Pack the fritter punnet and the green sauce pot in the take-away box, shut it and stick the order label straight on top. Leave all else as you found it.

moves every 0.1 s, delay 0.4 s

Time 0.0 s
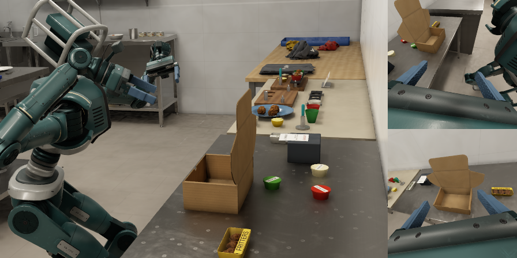C516 R471573578588548506504504400110e375593539 L468592701501550414404526513110e434620785

hold
R500497500 L500497500
R500490500e501491500 L500490500e500491500
R500482500e500482500 L500482500e500482500
R500477500e500478500 L500477500e500478500
R500477500e502478500 L500477500e501478500
R500479500e501480500 L500479500e501479500
R500485500e498483501 L500485500e498484500
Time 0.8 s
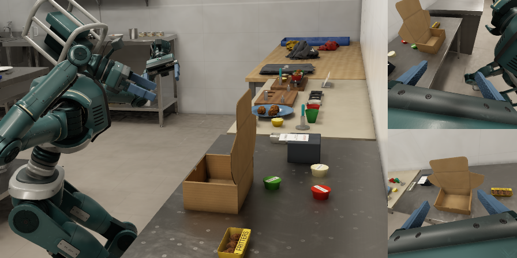C516 R471570577588548506504504400110e376592539 L468588701501550414404526513110e434619785

R500493500e495489501 L500493500e497491501
hold
hold
hold
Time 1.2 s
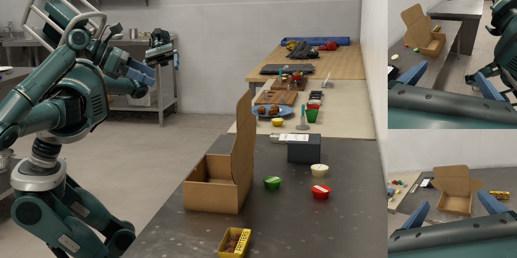C516 R471560577588548506504504400110e376582539 L468579701501550414404526513110e435609785

hold
hold
B504496494
B510490483
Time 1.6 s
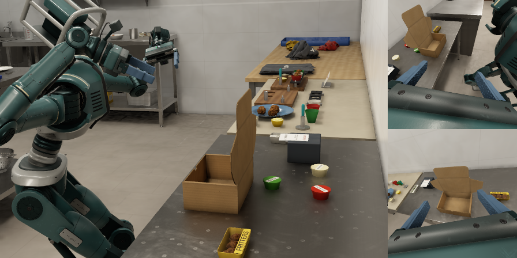C516 R471560578588548506504504400110e375579540 L468578701501550414404526513110e434607786

B517483472
B523477462
B527471454
B530467448
B532465444
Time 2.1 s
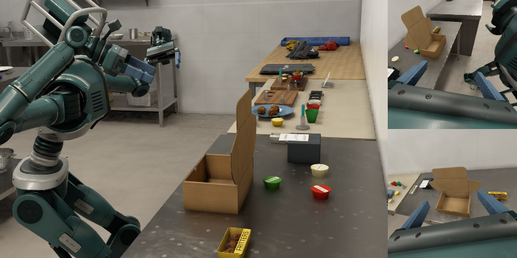C516 R471559574588548504502504400110e374579538 L470578698500550413405526515110e439607783

B533465443
B532466445
B529469450
B525473457
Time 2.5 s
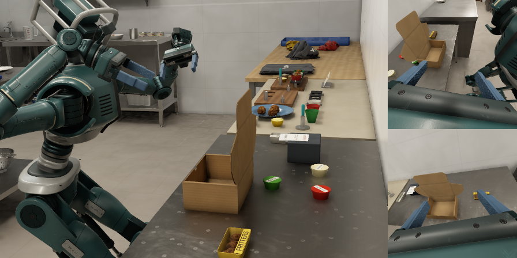C516 R470560551587548492489504401110e369579529 L486578674488550414408526528110e465607763

B520479465
B514486475
B507493487
hold
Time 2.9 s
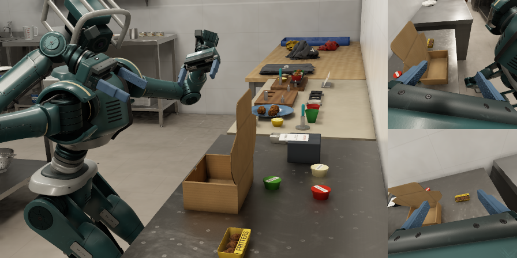C516 R464560524585548478472504404110e361579519 L500578642474550418414526543110e495607733

hold
hold
hold
hold
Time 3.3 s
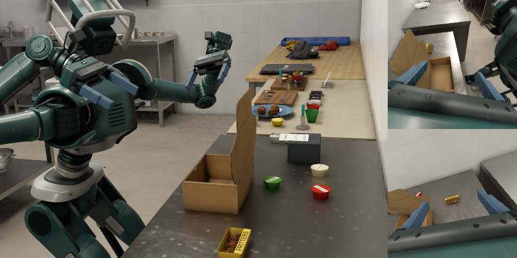C516 R459560511583548471465504407110e356579515 L505578626467550420417525550110e507607717

hold
R506507500499496502484 L514502498500500502472
R512514499498491504500 L530503495500500503500
R517520498497488505500 L542505493500500504500
R519523498496486506500 L547507493501500505500
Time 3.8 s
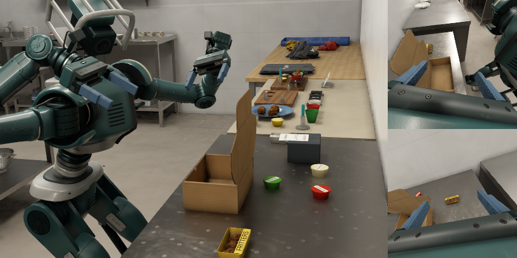C516 R459560512583548471465504407110e356579515 L505578627467550420417526550110e507607718

R520524498496484507500 L550508494502499504500
R521525498497484507500 L551510494503498503500
R521525498497485507500 L551512494504497502500
R520525498496485506500 L551513495505497502500
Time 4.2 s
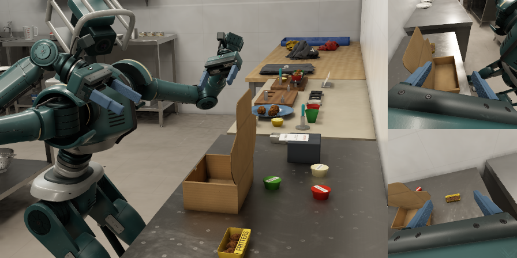C516 R463564511583551477473501404094e357580514 L513579625466549420417523550091e509607713

R519525498496484506500 L551515495506497501500
R519525498496484507500 L550518495506496501500
R520525498496485507500 L546525494507495500500
R520525497496485507500 L539534492509494500500
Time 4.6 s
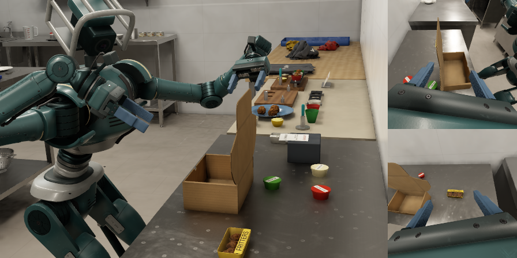C516 R473576510580560496499493400094e363580509 L538584622464550421414515549082e514603704

R519525497496485507500 L525543490510494500500
R518525497496485506500 L512549490510493499500
R519524497496484506500 L500552490510493499500
R519524497496484507500 L491551490509494499500
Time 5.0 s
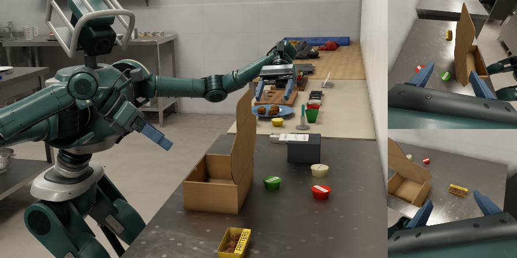C516 R482587509573568510524489404094e373580503 L559592619466556425412509546082e518594692

R519525497496485507500 L487550490508494499500
R518525496496485507500 L486547492508495499500
R518525496496485507500 L488538493506496499500
R519525496496485506500 L491528495504497499500
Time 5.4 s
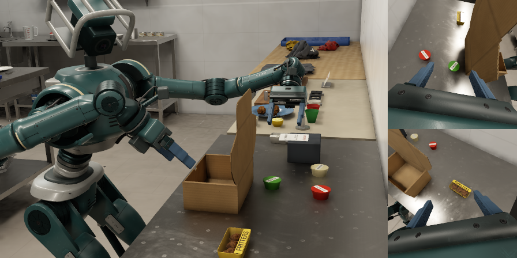C516 R490598508562575522548487413094e386583498 L565612615473567431408503539082e518598688

R519524496496485506500 L495515498503498500500
R518524496496485507500e537506502
R518524495495485507500e537503504 L500500499
R518524495495485506500
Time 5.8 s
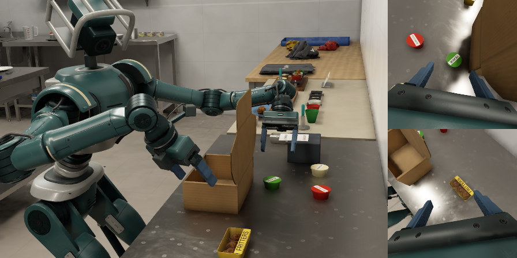C516 R497608507548582530566488426094e402587496 L560631611478575437406500533082e515609692

R518524495496485506500 L500500500
R517523495496486506500
R514518496497489505500
R510513497497492504500
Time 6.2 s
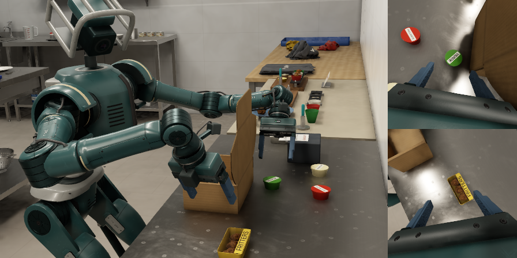C516 R506620505530589535584493446094e418590496 L558636610480577439405500530082e514610693

R505507498498495502500
R502503500
R500500500
hold
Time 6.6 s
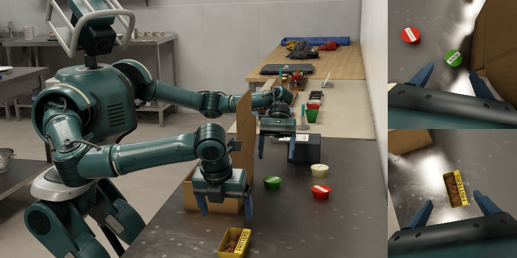C516 R514630503514592535594499465094e434592501 L558636610480577439405500530082e514610693

R500502500500500500497 L500502499500500500497
R502512504 L497509493
R503523508500500500497 L495518487500500500497
R504529511500500500497 L493523483
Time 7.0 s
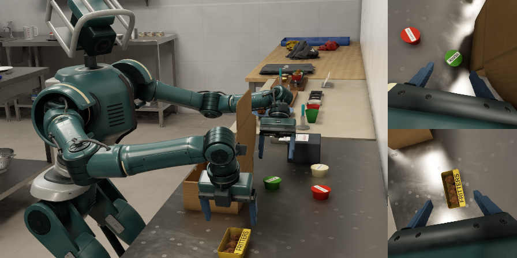C516 R515632502511593534595500470094e437592502 L558636610480577439405500530082e514610693

R504530511 L493524482
R504527510500501500497 L494520485
R503522508 L496516488
R502517507500500500497 L496514490
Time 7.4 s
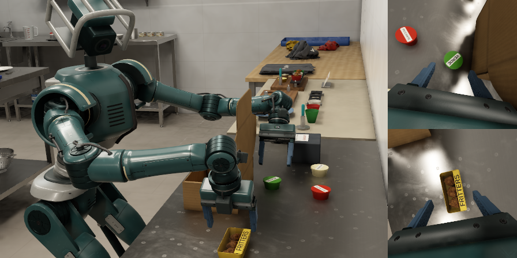C516 R516639505511593534595500470088e437594502 L557642607480577439405500530076e513612691

R502515505 L497512491500500500497
R501509503500500499497 L498507494
L499502498
R500500500500500500497
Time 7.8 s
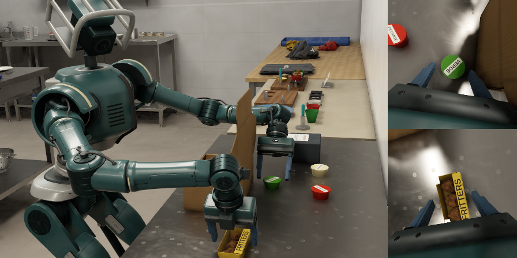C516 R517649508511593534595500469085e438599503 L554649601480577439405500530076e512616687

L501500501500500500497
R500500500500500500497
L500500500500500500497
R500500500500500500497
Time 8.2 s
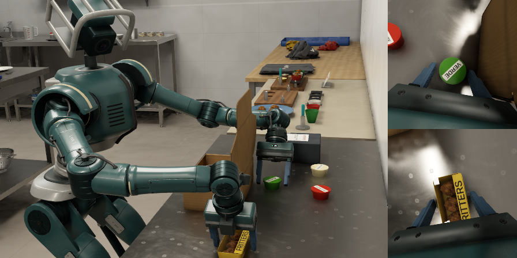C516 R518653510511593534595500469076e437601503 L553652598480576439405500531073e512617685

R500500500 L500500500500500500497
R500500500500500500497
L500500500500500500497
R500500500500500500497
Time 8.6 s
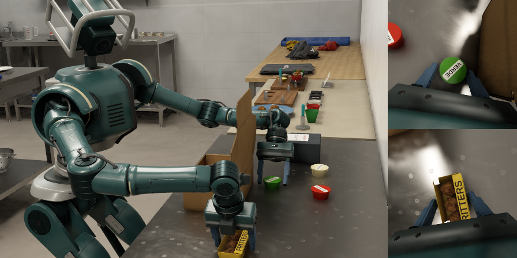C516 R518653510511593534595500469070e438601504 L553652598480576439405500531067e512617685

L500500500500500500497
R500500500500500500497
L500500500500500500497
R500500500500500500497
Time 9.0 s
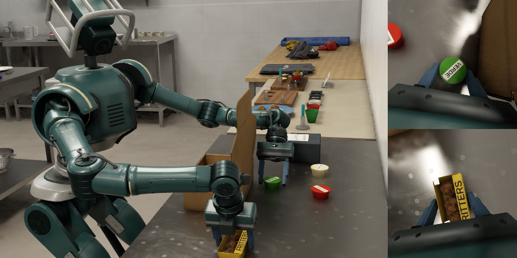C516 R518653510511593534595500469064e438601504 L553652598480576439405500530061e512617685

L500500500500500500497
R500500500500500500497
L500500500500500500497
R500500500500500500497
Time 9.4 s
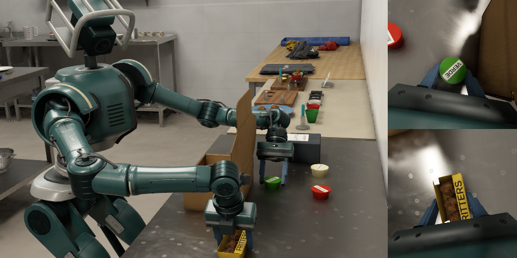C516 R518653510511593534595500469058e438601504 L553652598480576439405500531055e512617685

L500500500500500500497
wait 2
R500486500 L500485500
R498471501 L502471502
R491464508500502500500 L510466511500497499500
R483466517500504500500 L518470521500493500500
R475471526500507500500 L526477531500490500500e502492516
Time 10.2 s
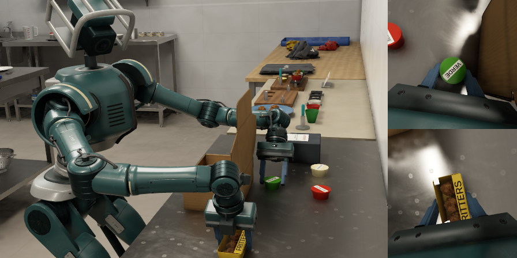C516 R518653510511593534595500469057e438601504 L553652598480576439405500531053e512617685

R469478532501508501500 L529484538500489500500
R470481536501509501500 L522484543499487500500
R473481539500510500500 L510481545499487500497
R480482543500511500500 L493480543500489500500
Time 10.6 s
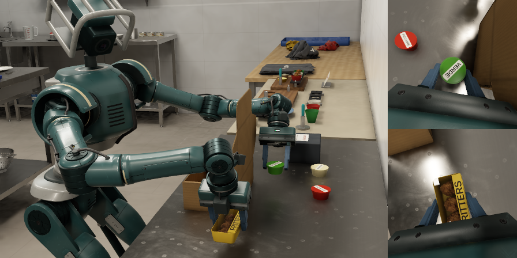C516 R514639514513593534594499466057e433596501 L558640603484577438403500526053e514612689

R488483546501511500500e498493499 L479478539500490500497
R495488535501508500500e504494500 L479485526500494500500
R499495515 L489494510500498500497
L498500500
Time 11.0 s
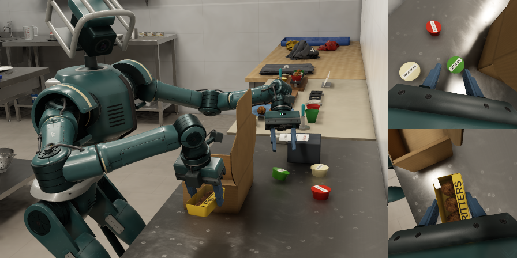C516 R502630529517594531589500453057e420593497 L567632621495576436400500507048e512610702

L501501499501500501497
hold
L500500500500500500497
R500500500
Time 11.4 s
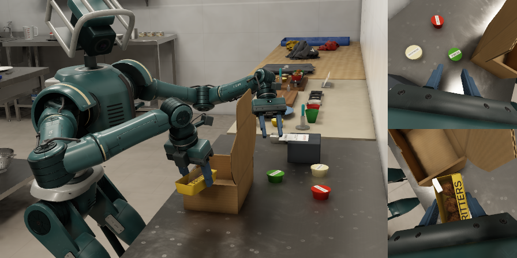C516 R498625543521593529583499444057e420591497 L560625633502576435400501497042e507609716

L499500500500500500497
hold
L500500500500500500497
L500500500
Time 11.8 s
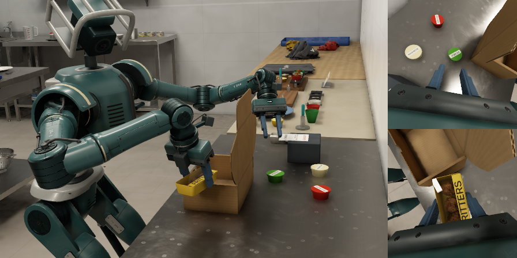C516 R499625543521593530583500444057e421591497 L560626633502577436400500497036e507609716

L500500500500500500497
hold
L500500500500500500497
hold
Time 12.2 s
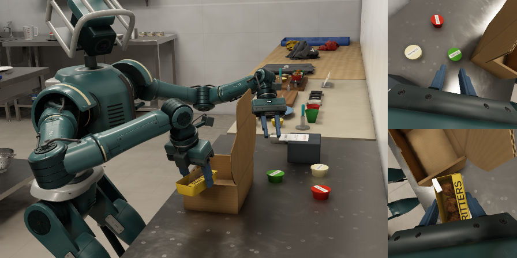C516 R499625543521593530583500444057e421591497 L560625633502577436400500497030e507609716

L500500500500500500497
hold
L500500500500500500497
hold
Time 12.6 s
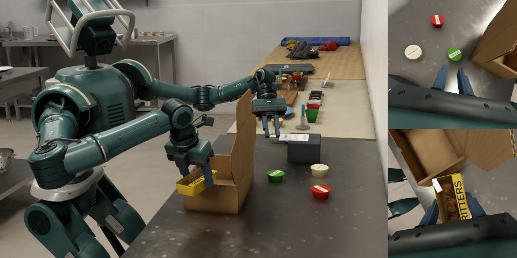C516 R499625543521593530583500444057e421591497 L560625633502577436400500497024e507609716

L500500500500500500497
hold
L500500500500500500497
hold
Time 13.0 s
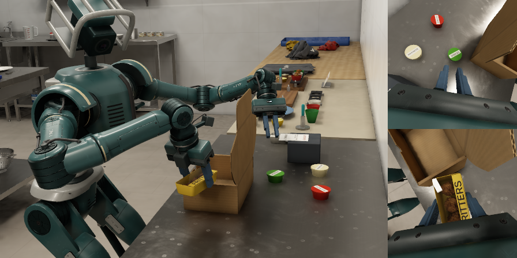C516 R499625543521593530583500444057e421591497 L560625633502577436400500497018e507609716

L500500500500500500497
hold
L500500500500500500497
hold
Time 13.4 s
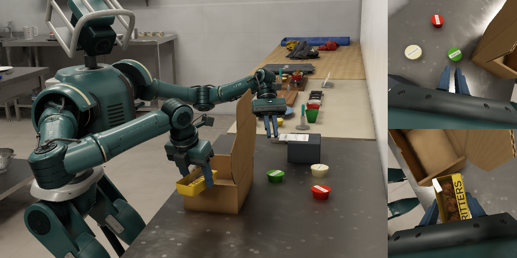C516 R499625543521593530583500444057e421591497 L560625633502577436400500497012e507609716

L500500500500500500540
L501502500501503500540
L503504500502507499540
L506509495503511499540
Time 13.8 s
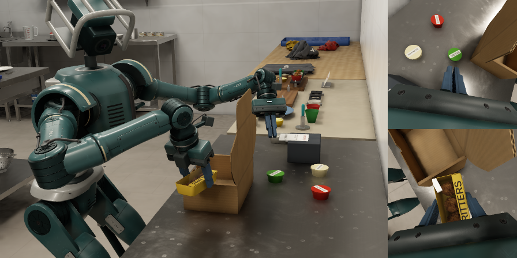C516 R499625543521593530583500444057e421591497 L560625633502577436400500497000e507609716

L507515489504513499540
L506518482505514499540
L503517478505514499540
L500511480505511499535
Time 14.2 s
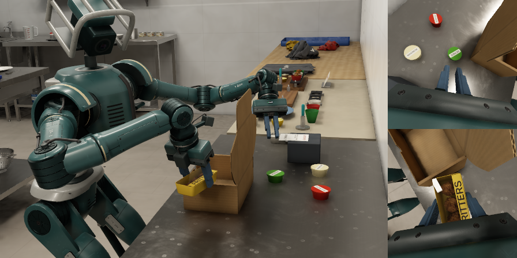C516 R499625543521593530583500444057e421591497 L561626633499578437400501502019e508609714

L498504486504508500500
L498500492502505500500
hold
hold
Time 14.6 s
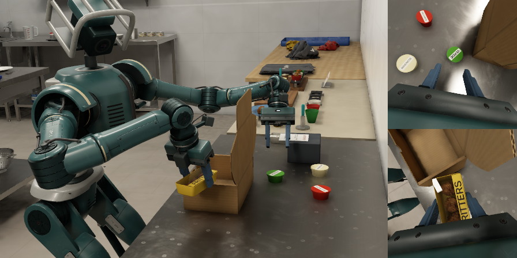C516 R499625543521593530583500444057e421591497 L563633625487582444403501523055e513608702

L498510494500499500497
L495520487
L493526483500500500497
L493526483
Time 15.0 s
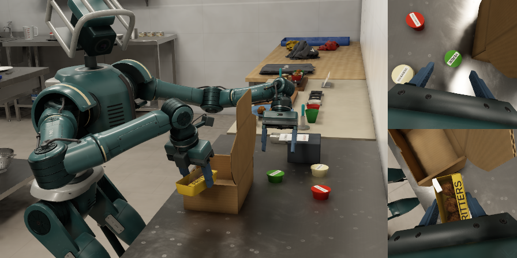C516 R499625543521593530583500444057e421591497 L562635621483584448405500531081e515606696

L494523486
L495518489
L496515490
L498513492
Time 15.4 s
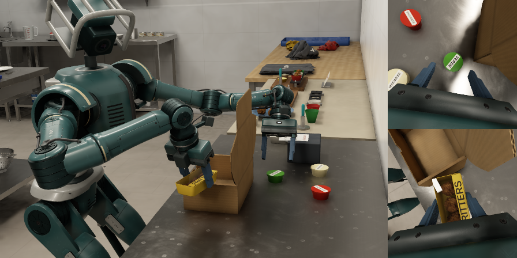C516 R499625543521593530583500444057e421591497 L560642617483584448405500530075e514610694

L499508495
hold
hold
L500500500500500500497
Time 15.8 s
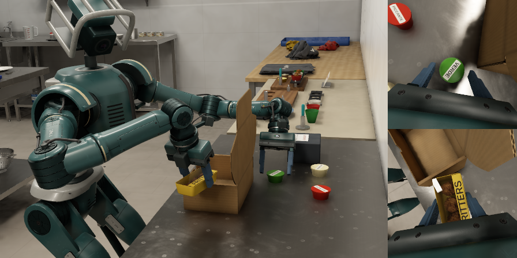C516 R499625543521593530583500444057e421591497 L558650611483584448405500531075e513614691

hold
L500500500500500500497
hold
L500499500500500500497
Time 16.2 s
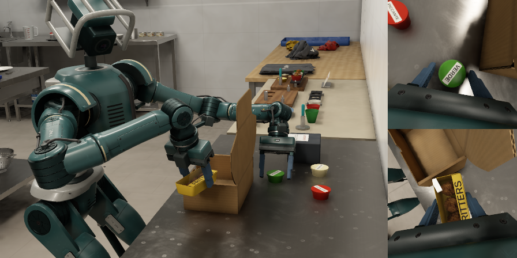C516 R499625543521593530583500444057e421591497 L558652610483584448405500531075e513614690

hold
L500500500500500500497
hold
L500500500500500500497
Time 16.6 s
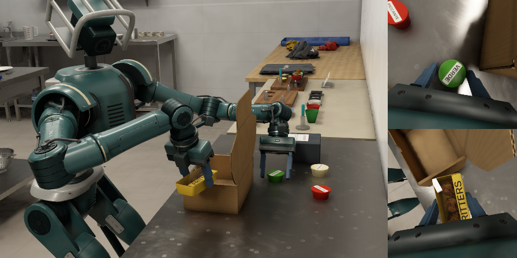C516 R499625543521593530583500444057e421591497 L558652610483584448405500530069e513614690

hold
L500500500500500500497
hold
L500500500500500500497
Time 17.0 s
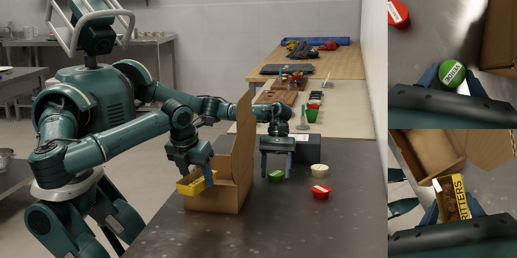C516 R499625543521593530583500444057e421591497 L558652610483584448405500530063e513614690

hold
L500500500500500500497
hold
L500500500500500500497
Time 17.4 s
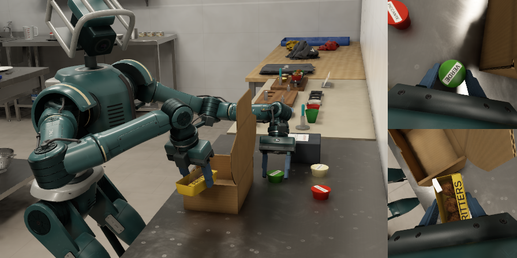C516 R499625543521593530583500444057e421591497 L558652610483584448405500530057e513614690

hold
L500500500500500500497
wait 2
L500487500
L500473500
L500464501
L500462502
L504461507500498500500
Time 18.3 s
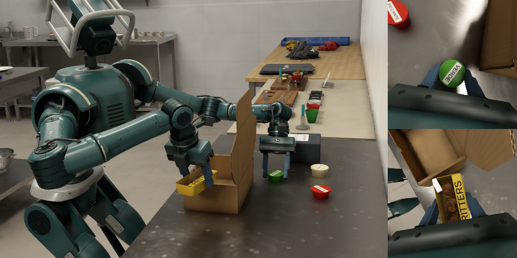C516 R499625543521593530583500444057e421591497 L558652610483584448405500530054e513614690

L508463514500495500500
L512471525500490500500
L513479535500487500500
L503485542500486500500
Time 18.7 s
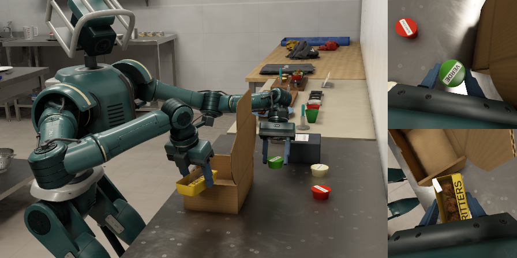C516 R499625543521593530583500444057e421591497 L558638610483584448405500530054e515609691

L489490542500487500500
L475494535500488500500
L465496526500489501500e478508542
L459498517500490501500
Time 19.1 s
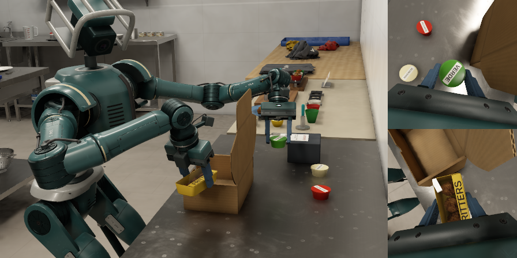C516 R499625543521593530583500444057e421591497 L562625621491584447401500517054e515603699

L458499510500492500500
L465499506500494500500
L474499504500495501500
L486500502
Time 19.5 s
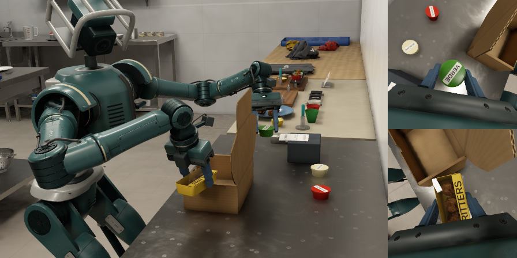C516 R499625543521593530583500444057e421591497 L553622636501584446400500498054e507605719

hold
hold
hold
B499500500
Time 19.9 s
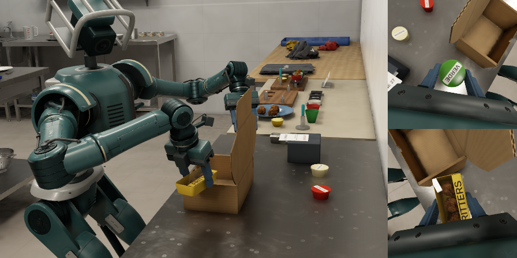C516 R499625543521593530583500444057e421591497 L538621640508584446401501487054e500605729

B491497500
B477491499
B463485498
B455483498
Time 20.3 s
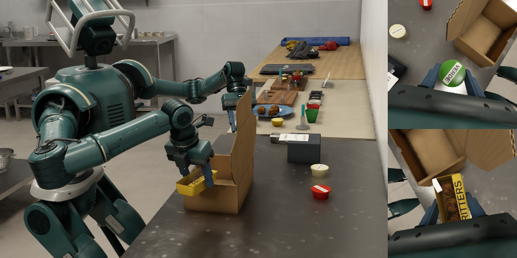C516 R499625543521593530583500444057e421591497 L537621640507584446401500487054e499605730

B456484498
L500500500 B465487498
B479492499
hold
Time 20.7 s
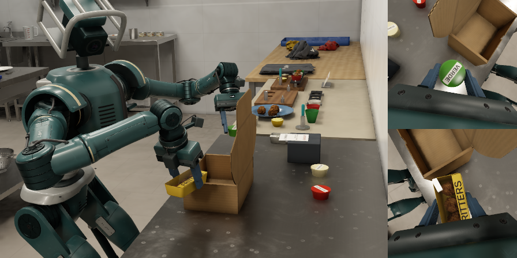C516 R489625542520593530582500443057e411591496 L528622639507584446401500487054e490605729

hold
hold
hold
hold
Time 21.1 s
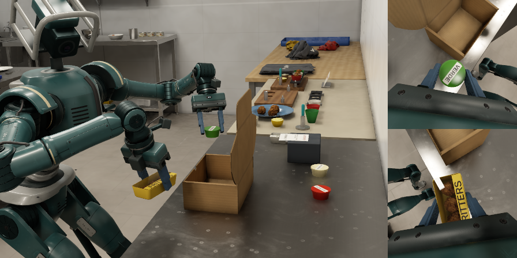C516 R471625540521593530582499443057e393591495 L510621637507584446401500488054e474605728

hold
L499500487500502500500
L498500472500505500500
L497501460500507500500
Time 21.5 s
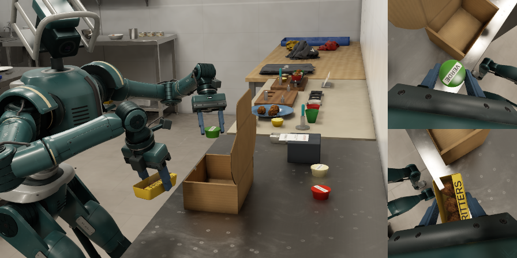C516 R472625541521593530582500443057e394591495 L511622638507584446401500488054e474605728

L497500454500508500500
L496499451500508500500
L497499451500508500500
L497499451500509500500
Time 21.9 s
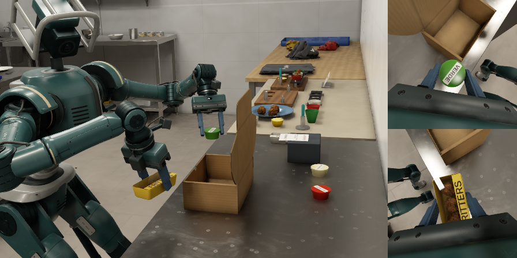C516 R472625541521593530582500443057e394591495 L510622632504584446400500491054e478607723

L497499451499509499500
L497501451499509499500
L496504452500509500500
L496507453500509500500
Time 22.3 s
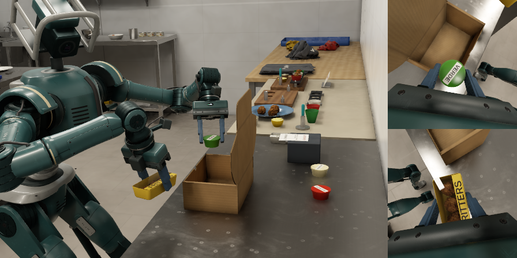C516 R472625541521593529582500443057e394591495 L509621611497584446400499504054e486608704

L496509456499509500500
L497509464499507500500
L497507474500505500500
L499503487
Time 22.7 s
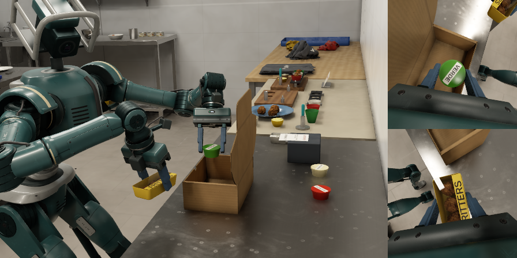C516 R472625541521593529582500443057e394591495 L507622589490584447402500518054e491606684

L500501496
L500500500499500499500
hold
hold
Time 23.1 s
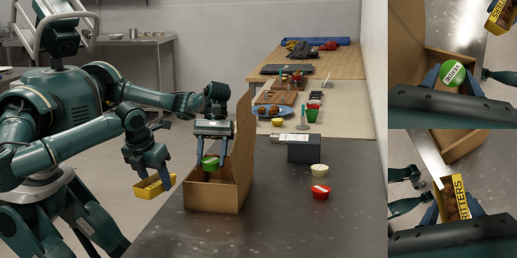C516 R472625541521593530582500443057e394591495 L506626573484584448404499529054e490605668

hold
hold
L501500500
hold
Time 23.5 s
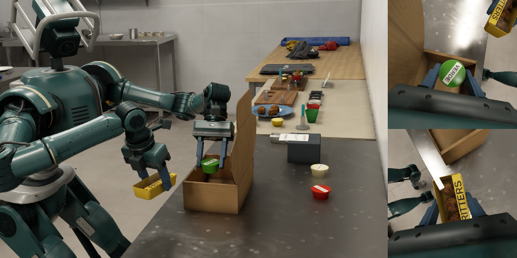C516 R472625541521593530582500443057e394591495 L505626572484584448405500530054e490605668

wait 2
L502511500
L504523500
L504532500500501500500
L504535499
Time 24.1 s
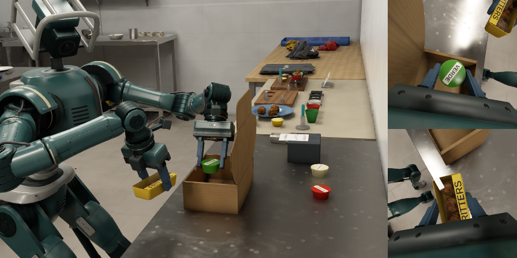C516 R472625541521593530582500443057e394591495 L506626572484584448404500530054e490605667

L503534499
L500530500
L500523500
L501516500
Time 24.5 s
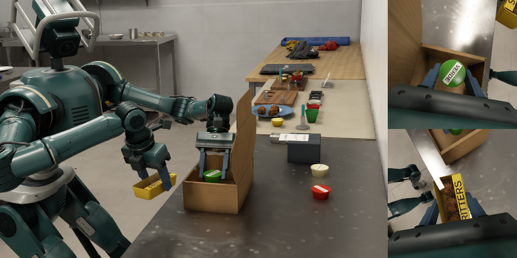C516 R472625541521593530582500443057e394591495 L507637572484584448405500530054e489608668

L500512500
L499510500500500500522
L500506500
hold
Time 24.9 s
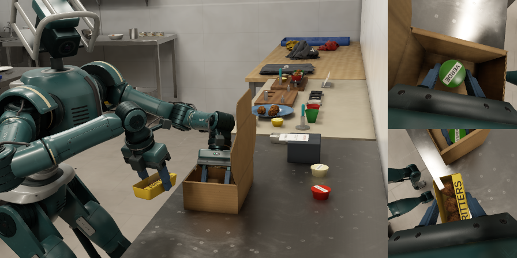C516 R472625541521593530582500443057e394591495 L508649571483584448405500530054e487614668

hold
L500502501
hold
hold
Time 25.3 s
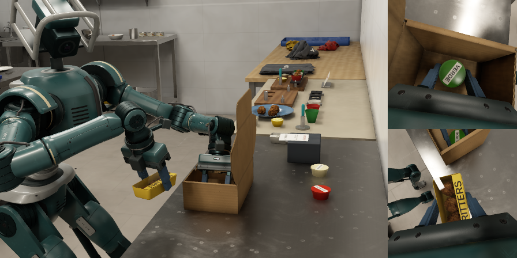C516 R472625541521593530582500443057e394591495 L507651571484584448405500531054e486616668

hold
hold
hold
L499485500
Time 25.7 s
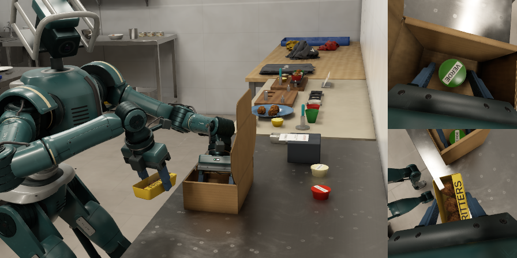C516 R472625541521593530582500443057e394591495 L507652572483584448405500531076e486616669

R501500502 L498470500
R508498512500498500500 L497460501
R517496525500496500500 L497456504500500500497
R525494536500495500500 L498454511500500501500e506484505
R529494542500495500500 L499455520500500501497
R530494544500495500500 L504462531499501501497
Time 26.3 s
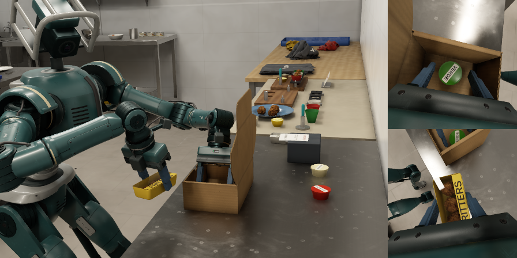C516 R473625541521593530582500443057e394591496 L507644572484584448405500530076e487613669

R530495544500494500500 L509468539
R531496544500494499500 L511473543499501501497
R531497544500494499500 L512473544498501502500
R531499544500494500500 L514474543499501502497
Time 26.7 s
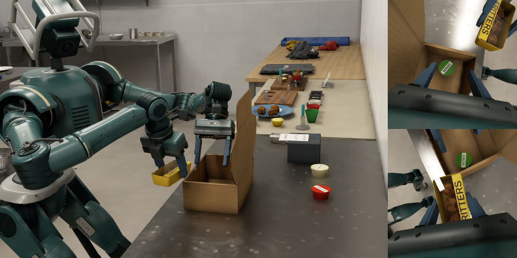C516 R484623558518593531586500450057e411592501 L506624578483583448405500530070e490606672

R531503544500494500500 L517474542
R531507543500493499500 L521473539500500500497
R530509540500493499500 L526473536
R525509533501495500500 L532473532501500500497
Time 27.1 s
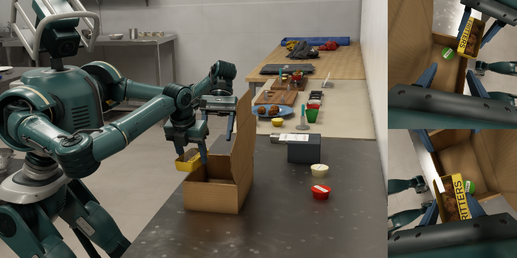C516 R498622577515593533591500458057e431592513 L512612597481582446405499532064e492602685

R519508524501496500500 L536475528502501500500
R510505512500498499500e506500512 L540483523505500498497e503466489
Re501498502 L543493520508499496500e502465482
L536504514509499496497
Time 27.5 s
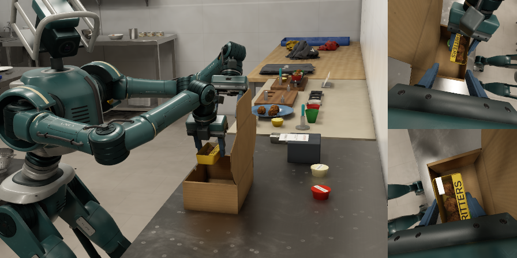C516 R511625595511593534595500467057e446591530 L522600614481582446405499532058e492595693

L526512507508499496500
L515511503505499497497
hold
L501501500501500499497
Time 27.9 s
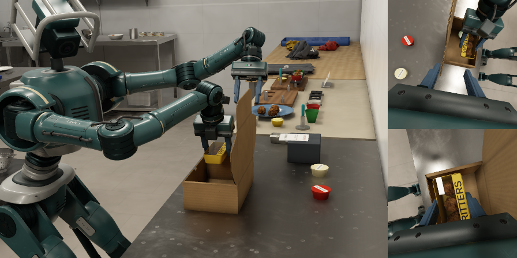C516 R514626600511593534595500470057e450591537 L540594624483586453405499532052e493581689

hold
L500500500500500500497
hold
L500500500500500500497
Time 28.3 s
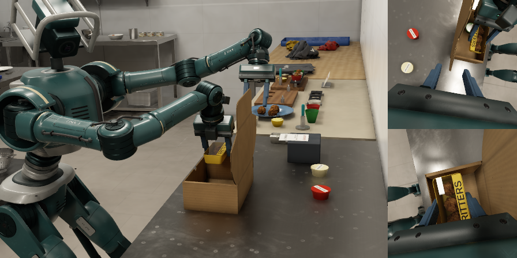C516 R514627600511593534595500470057e450591537 L545597625486590458405500531049e493578684

hold
R501501500 L500500499500500500497
R503511499 L500500500
R504522498
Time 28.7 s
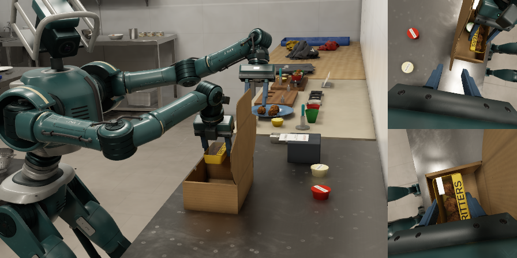C516 R514627600511593534595500470057e450591537 L545597625486590458405500531040e493578684

R505530498
R505533499
R503533500
R501530499
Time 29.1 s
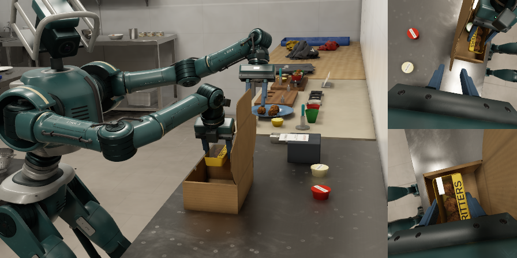C516 R515630600511593534595500470057e450592537 L545597625486590458405500531037e493578683

R500522500
R500515500
R500512500
R500510500500500500521
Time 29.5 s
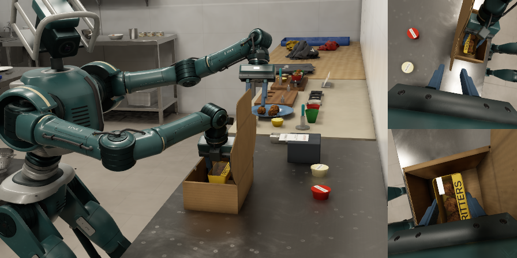C516 R517643599511593534595500470057e449598538 L545597625486590458405500531037e493578684

R500506500
hold
hold
hold
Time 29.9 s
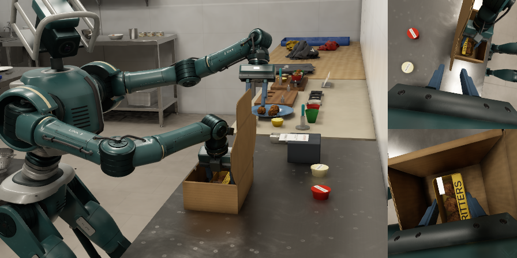C516 R517651599511593534595500470057e449602538 L545597625486590458405500531037e493578684

hold
hold
hold
R499486500 L498511496
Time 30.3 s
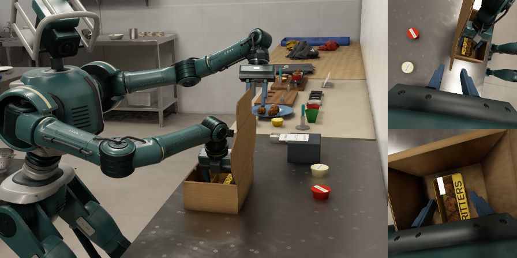C516 R517652599511593534595500470078e449603539 L545597625486590458405500531037e493578684

R498471500 L497521491500500500494
R497461500 L497525490
R495458500 L497523491500500500496
R494453499501503500500 L497520492
R494451497501507499494 L498516493500500500494
R497453496502511498500 L499509496
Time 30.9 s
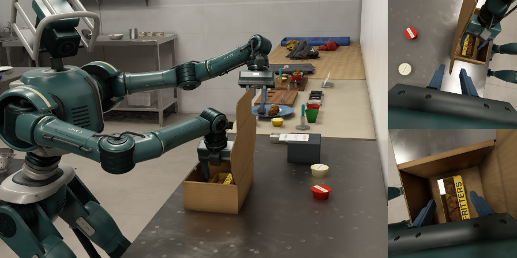C516 R516644599511593534595500470078e449600538 L544603623486590458405500531031e493581684

R501458496502515498494 L500502498500500500494
R502461496503517498500
R502463496503518497494 L500500500500500500494
R502463496503517497500
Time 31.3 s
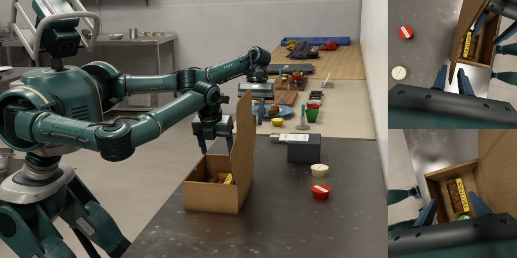C516 R514623598515593534593499463072e449591535 L543611620486590458405500531024e493586685

R503464496503517498494 L500500500500500500496
R503464495503517498500
R503463495503517497494 L500500500500500500497
R503463495502517497500
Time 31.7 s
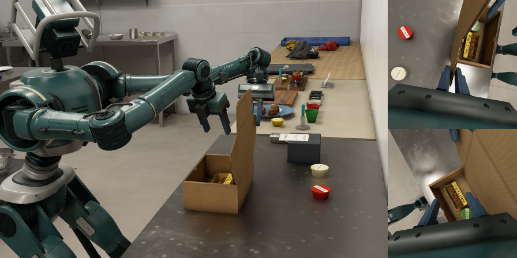C516 R515606597528590533580498440061e447583532 L543611619486590458405500531012e493587685

R506464494502517497494
R513465493503517497500
R522467492503517497494
R534475491502514498500
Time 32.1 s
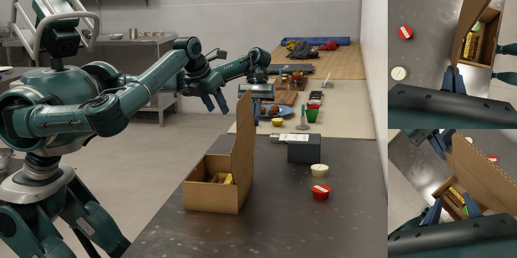C516 R516591595538588529564498423049e446574531 L543611619486590458405500531003e493587685

R544485490501510498494
R545503490501507498500
R537518492501505499494
R519528496
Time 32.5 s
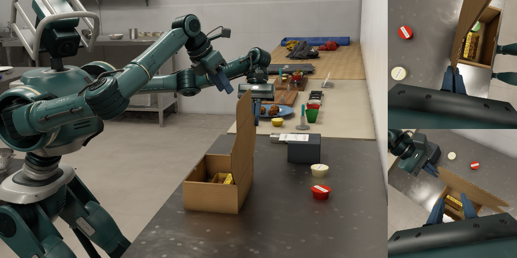C516 R523574591549585520540499408037e446565536 L543611619486590458405500531002e493587685

R500529501500500499494
R486519504
R477509507500500500494
R473507508
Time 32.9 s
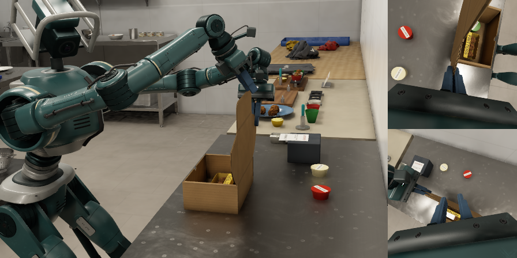C516 R540577587551584517530501405025e451562548 L543611620486590458405500531002e493587685

R472509507499499501496
R474512507
R476517506500500501497 L501500503501498501504
R479522504 L502501503501498502500
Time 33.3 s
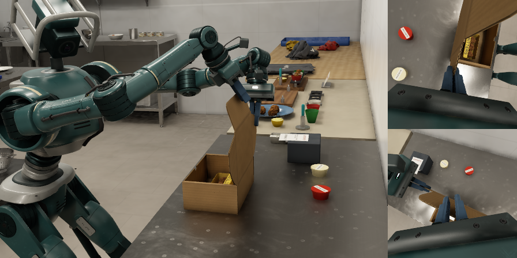C516 R535583589553583517530500404013e450567541 L543611619487590458405501532003e493587685

R484526503
R489528502499499502500
R492524501
R491504497
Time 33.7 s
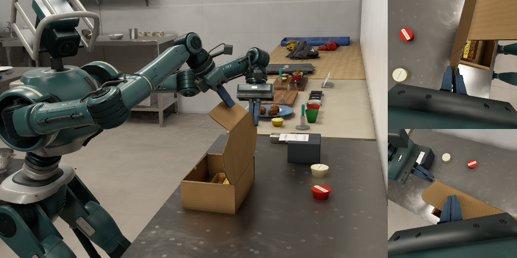C516 R524588593553583517529500404000e447570534 L543611619487590457405502532004e493587685

R487483492500499501536 L500500502501499501504
R484469484499496501500
R484466477499492501500
R489476470499487502500 L500500500
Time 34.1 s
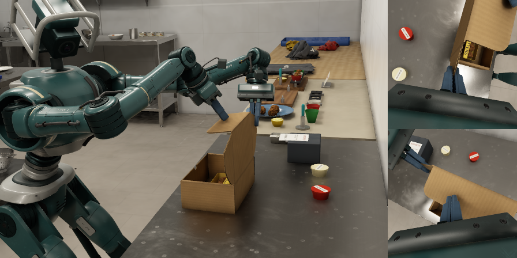C516 R520597593553583516530500404000e445575530 L543611619487590458405501531003e493587685

R494490466499484502500
R498498465498482502500
R500500465498482502500
R500502465498482502500
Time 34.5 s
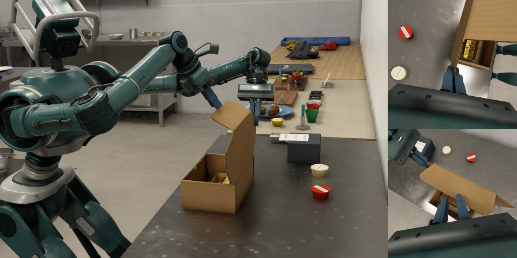C516 R513584585550584520538500407024e441571525 L543611620487590458405500531002e493587685

R499502466498482502500
R500502466498482502500
R501503467499482502500
R503508468498482501500
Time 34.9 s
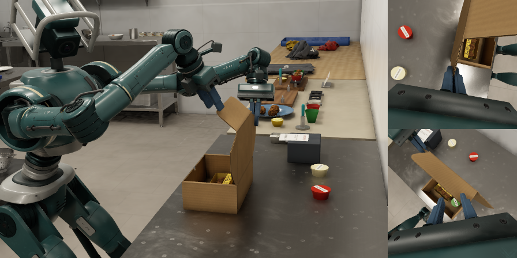C516 R512583570541586531561499421036e436573519 L543611620486590458405500531002e493587685

R505513469498482501500
R509520473498482501500
R512525477497483501500
R512525482497486501500
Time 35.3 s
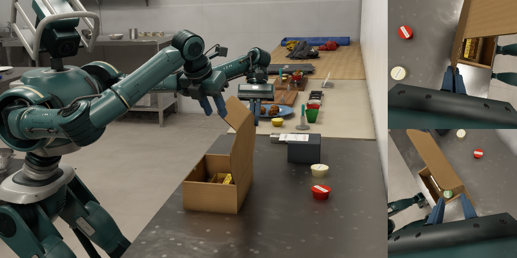C516 R512584555529588539580500440036e434574517 L543611620486590458405500531002e493587685

R510519487498490500500
R505511492499495500500
R501503497499498500500
R500500500
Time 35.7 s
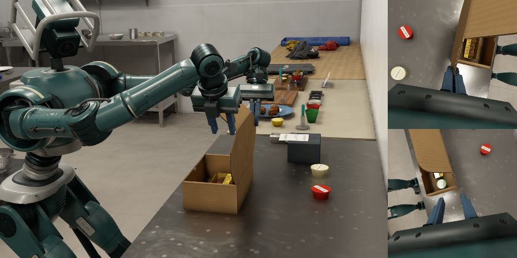C516 R516594544516589542593500463036e438575520 L543611620486590458405500531002e493587685

hold
hold
hold
R502510505
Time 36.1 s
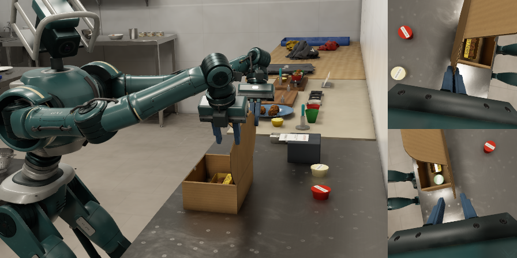C516 R518598541513590542595500470036e441575524 L543611620486590458405500531002e493587685

R503520510500501499494
R503524511
R502522510
R502519509500500500494
R502515507
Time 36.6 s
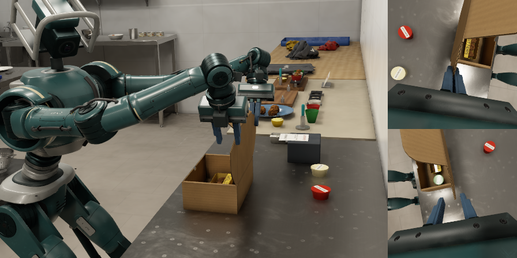C516 R518599542513590542595500470036e441576524 L543611620486590458405500531002e493587685

R502508504
hold
R500500500
R500500500500500500494
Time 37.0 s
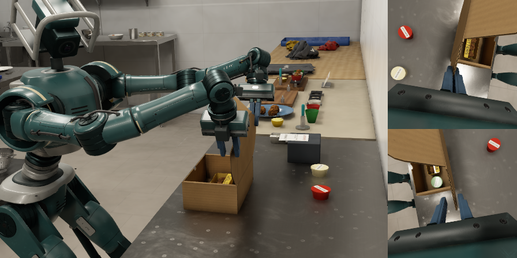C516 R519609547514590541595499469024e440582522 L543611620486590458405500531002e493587685

hold
R500500500500500500494
hold
R500500500500500500496
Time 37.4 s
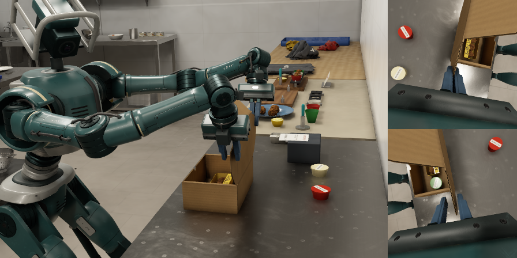C516 R520611548514590541595499469024e440584522 L543611620486590458405500531002e493587685

hold
R500500500500500500497
hold
hold
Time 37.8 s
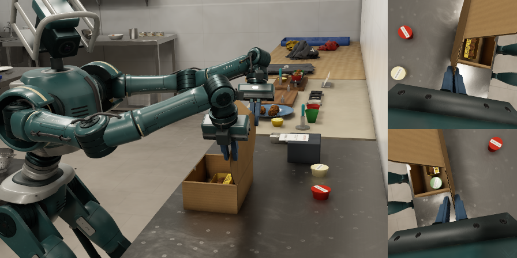C516 R520611548514590541595499469012e440584522 L543611620486590458405500531002e493587685

R498500501500505500500 L498499501500495500500
R497500502500510500500 L496499501500490500500
R495500503501514500500 L494499501500486500500
R494500503501516500500 L493499500500483500500
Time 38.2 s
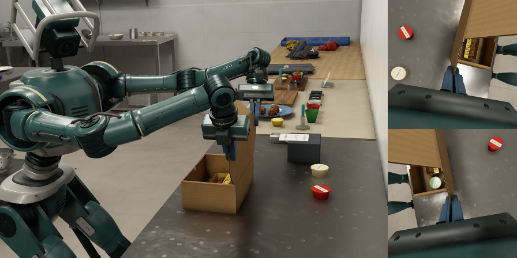C516 R520611548514590541595499469003e440584522 L543611619486590458405500531002e493587685

R494500504500517500500 L493499500500482501500
R494500504500518501500 L493499500500483501500
R495500505500518501500 L493499499500482500500
R495500505500518500500 L493500499500482500500
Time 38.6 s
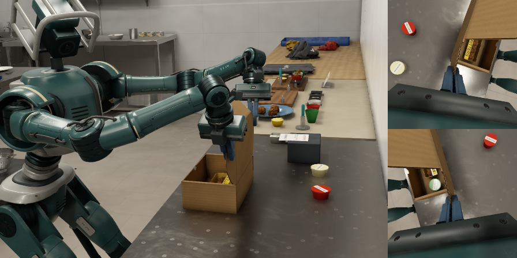C516 R519611548519590539590500457002e437585519 L542611620492590457402500518002e493589690

R495500505500518500500 L493500498500482500500
R496500506500518500500 L493500498500482501500
R496501506500518500500 L493500497500482501500
R496500506500517500500 L494500497500483501500
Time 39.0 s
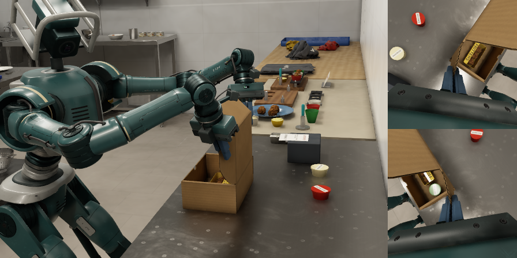C516 R516611550529590533575500434002e432586514 L539611620504590456400500491002e491591697

R497500506500517500500 L494500496500483500500
R498500506500518500500 L494500496500482500500
R498500507500518500500 L494499496500482501500
R498500507500518501500 L495499496500482501500
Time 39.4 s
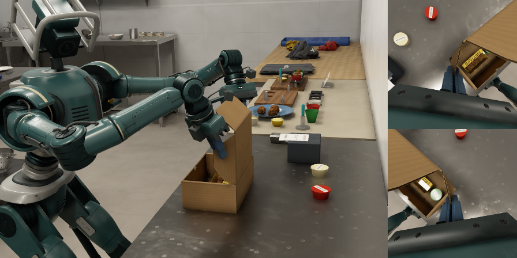C516 R514611552537590524555500416002e429587511 L536611619516590459407500464002e491592701

R499500507500517500500 L495500495500483501500
R499500507500517500500 L495500495500483500500
R499500507500518500500 L495500495500482500500
R499501507500518499500 L495500495499482500500
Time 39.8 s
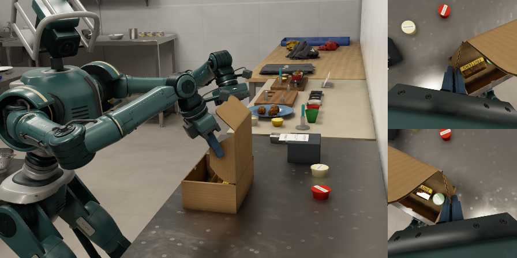C516 R513611555542590513530500405002e429586511 L533611618527590465420500440002e491592701

R499501507500517498500 L495500494499483499500
R498502507500517497500 L494501495498483497500
R496503508499516494500 L492502496497484495500
R494504508498515492500 L491504497496486493500
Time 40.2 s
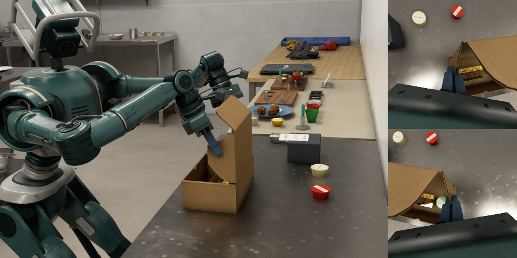C516 R513611558544590501503500400002e432584513 L531611616535590473439500421002e491591697

R492507507498512489500 L489507499495489490500
R491509506497508486500 L488508501495492487500
R489511504496504484500 L488510502495496485500
R489512503495501484500 L489511503495499484500
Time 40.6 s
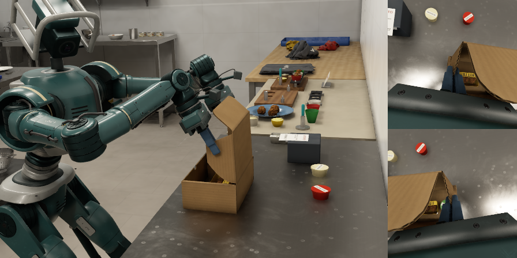C516 R512612561548587489477500403002e434584516 L528612614546587481461500408002e492591694

R489513503495499484500 L490512504495501484500
R490513502495498484500 L491512504496502484500
R490514501494497485500 L492513504497502484500
R491513501494497486500e492512495 L492512503497503485500e495504512
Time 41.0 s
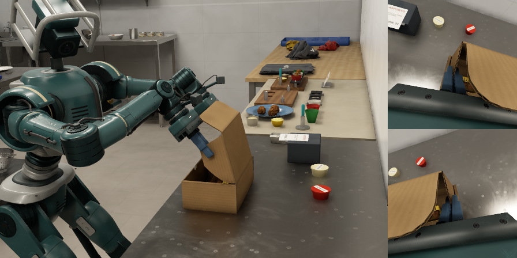C516 R508615564563574477465501406002e433587514 L523615614564574481473499404002e491596697

R493510501496498489500e495501497 L494509502498503488500e502475508
R496507503498498493500e503477499 L496506499498502492500e507447497
R497506502498499496500e509456504 L498504501499501495526e507437492
R498504501499499498500e507465504 L500502502e502460491
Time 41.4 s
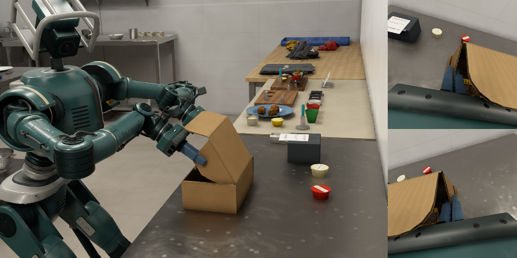C516 R503620565580554473468500405002e428593511 L519620616580554474470499405002e488602703

R499502500e501487501 Le500487496
L500501500
L500500500500500500500
hold
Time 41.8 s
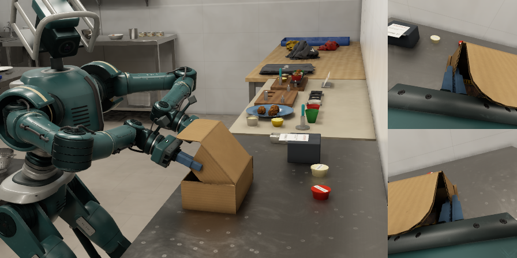C516 R501623565587541472470499405002e429585511 L517623616586541470467500406005e490584704

L498499501
L489493504501501500500
L481487508502503501494
L483485513503505502500
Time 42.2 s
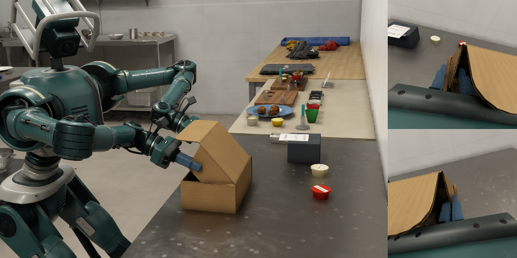C516 R501624565588540473471499404002e430582512 L517623617586541470467501406028e490581703

L490486517504508503500
L503490519506512504494e478485543
L514493519507515505500
L518495516508515505494
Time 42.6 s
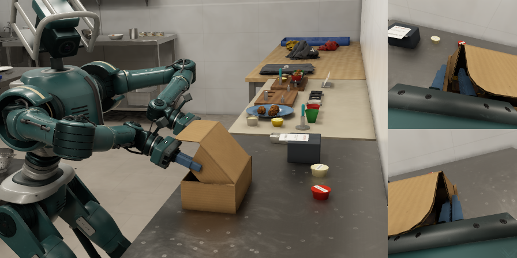C516 R501624565588540473471499404002e430582512 L512621619586541469465502406027e489580705

L518496513508515505500
L518496506507516505497
L518496500507516505500
L518498494508515505497
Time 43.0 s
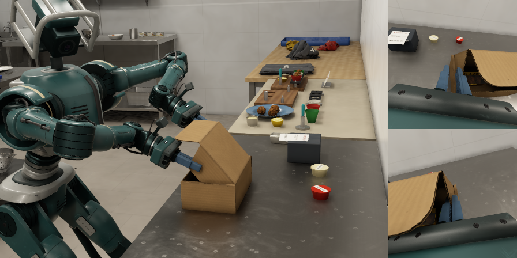C516 R501624565588540473471499404002e430581512 L513616627577549459450507414016e480574723

L518499490508515504500
L518499486508516504500
L517499483508516505500e512485478
L517500481507515505500e514488474
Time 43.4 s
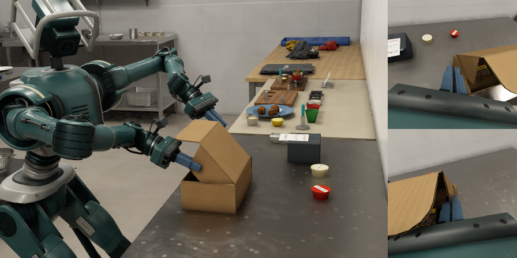C516 R501624565588540473471499404002e430581512 L521614630562560449430512429005e473571732

L517500480507515505500
L517500480508515505500
L517500481508516504500
L517500481508516504500
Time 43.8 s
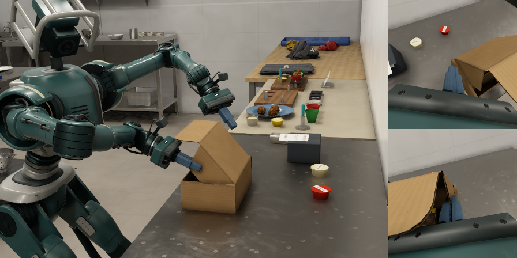C516 R501624565588540472471499404002e430582512 L529614624545570444415513449000e477566725

L517501480508515505500
L515503476507515505500
L511506472507515504500
L505512466507514503500
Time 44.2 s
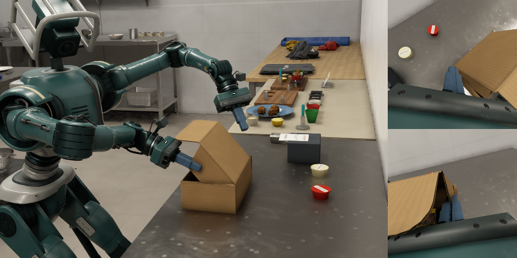C516 R501624565588540472471499404002e430582512 L536614617529578444406512468000e484565711

L498517460506512503500
L492521458505509502500
L489521460503506502500
L489520468502504501500
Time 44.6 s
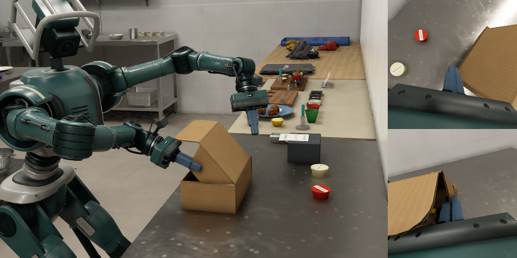C516 R501624565588540472471499404002e430582512 L543615605507586450400506495000e491568691

L491518476502503500500
L494518486501502500500
L495519493
L496519498500500500500
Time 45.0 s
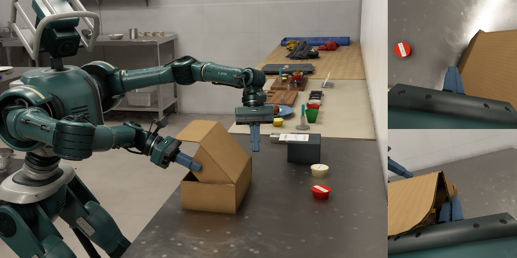C516 R501624565588540473471499404002e430582512 L539623587496590456401501511000e492574668

L496518500
L498511501
hold
hold
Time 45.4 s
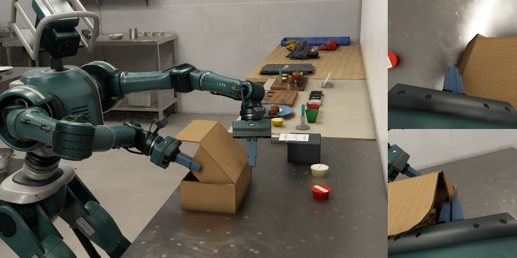C516 R501624565588540473471499404002e430582512 L536631580494590458401500514000e491578661

R500501499500500501526
hold
hold
R501499500501500500500
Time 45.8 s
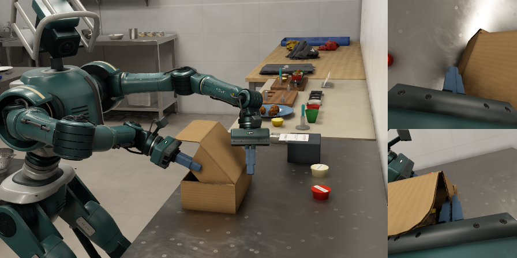C516 R501624565588540473471499404002e430582512 L535637580494591458401500514000e491581662

hold
R500500500
hold
R493497502500500501500
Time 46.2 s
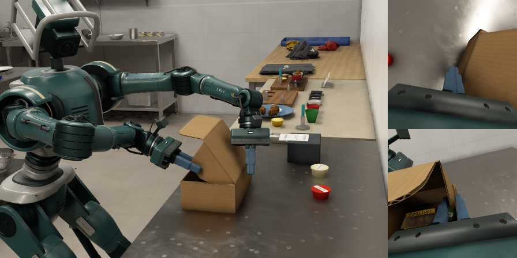C516 R501624565587541473471498404022e430582512 L535636580494591458401500514000e491580662

R482491504500499502494
R475486504500498503500
R472484502500497505500
R477484494501495508494 L500502500
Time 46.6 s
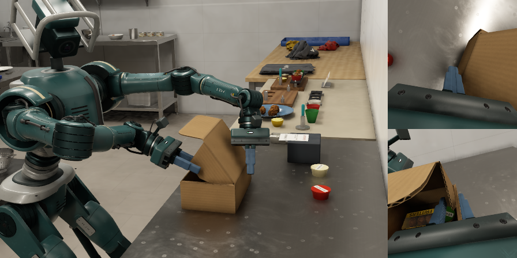C516 R500624565587541473471499404028e429582512 L535636580494591458401500514000e491581662

R484484483502493512500 L499504501
R490483482502492514494e457479480 L497507502
R494479491502491515500 L497508502
R496475505502491516497 L498509502
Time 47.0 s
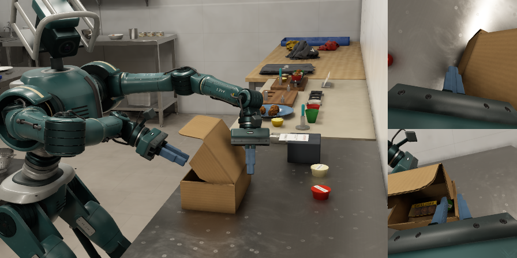C516 R490618567585546477475498403018e426579509 L535636580494591458401500514000e491581662

R497473516502491516500 L498509502
R500478529502491514497 L498507502
R503487541502493512500
R506498547501495510500e539481529
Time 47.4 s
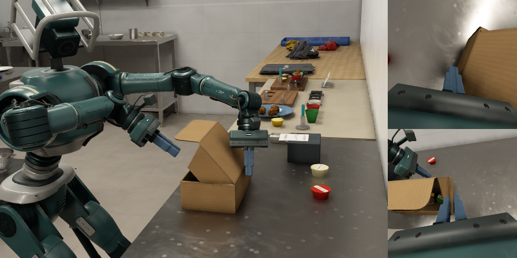C516 R485609561576564488487497401006e410570501 L533638581493591458401499514000e491581663

R508505548501496507500e538485532
R506512539501498504500
R504517527501499502500
R503520515
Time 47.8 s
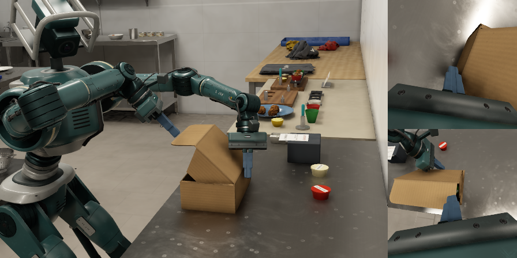C516 R486601576562578499500499400000e416561507 L533640581493591458401499514000e492582664

R503523508
R505525502500499500500
R509524499 L501502500
R513520496
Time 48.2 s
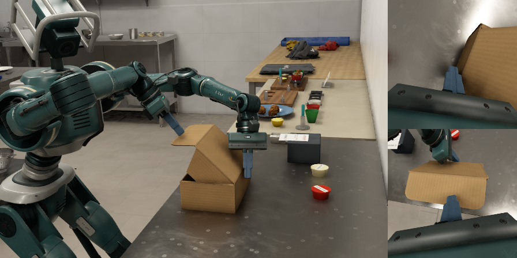C516 R488606591558582502503500400000e430558519 L533640581493591459401499514000e492582664

R517516495
R515513495 L500504500
R509511497e502503501 L500505500
R503510499 L501508500
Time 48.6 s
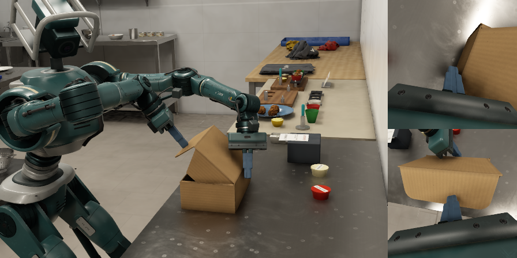C516 R491617591558582502504500400000e434563520 L533640581494591458401500514000e492582664

R500511500 L501511500
R499512500 L502514500
R499512500 L501512499
R498511501 L501511499
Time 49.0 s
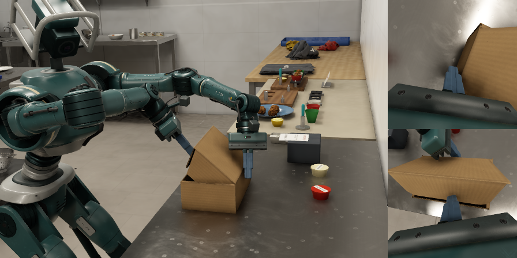C516 R496622590558582502504500400000e436566520 L533640581494590458401500514000e492582664

R497511501 L501512499
R497510501 L501511499
R497509501 L501510499
R498507501 L501509499
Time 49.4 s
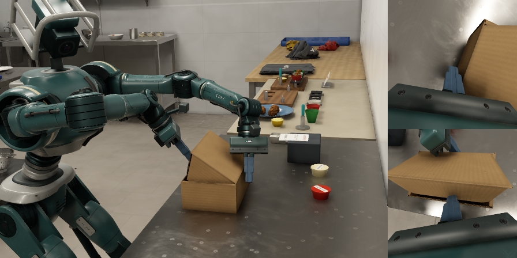C516 R495626590558582502504500400000e436568520 L533643581493591458401499514000e491584663

R499504501 L501508500
R499502500
hold
R500501500
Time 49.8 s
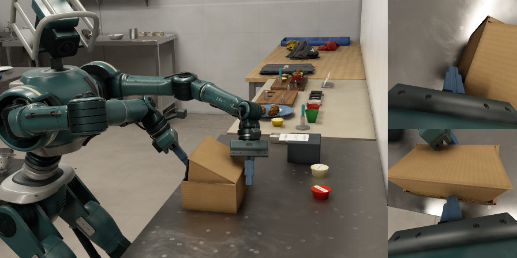C516 R493631591558582502504500400000e437571520 L534646581493591459401499514000e491585662

hold
hold
hold
hold
R501500500
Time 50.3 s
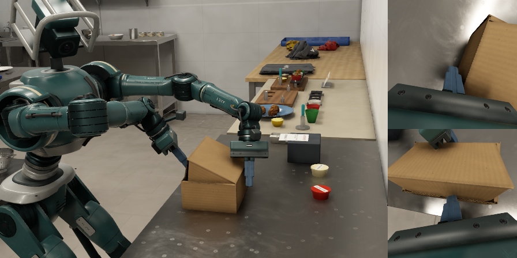C516 R492632591558582502504500400000e437572520 L534646581493591459401499514000e491586662

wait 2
R497488501
R494476502500499500500
R500469501e494482499
R509468497e494481500
R517469495e495484501
R521474494
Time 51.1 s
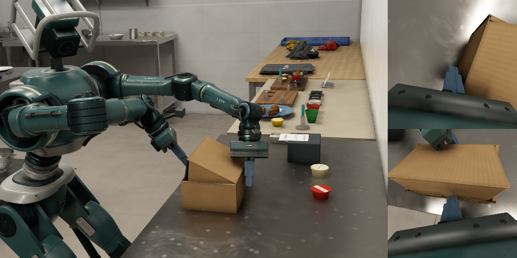C516 R492628591558582502504500400000e437571520 L534646581493591459401499514000e491586662

R525490493
R525507493500499500500
R515519496
R504522499 L502503500
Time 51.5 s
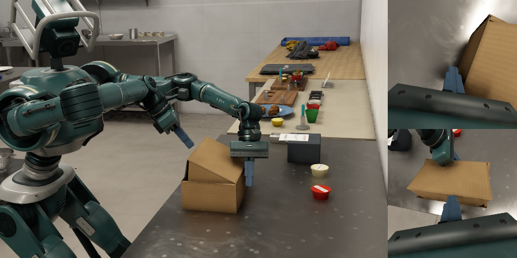C516 R496614590558582503505500400000e434563520 L534646581493591459401499514000e491586662

R496523501 L506491500
R493523502 L511477502
R492522502 L513465513
R493521502e502507500 L513463527499501499530e504477522
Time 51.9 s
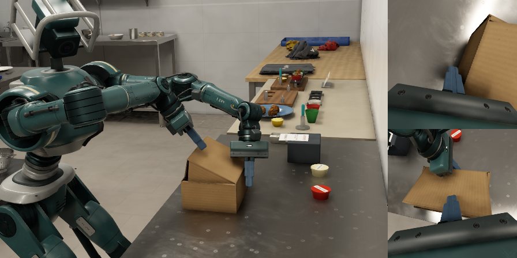C516 R504616588557582503506500400000e436565521 L534646581493591459401498514000e491586662

R496518502 L516467538499501496500
R497515501 L517473543497502493500
R498512501 L519481545495504489500
R499511501 L521487546494504486500
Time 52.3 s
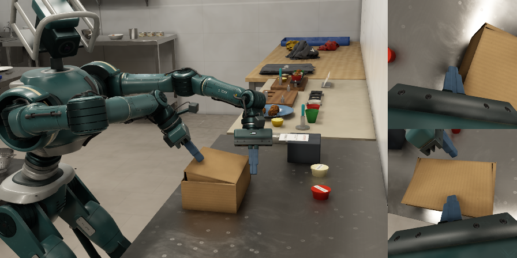C516 R501627588558582503505500400000e437570520 L538636585494591458401500514000e491582663

R499507500 L521491545494504484500
R499503500 L521493545494504483500
R500491499 L521495545494504483500
R501477496500499502500 L521496545494504483500
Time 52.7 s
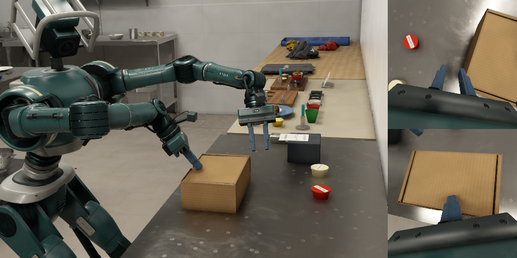C516 R500633589558582503506500400000e438573521 L546625604504588453403514518030e493574682

R505465487500496503500 L520496545494504483500
R508463477500493504500 L519496545494503483500
R510464470499490505500e479486485 L517498544494503483500
R510466467499489506500e481487488 L516498543494503483500
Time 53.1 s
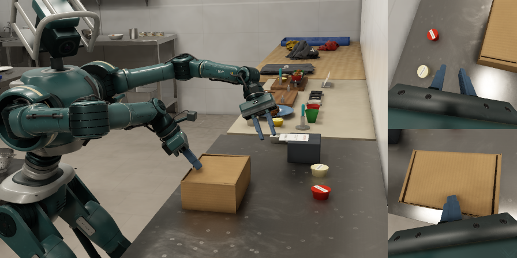C516 R500630589557582503506500400000e438573520 L555622624523580444411540521030e489576705

R509471471499491506500 L513500541494502483500
R506479479499493504500 L509501537494502483500
R503489489499496502500 L506502534494502482500
R501496496 L504502533494502482500
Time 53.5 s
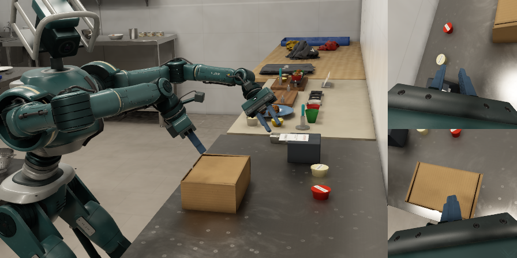C516 R504615578551586509517500402000e430567515 L564621643539566435426564520030e482582721

L502503531495502482500
L500503528495502482500
L499504527495502482500
L499504527495501483500
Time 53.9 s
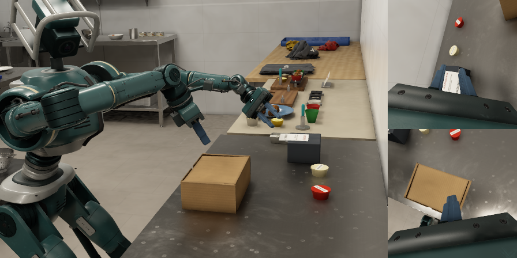C516 R506607570545588512526500403000e426564512 L567621659552547429446583515030e473590733

L499503522496501486500
L499502516497501489500
L499501508498501493500
hold
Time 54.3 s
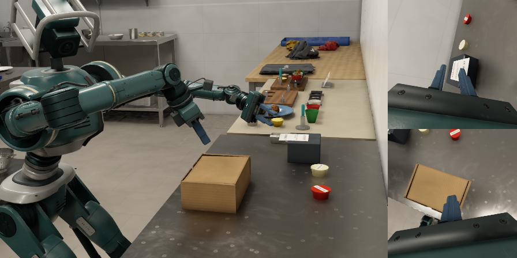C516 R506607570545588512526500403000e426564513 L567622672560526424470595508030e465599739

L500500500
hold
L500502499
L502512497
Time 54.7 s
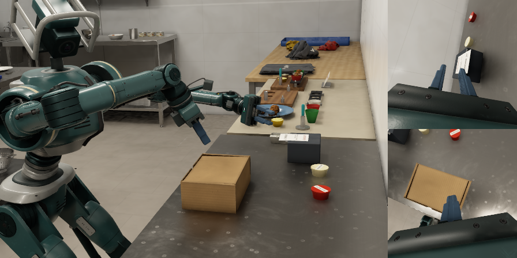C516 R506607570545588512526500403000e426564513 L567623678562514423483599504030e461605741

L503524494
L505530492
L507527490e505528482
L510518487e508522480
L512510484501500500495e511515480
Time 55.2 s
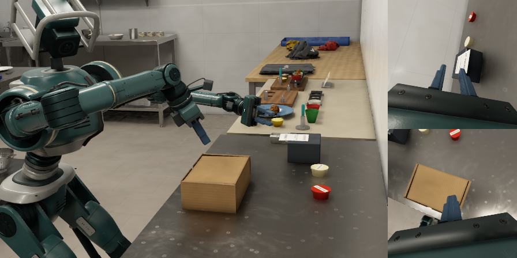C516 R506607570545588512526500403000e426564513 L567625678562514423484599504030e461607740

L512504486e511511482
L510502488e508509485
L505501493
hold
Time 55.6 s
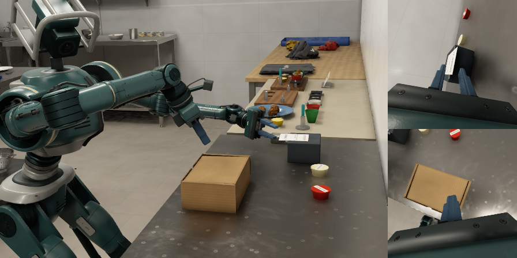C516 R506607570545588512526500403000e426564513 L570636673562514423483599504030e464618732

L500500501
L500500501500500500495
hold
hold
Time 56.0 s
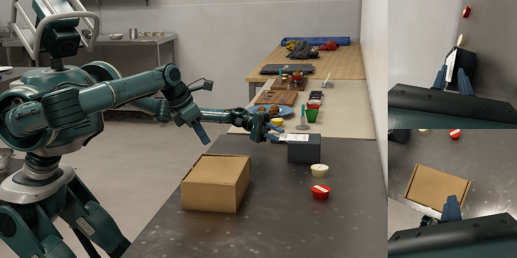C516 R506607570545588512526500403000e426564513 L574637668562514423484599505025e467622726

L500500500500500500495
hold
L500500500500500500495
hold
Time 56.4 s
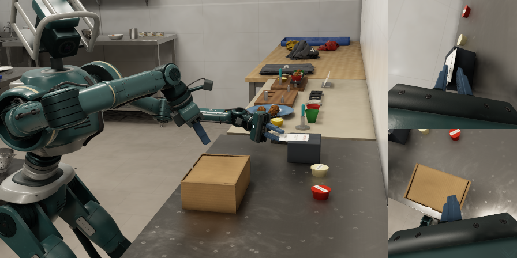C516 R506607570545588512526500403000e426564513 L574637668562514423484598505020e467622726

L500500500500500500497
hold
L500501500500500500497
hold
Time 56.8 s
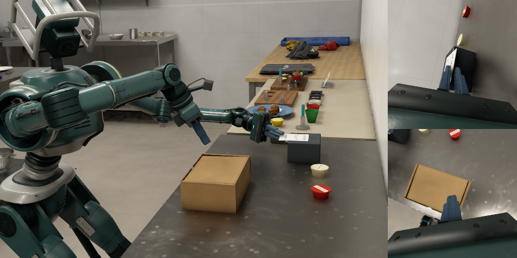C516 R506607570545588512526500403000e426564513 L574637668562514423483598505010e467622726

hold
R501501500
hold
hold
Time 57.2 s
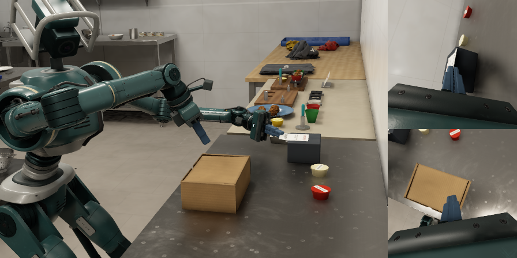C516 R505607570546588512526500403000e426564513 L575636668562513423485599504000e467622726

R501500500 L496497501
L493487502
L487476503
L484473501500500501500
L477479488
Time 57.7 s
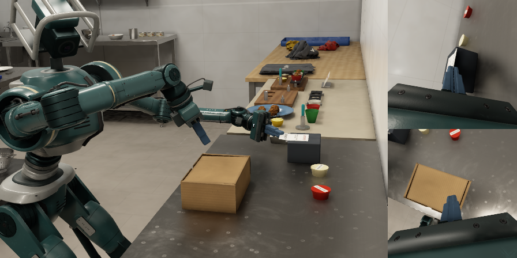C516 R505607570546588512526500403000e426564513 L575636668562513423485599504000e467622726

L470484475
L465491467500501501500
L464496463
L465499462
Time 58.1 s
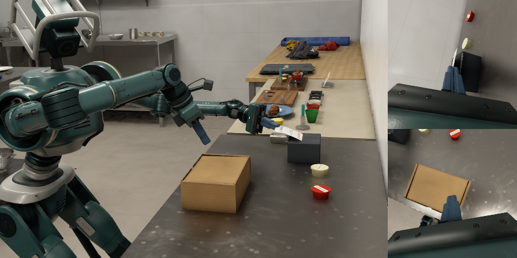C516 R506607570545588512526500403000e426564513 L570627669562514423483598505000e464617733

L467498463500501500500
L473497470
L479497477
L482498481500501501500
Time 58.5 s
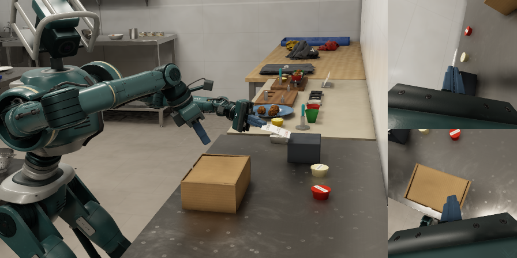C516 R506607570545588512526500403000e426564513 L555623656562515423482598505000e459611740

L483499482
L479499477e509487495
L471497468e514485490
L465497462
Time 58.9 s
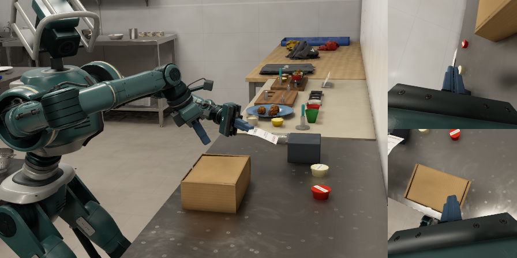C516 R506607570545588512526500403000e426564513 L543622642561515422482598505000e462599742

L464497460500501501500
L464499460
L465498459
L465499459
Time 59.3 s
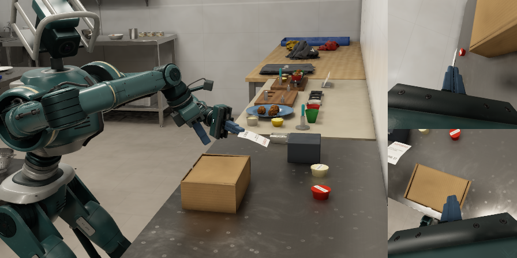C516 R506607570545588512526500403000e426564513 L533620632560515422482598505000e466591739

L466500459501501501500e527497461
L470500464e524494461
L476499471e519494466
L484500482e512496476
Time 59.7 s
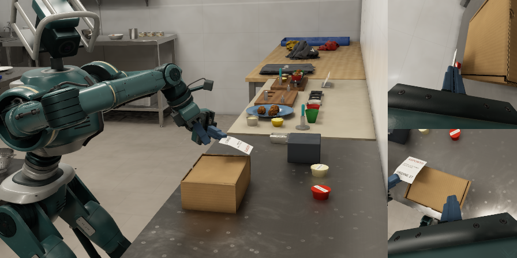C516 R506607570545588512526500403000e426564513 L517619614560516421481598505000e476588729

L494499492
hold
L500500500
hold
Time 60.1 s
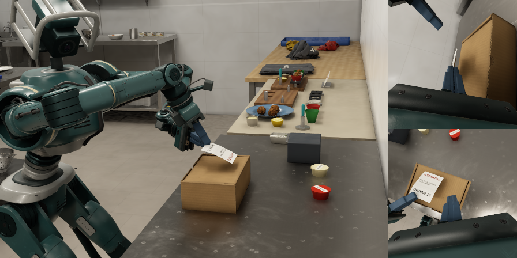C516 R506607570545588512526500403000e426564513 L504619599559517421480598507000e486586713

R504506505 L501505500
R511514514 L502513500
R517522522 L503517499
R520526526 L503517500
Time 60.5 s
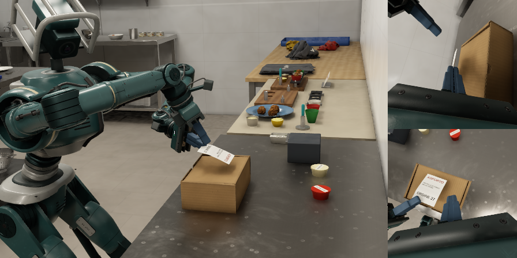C516 R506607570545588512526500403000e426564513 L502619597559517421480598506000e488586710

R520527525 L501515500
R517525523 L500514500
R513524519e515507515 L500510500
R508523514
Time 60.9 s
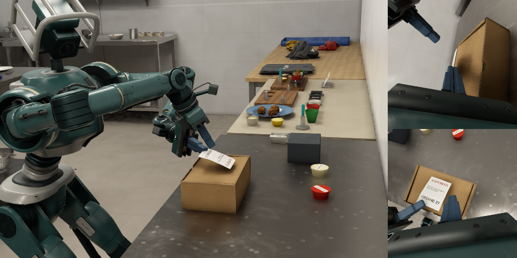C516 R509611574545588512526500403000e432566517 L503623597559517421480598506000e488589709

R504520509 L500501500
R502516505
R501512502
R500511500
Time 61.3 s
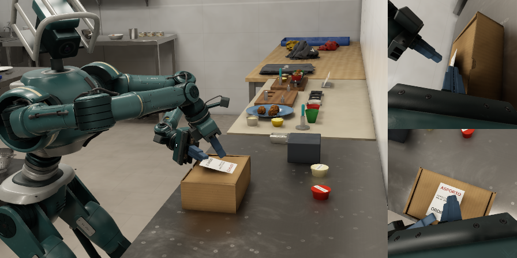C516 R518624586545588512526500403000e441570525 L503629597559517421480598506000e488593709

R500509500 L500500500500500500514
hold
hold
R500504500
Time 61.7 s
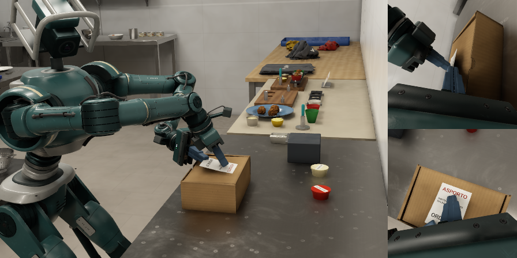C516 R519631588545588512526500403000e443574527 L503630597559517421480598506000e488593709

L497499505
L491498512
L489496519500501500500
L490494522500503500500
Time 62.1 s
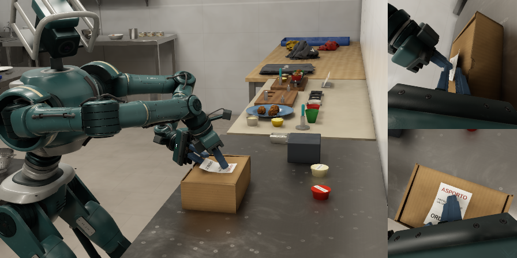C516 R519633588546588512526500403000e443574527 L503629597559517421480598506014e488593709

R497500501 L493490526500505500500
R490493503 L496485531500507500500
R482489505 L497484531500508500500
R476492507 L496487525500507500500
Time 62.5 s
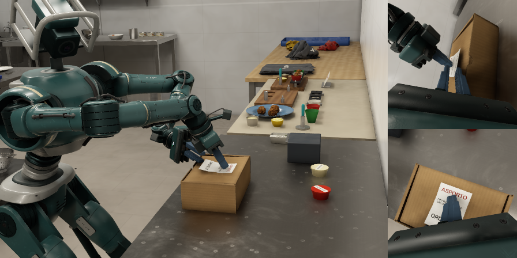C516 R519633588546588512526500403000e443574527 L500628602558517421480598506014e486592714

R477500507 L498492515500504500500
R482505505 L500497506
R488508503
R493511501
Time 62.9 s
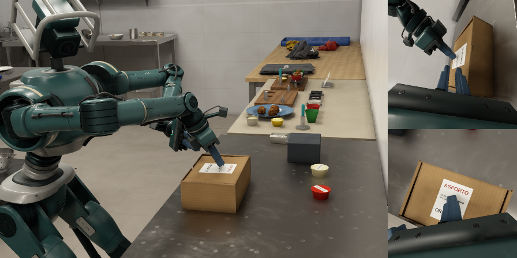C516 R515630590546588512526500403000e442573526 L498623614551517415481598508014e474588732

R497509501
hold
hold
hold
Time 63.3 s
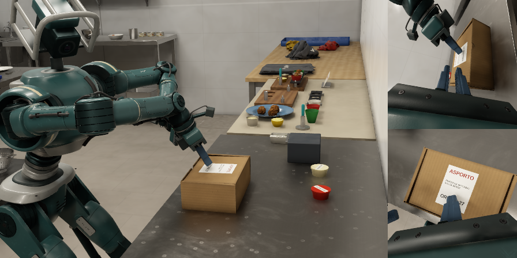C516 R507631592546588512526500403000e440572524 L497621618547517414481598509014e469587737

R500490500 L503493508500500500536
R499477499500500501540e496486499 L505485516
R495469491500500500540e489482492 L505481519
R489471482500500500540 L505482519
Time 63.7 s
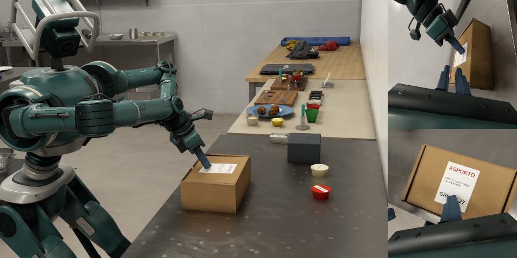C516 R506633592546588512525499403000e440573524 L497621618548517414481598509014e469587737

R483475471500500500540 L506484517
R477479464500500500538 L505485516
R476481461 L503490510
R476482460
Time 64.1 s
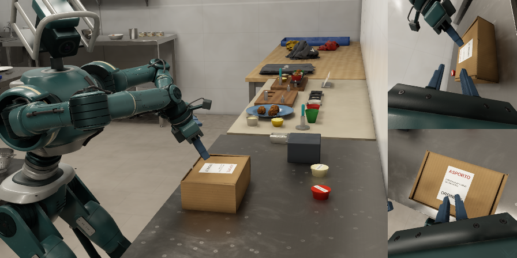C516 R504623590546588512526500403017e438568522 L499614625548517414481598509041e462585743

R476483461
R477483463e460499480
R481486469
R486490478
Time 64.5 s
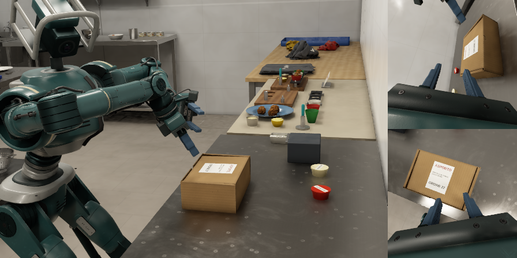C516 R496615576546588512525500403049e424566511 L501609630548517414481598509050e454584748

R493495488
hold
hold
hold
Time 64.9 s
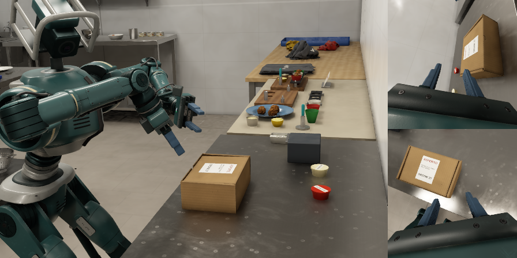C516 R485607559546588512526500403060e407566501 L501609630548517414481598509050e454584748

hold
hold
hold
hold
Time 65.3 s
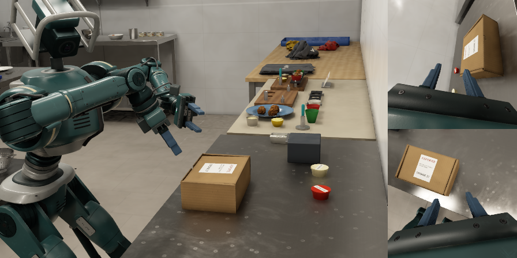C516 R484606557546588512526500403060e404567500 L501609630548517414481598509050e454584748

hold
hold
hold
hold
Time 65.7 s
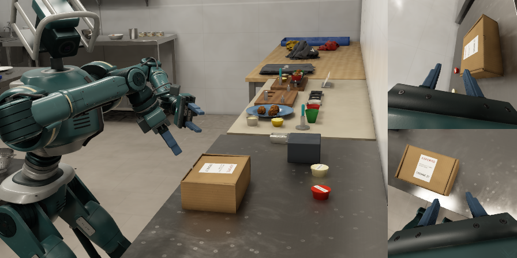C516 R484606557546588512525500403060e404567500 L501609630548517414481598509050e454584748

hold
hold
hold
hold
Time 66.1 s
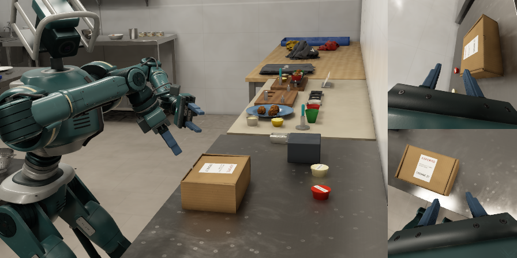C516 R484606557546588512525500403060e404567500 L501609630548517414481598509050e454584748

done
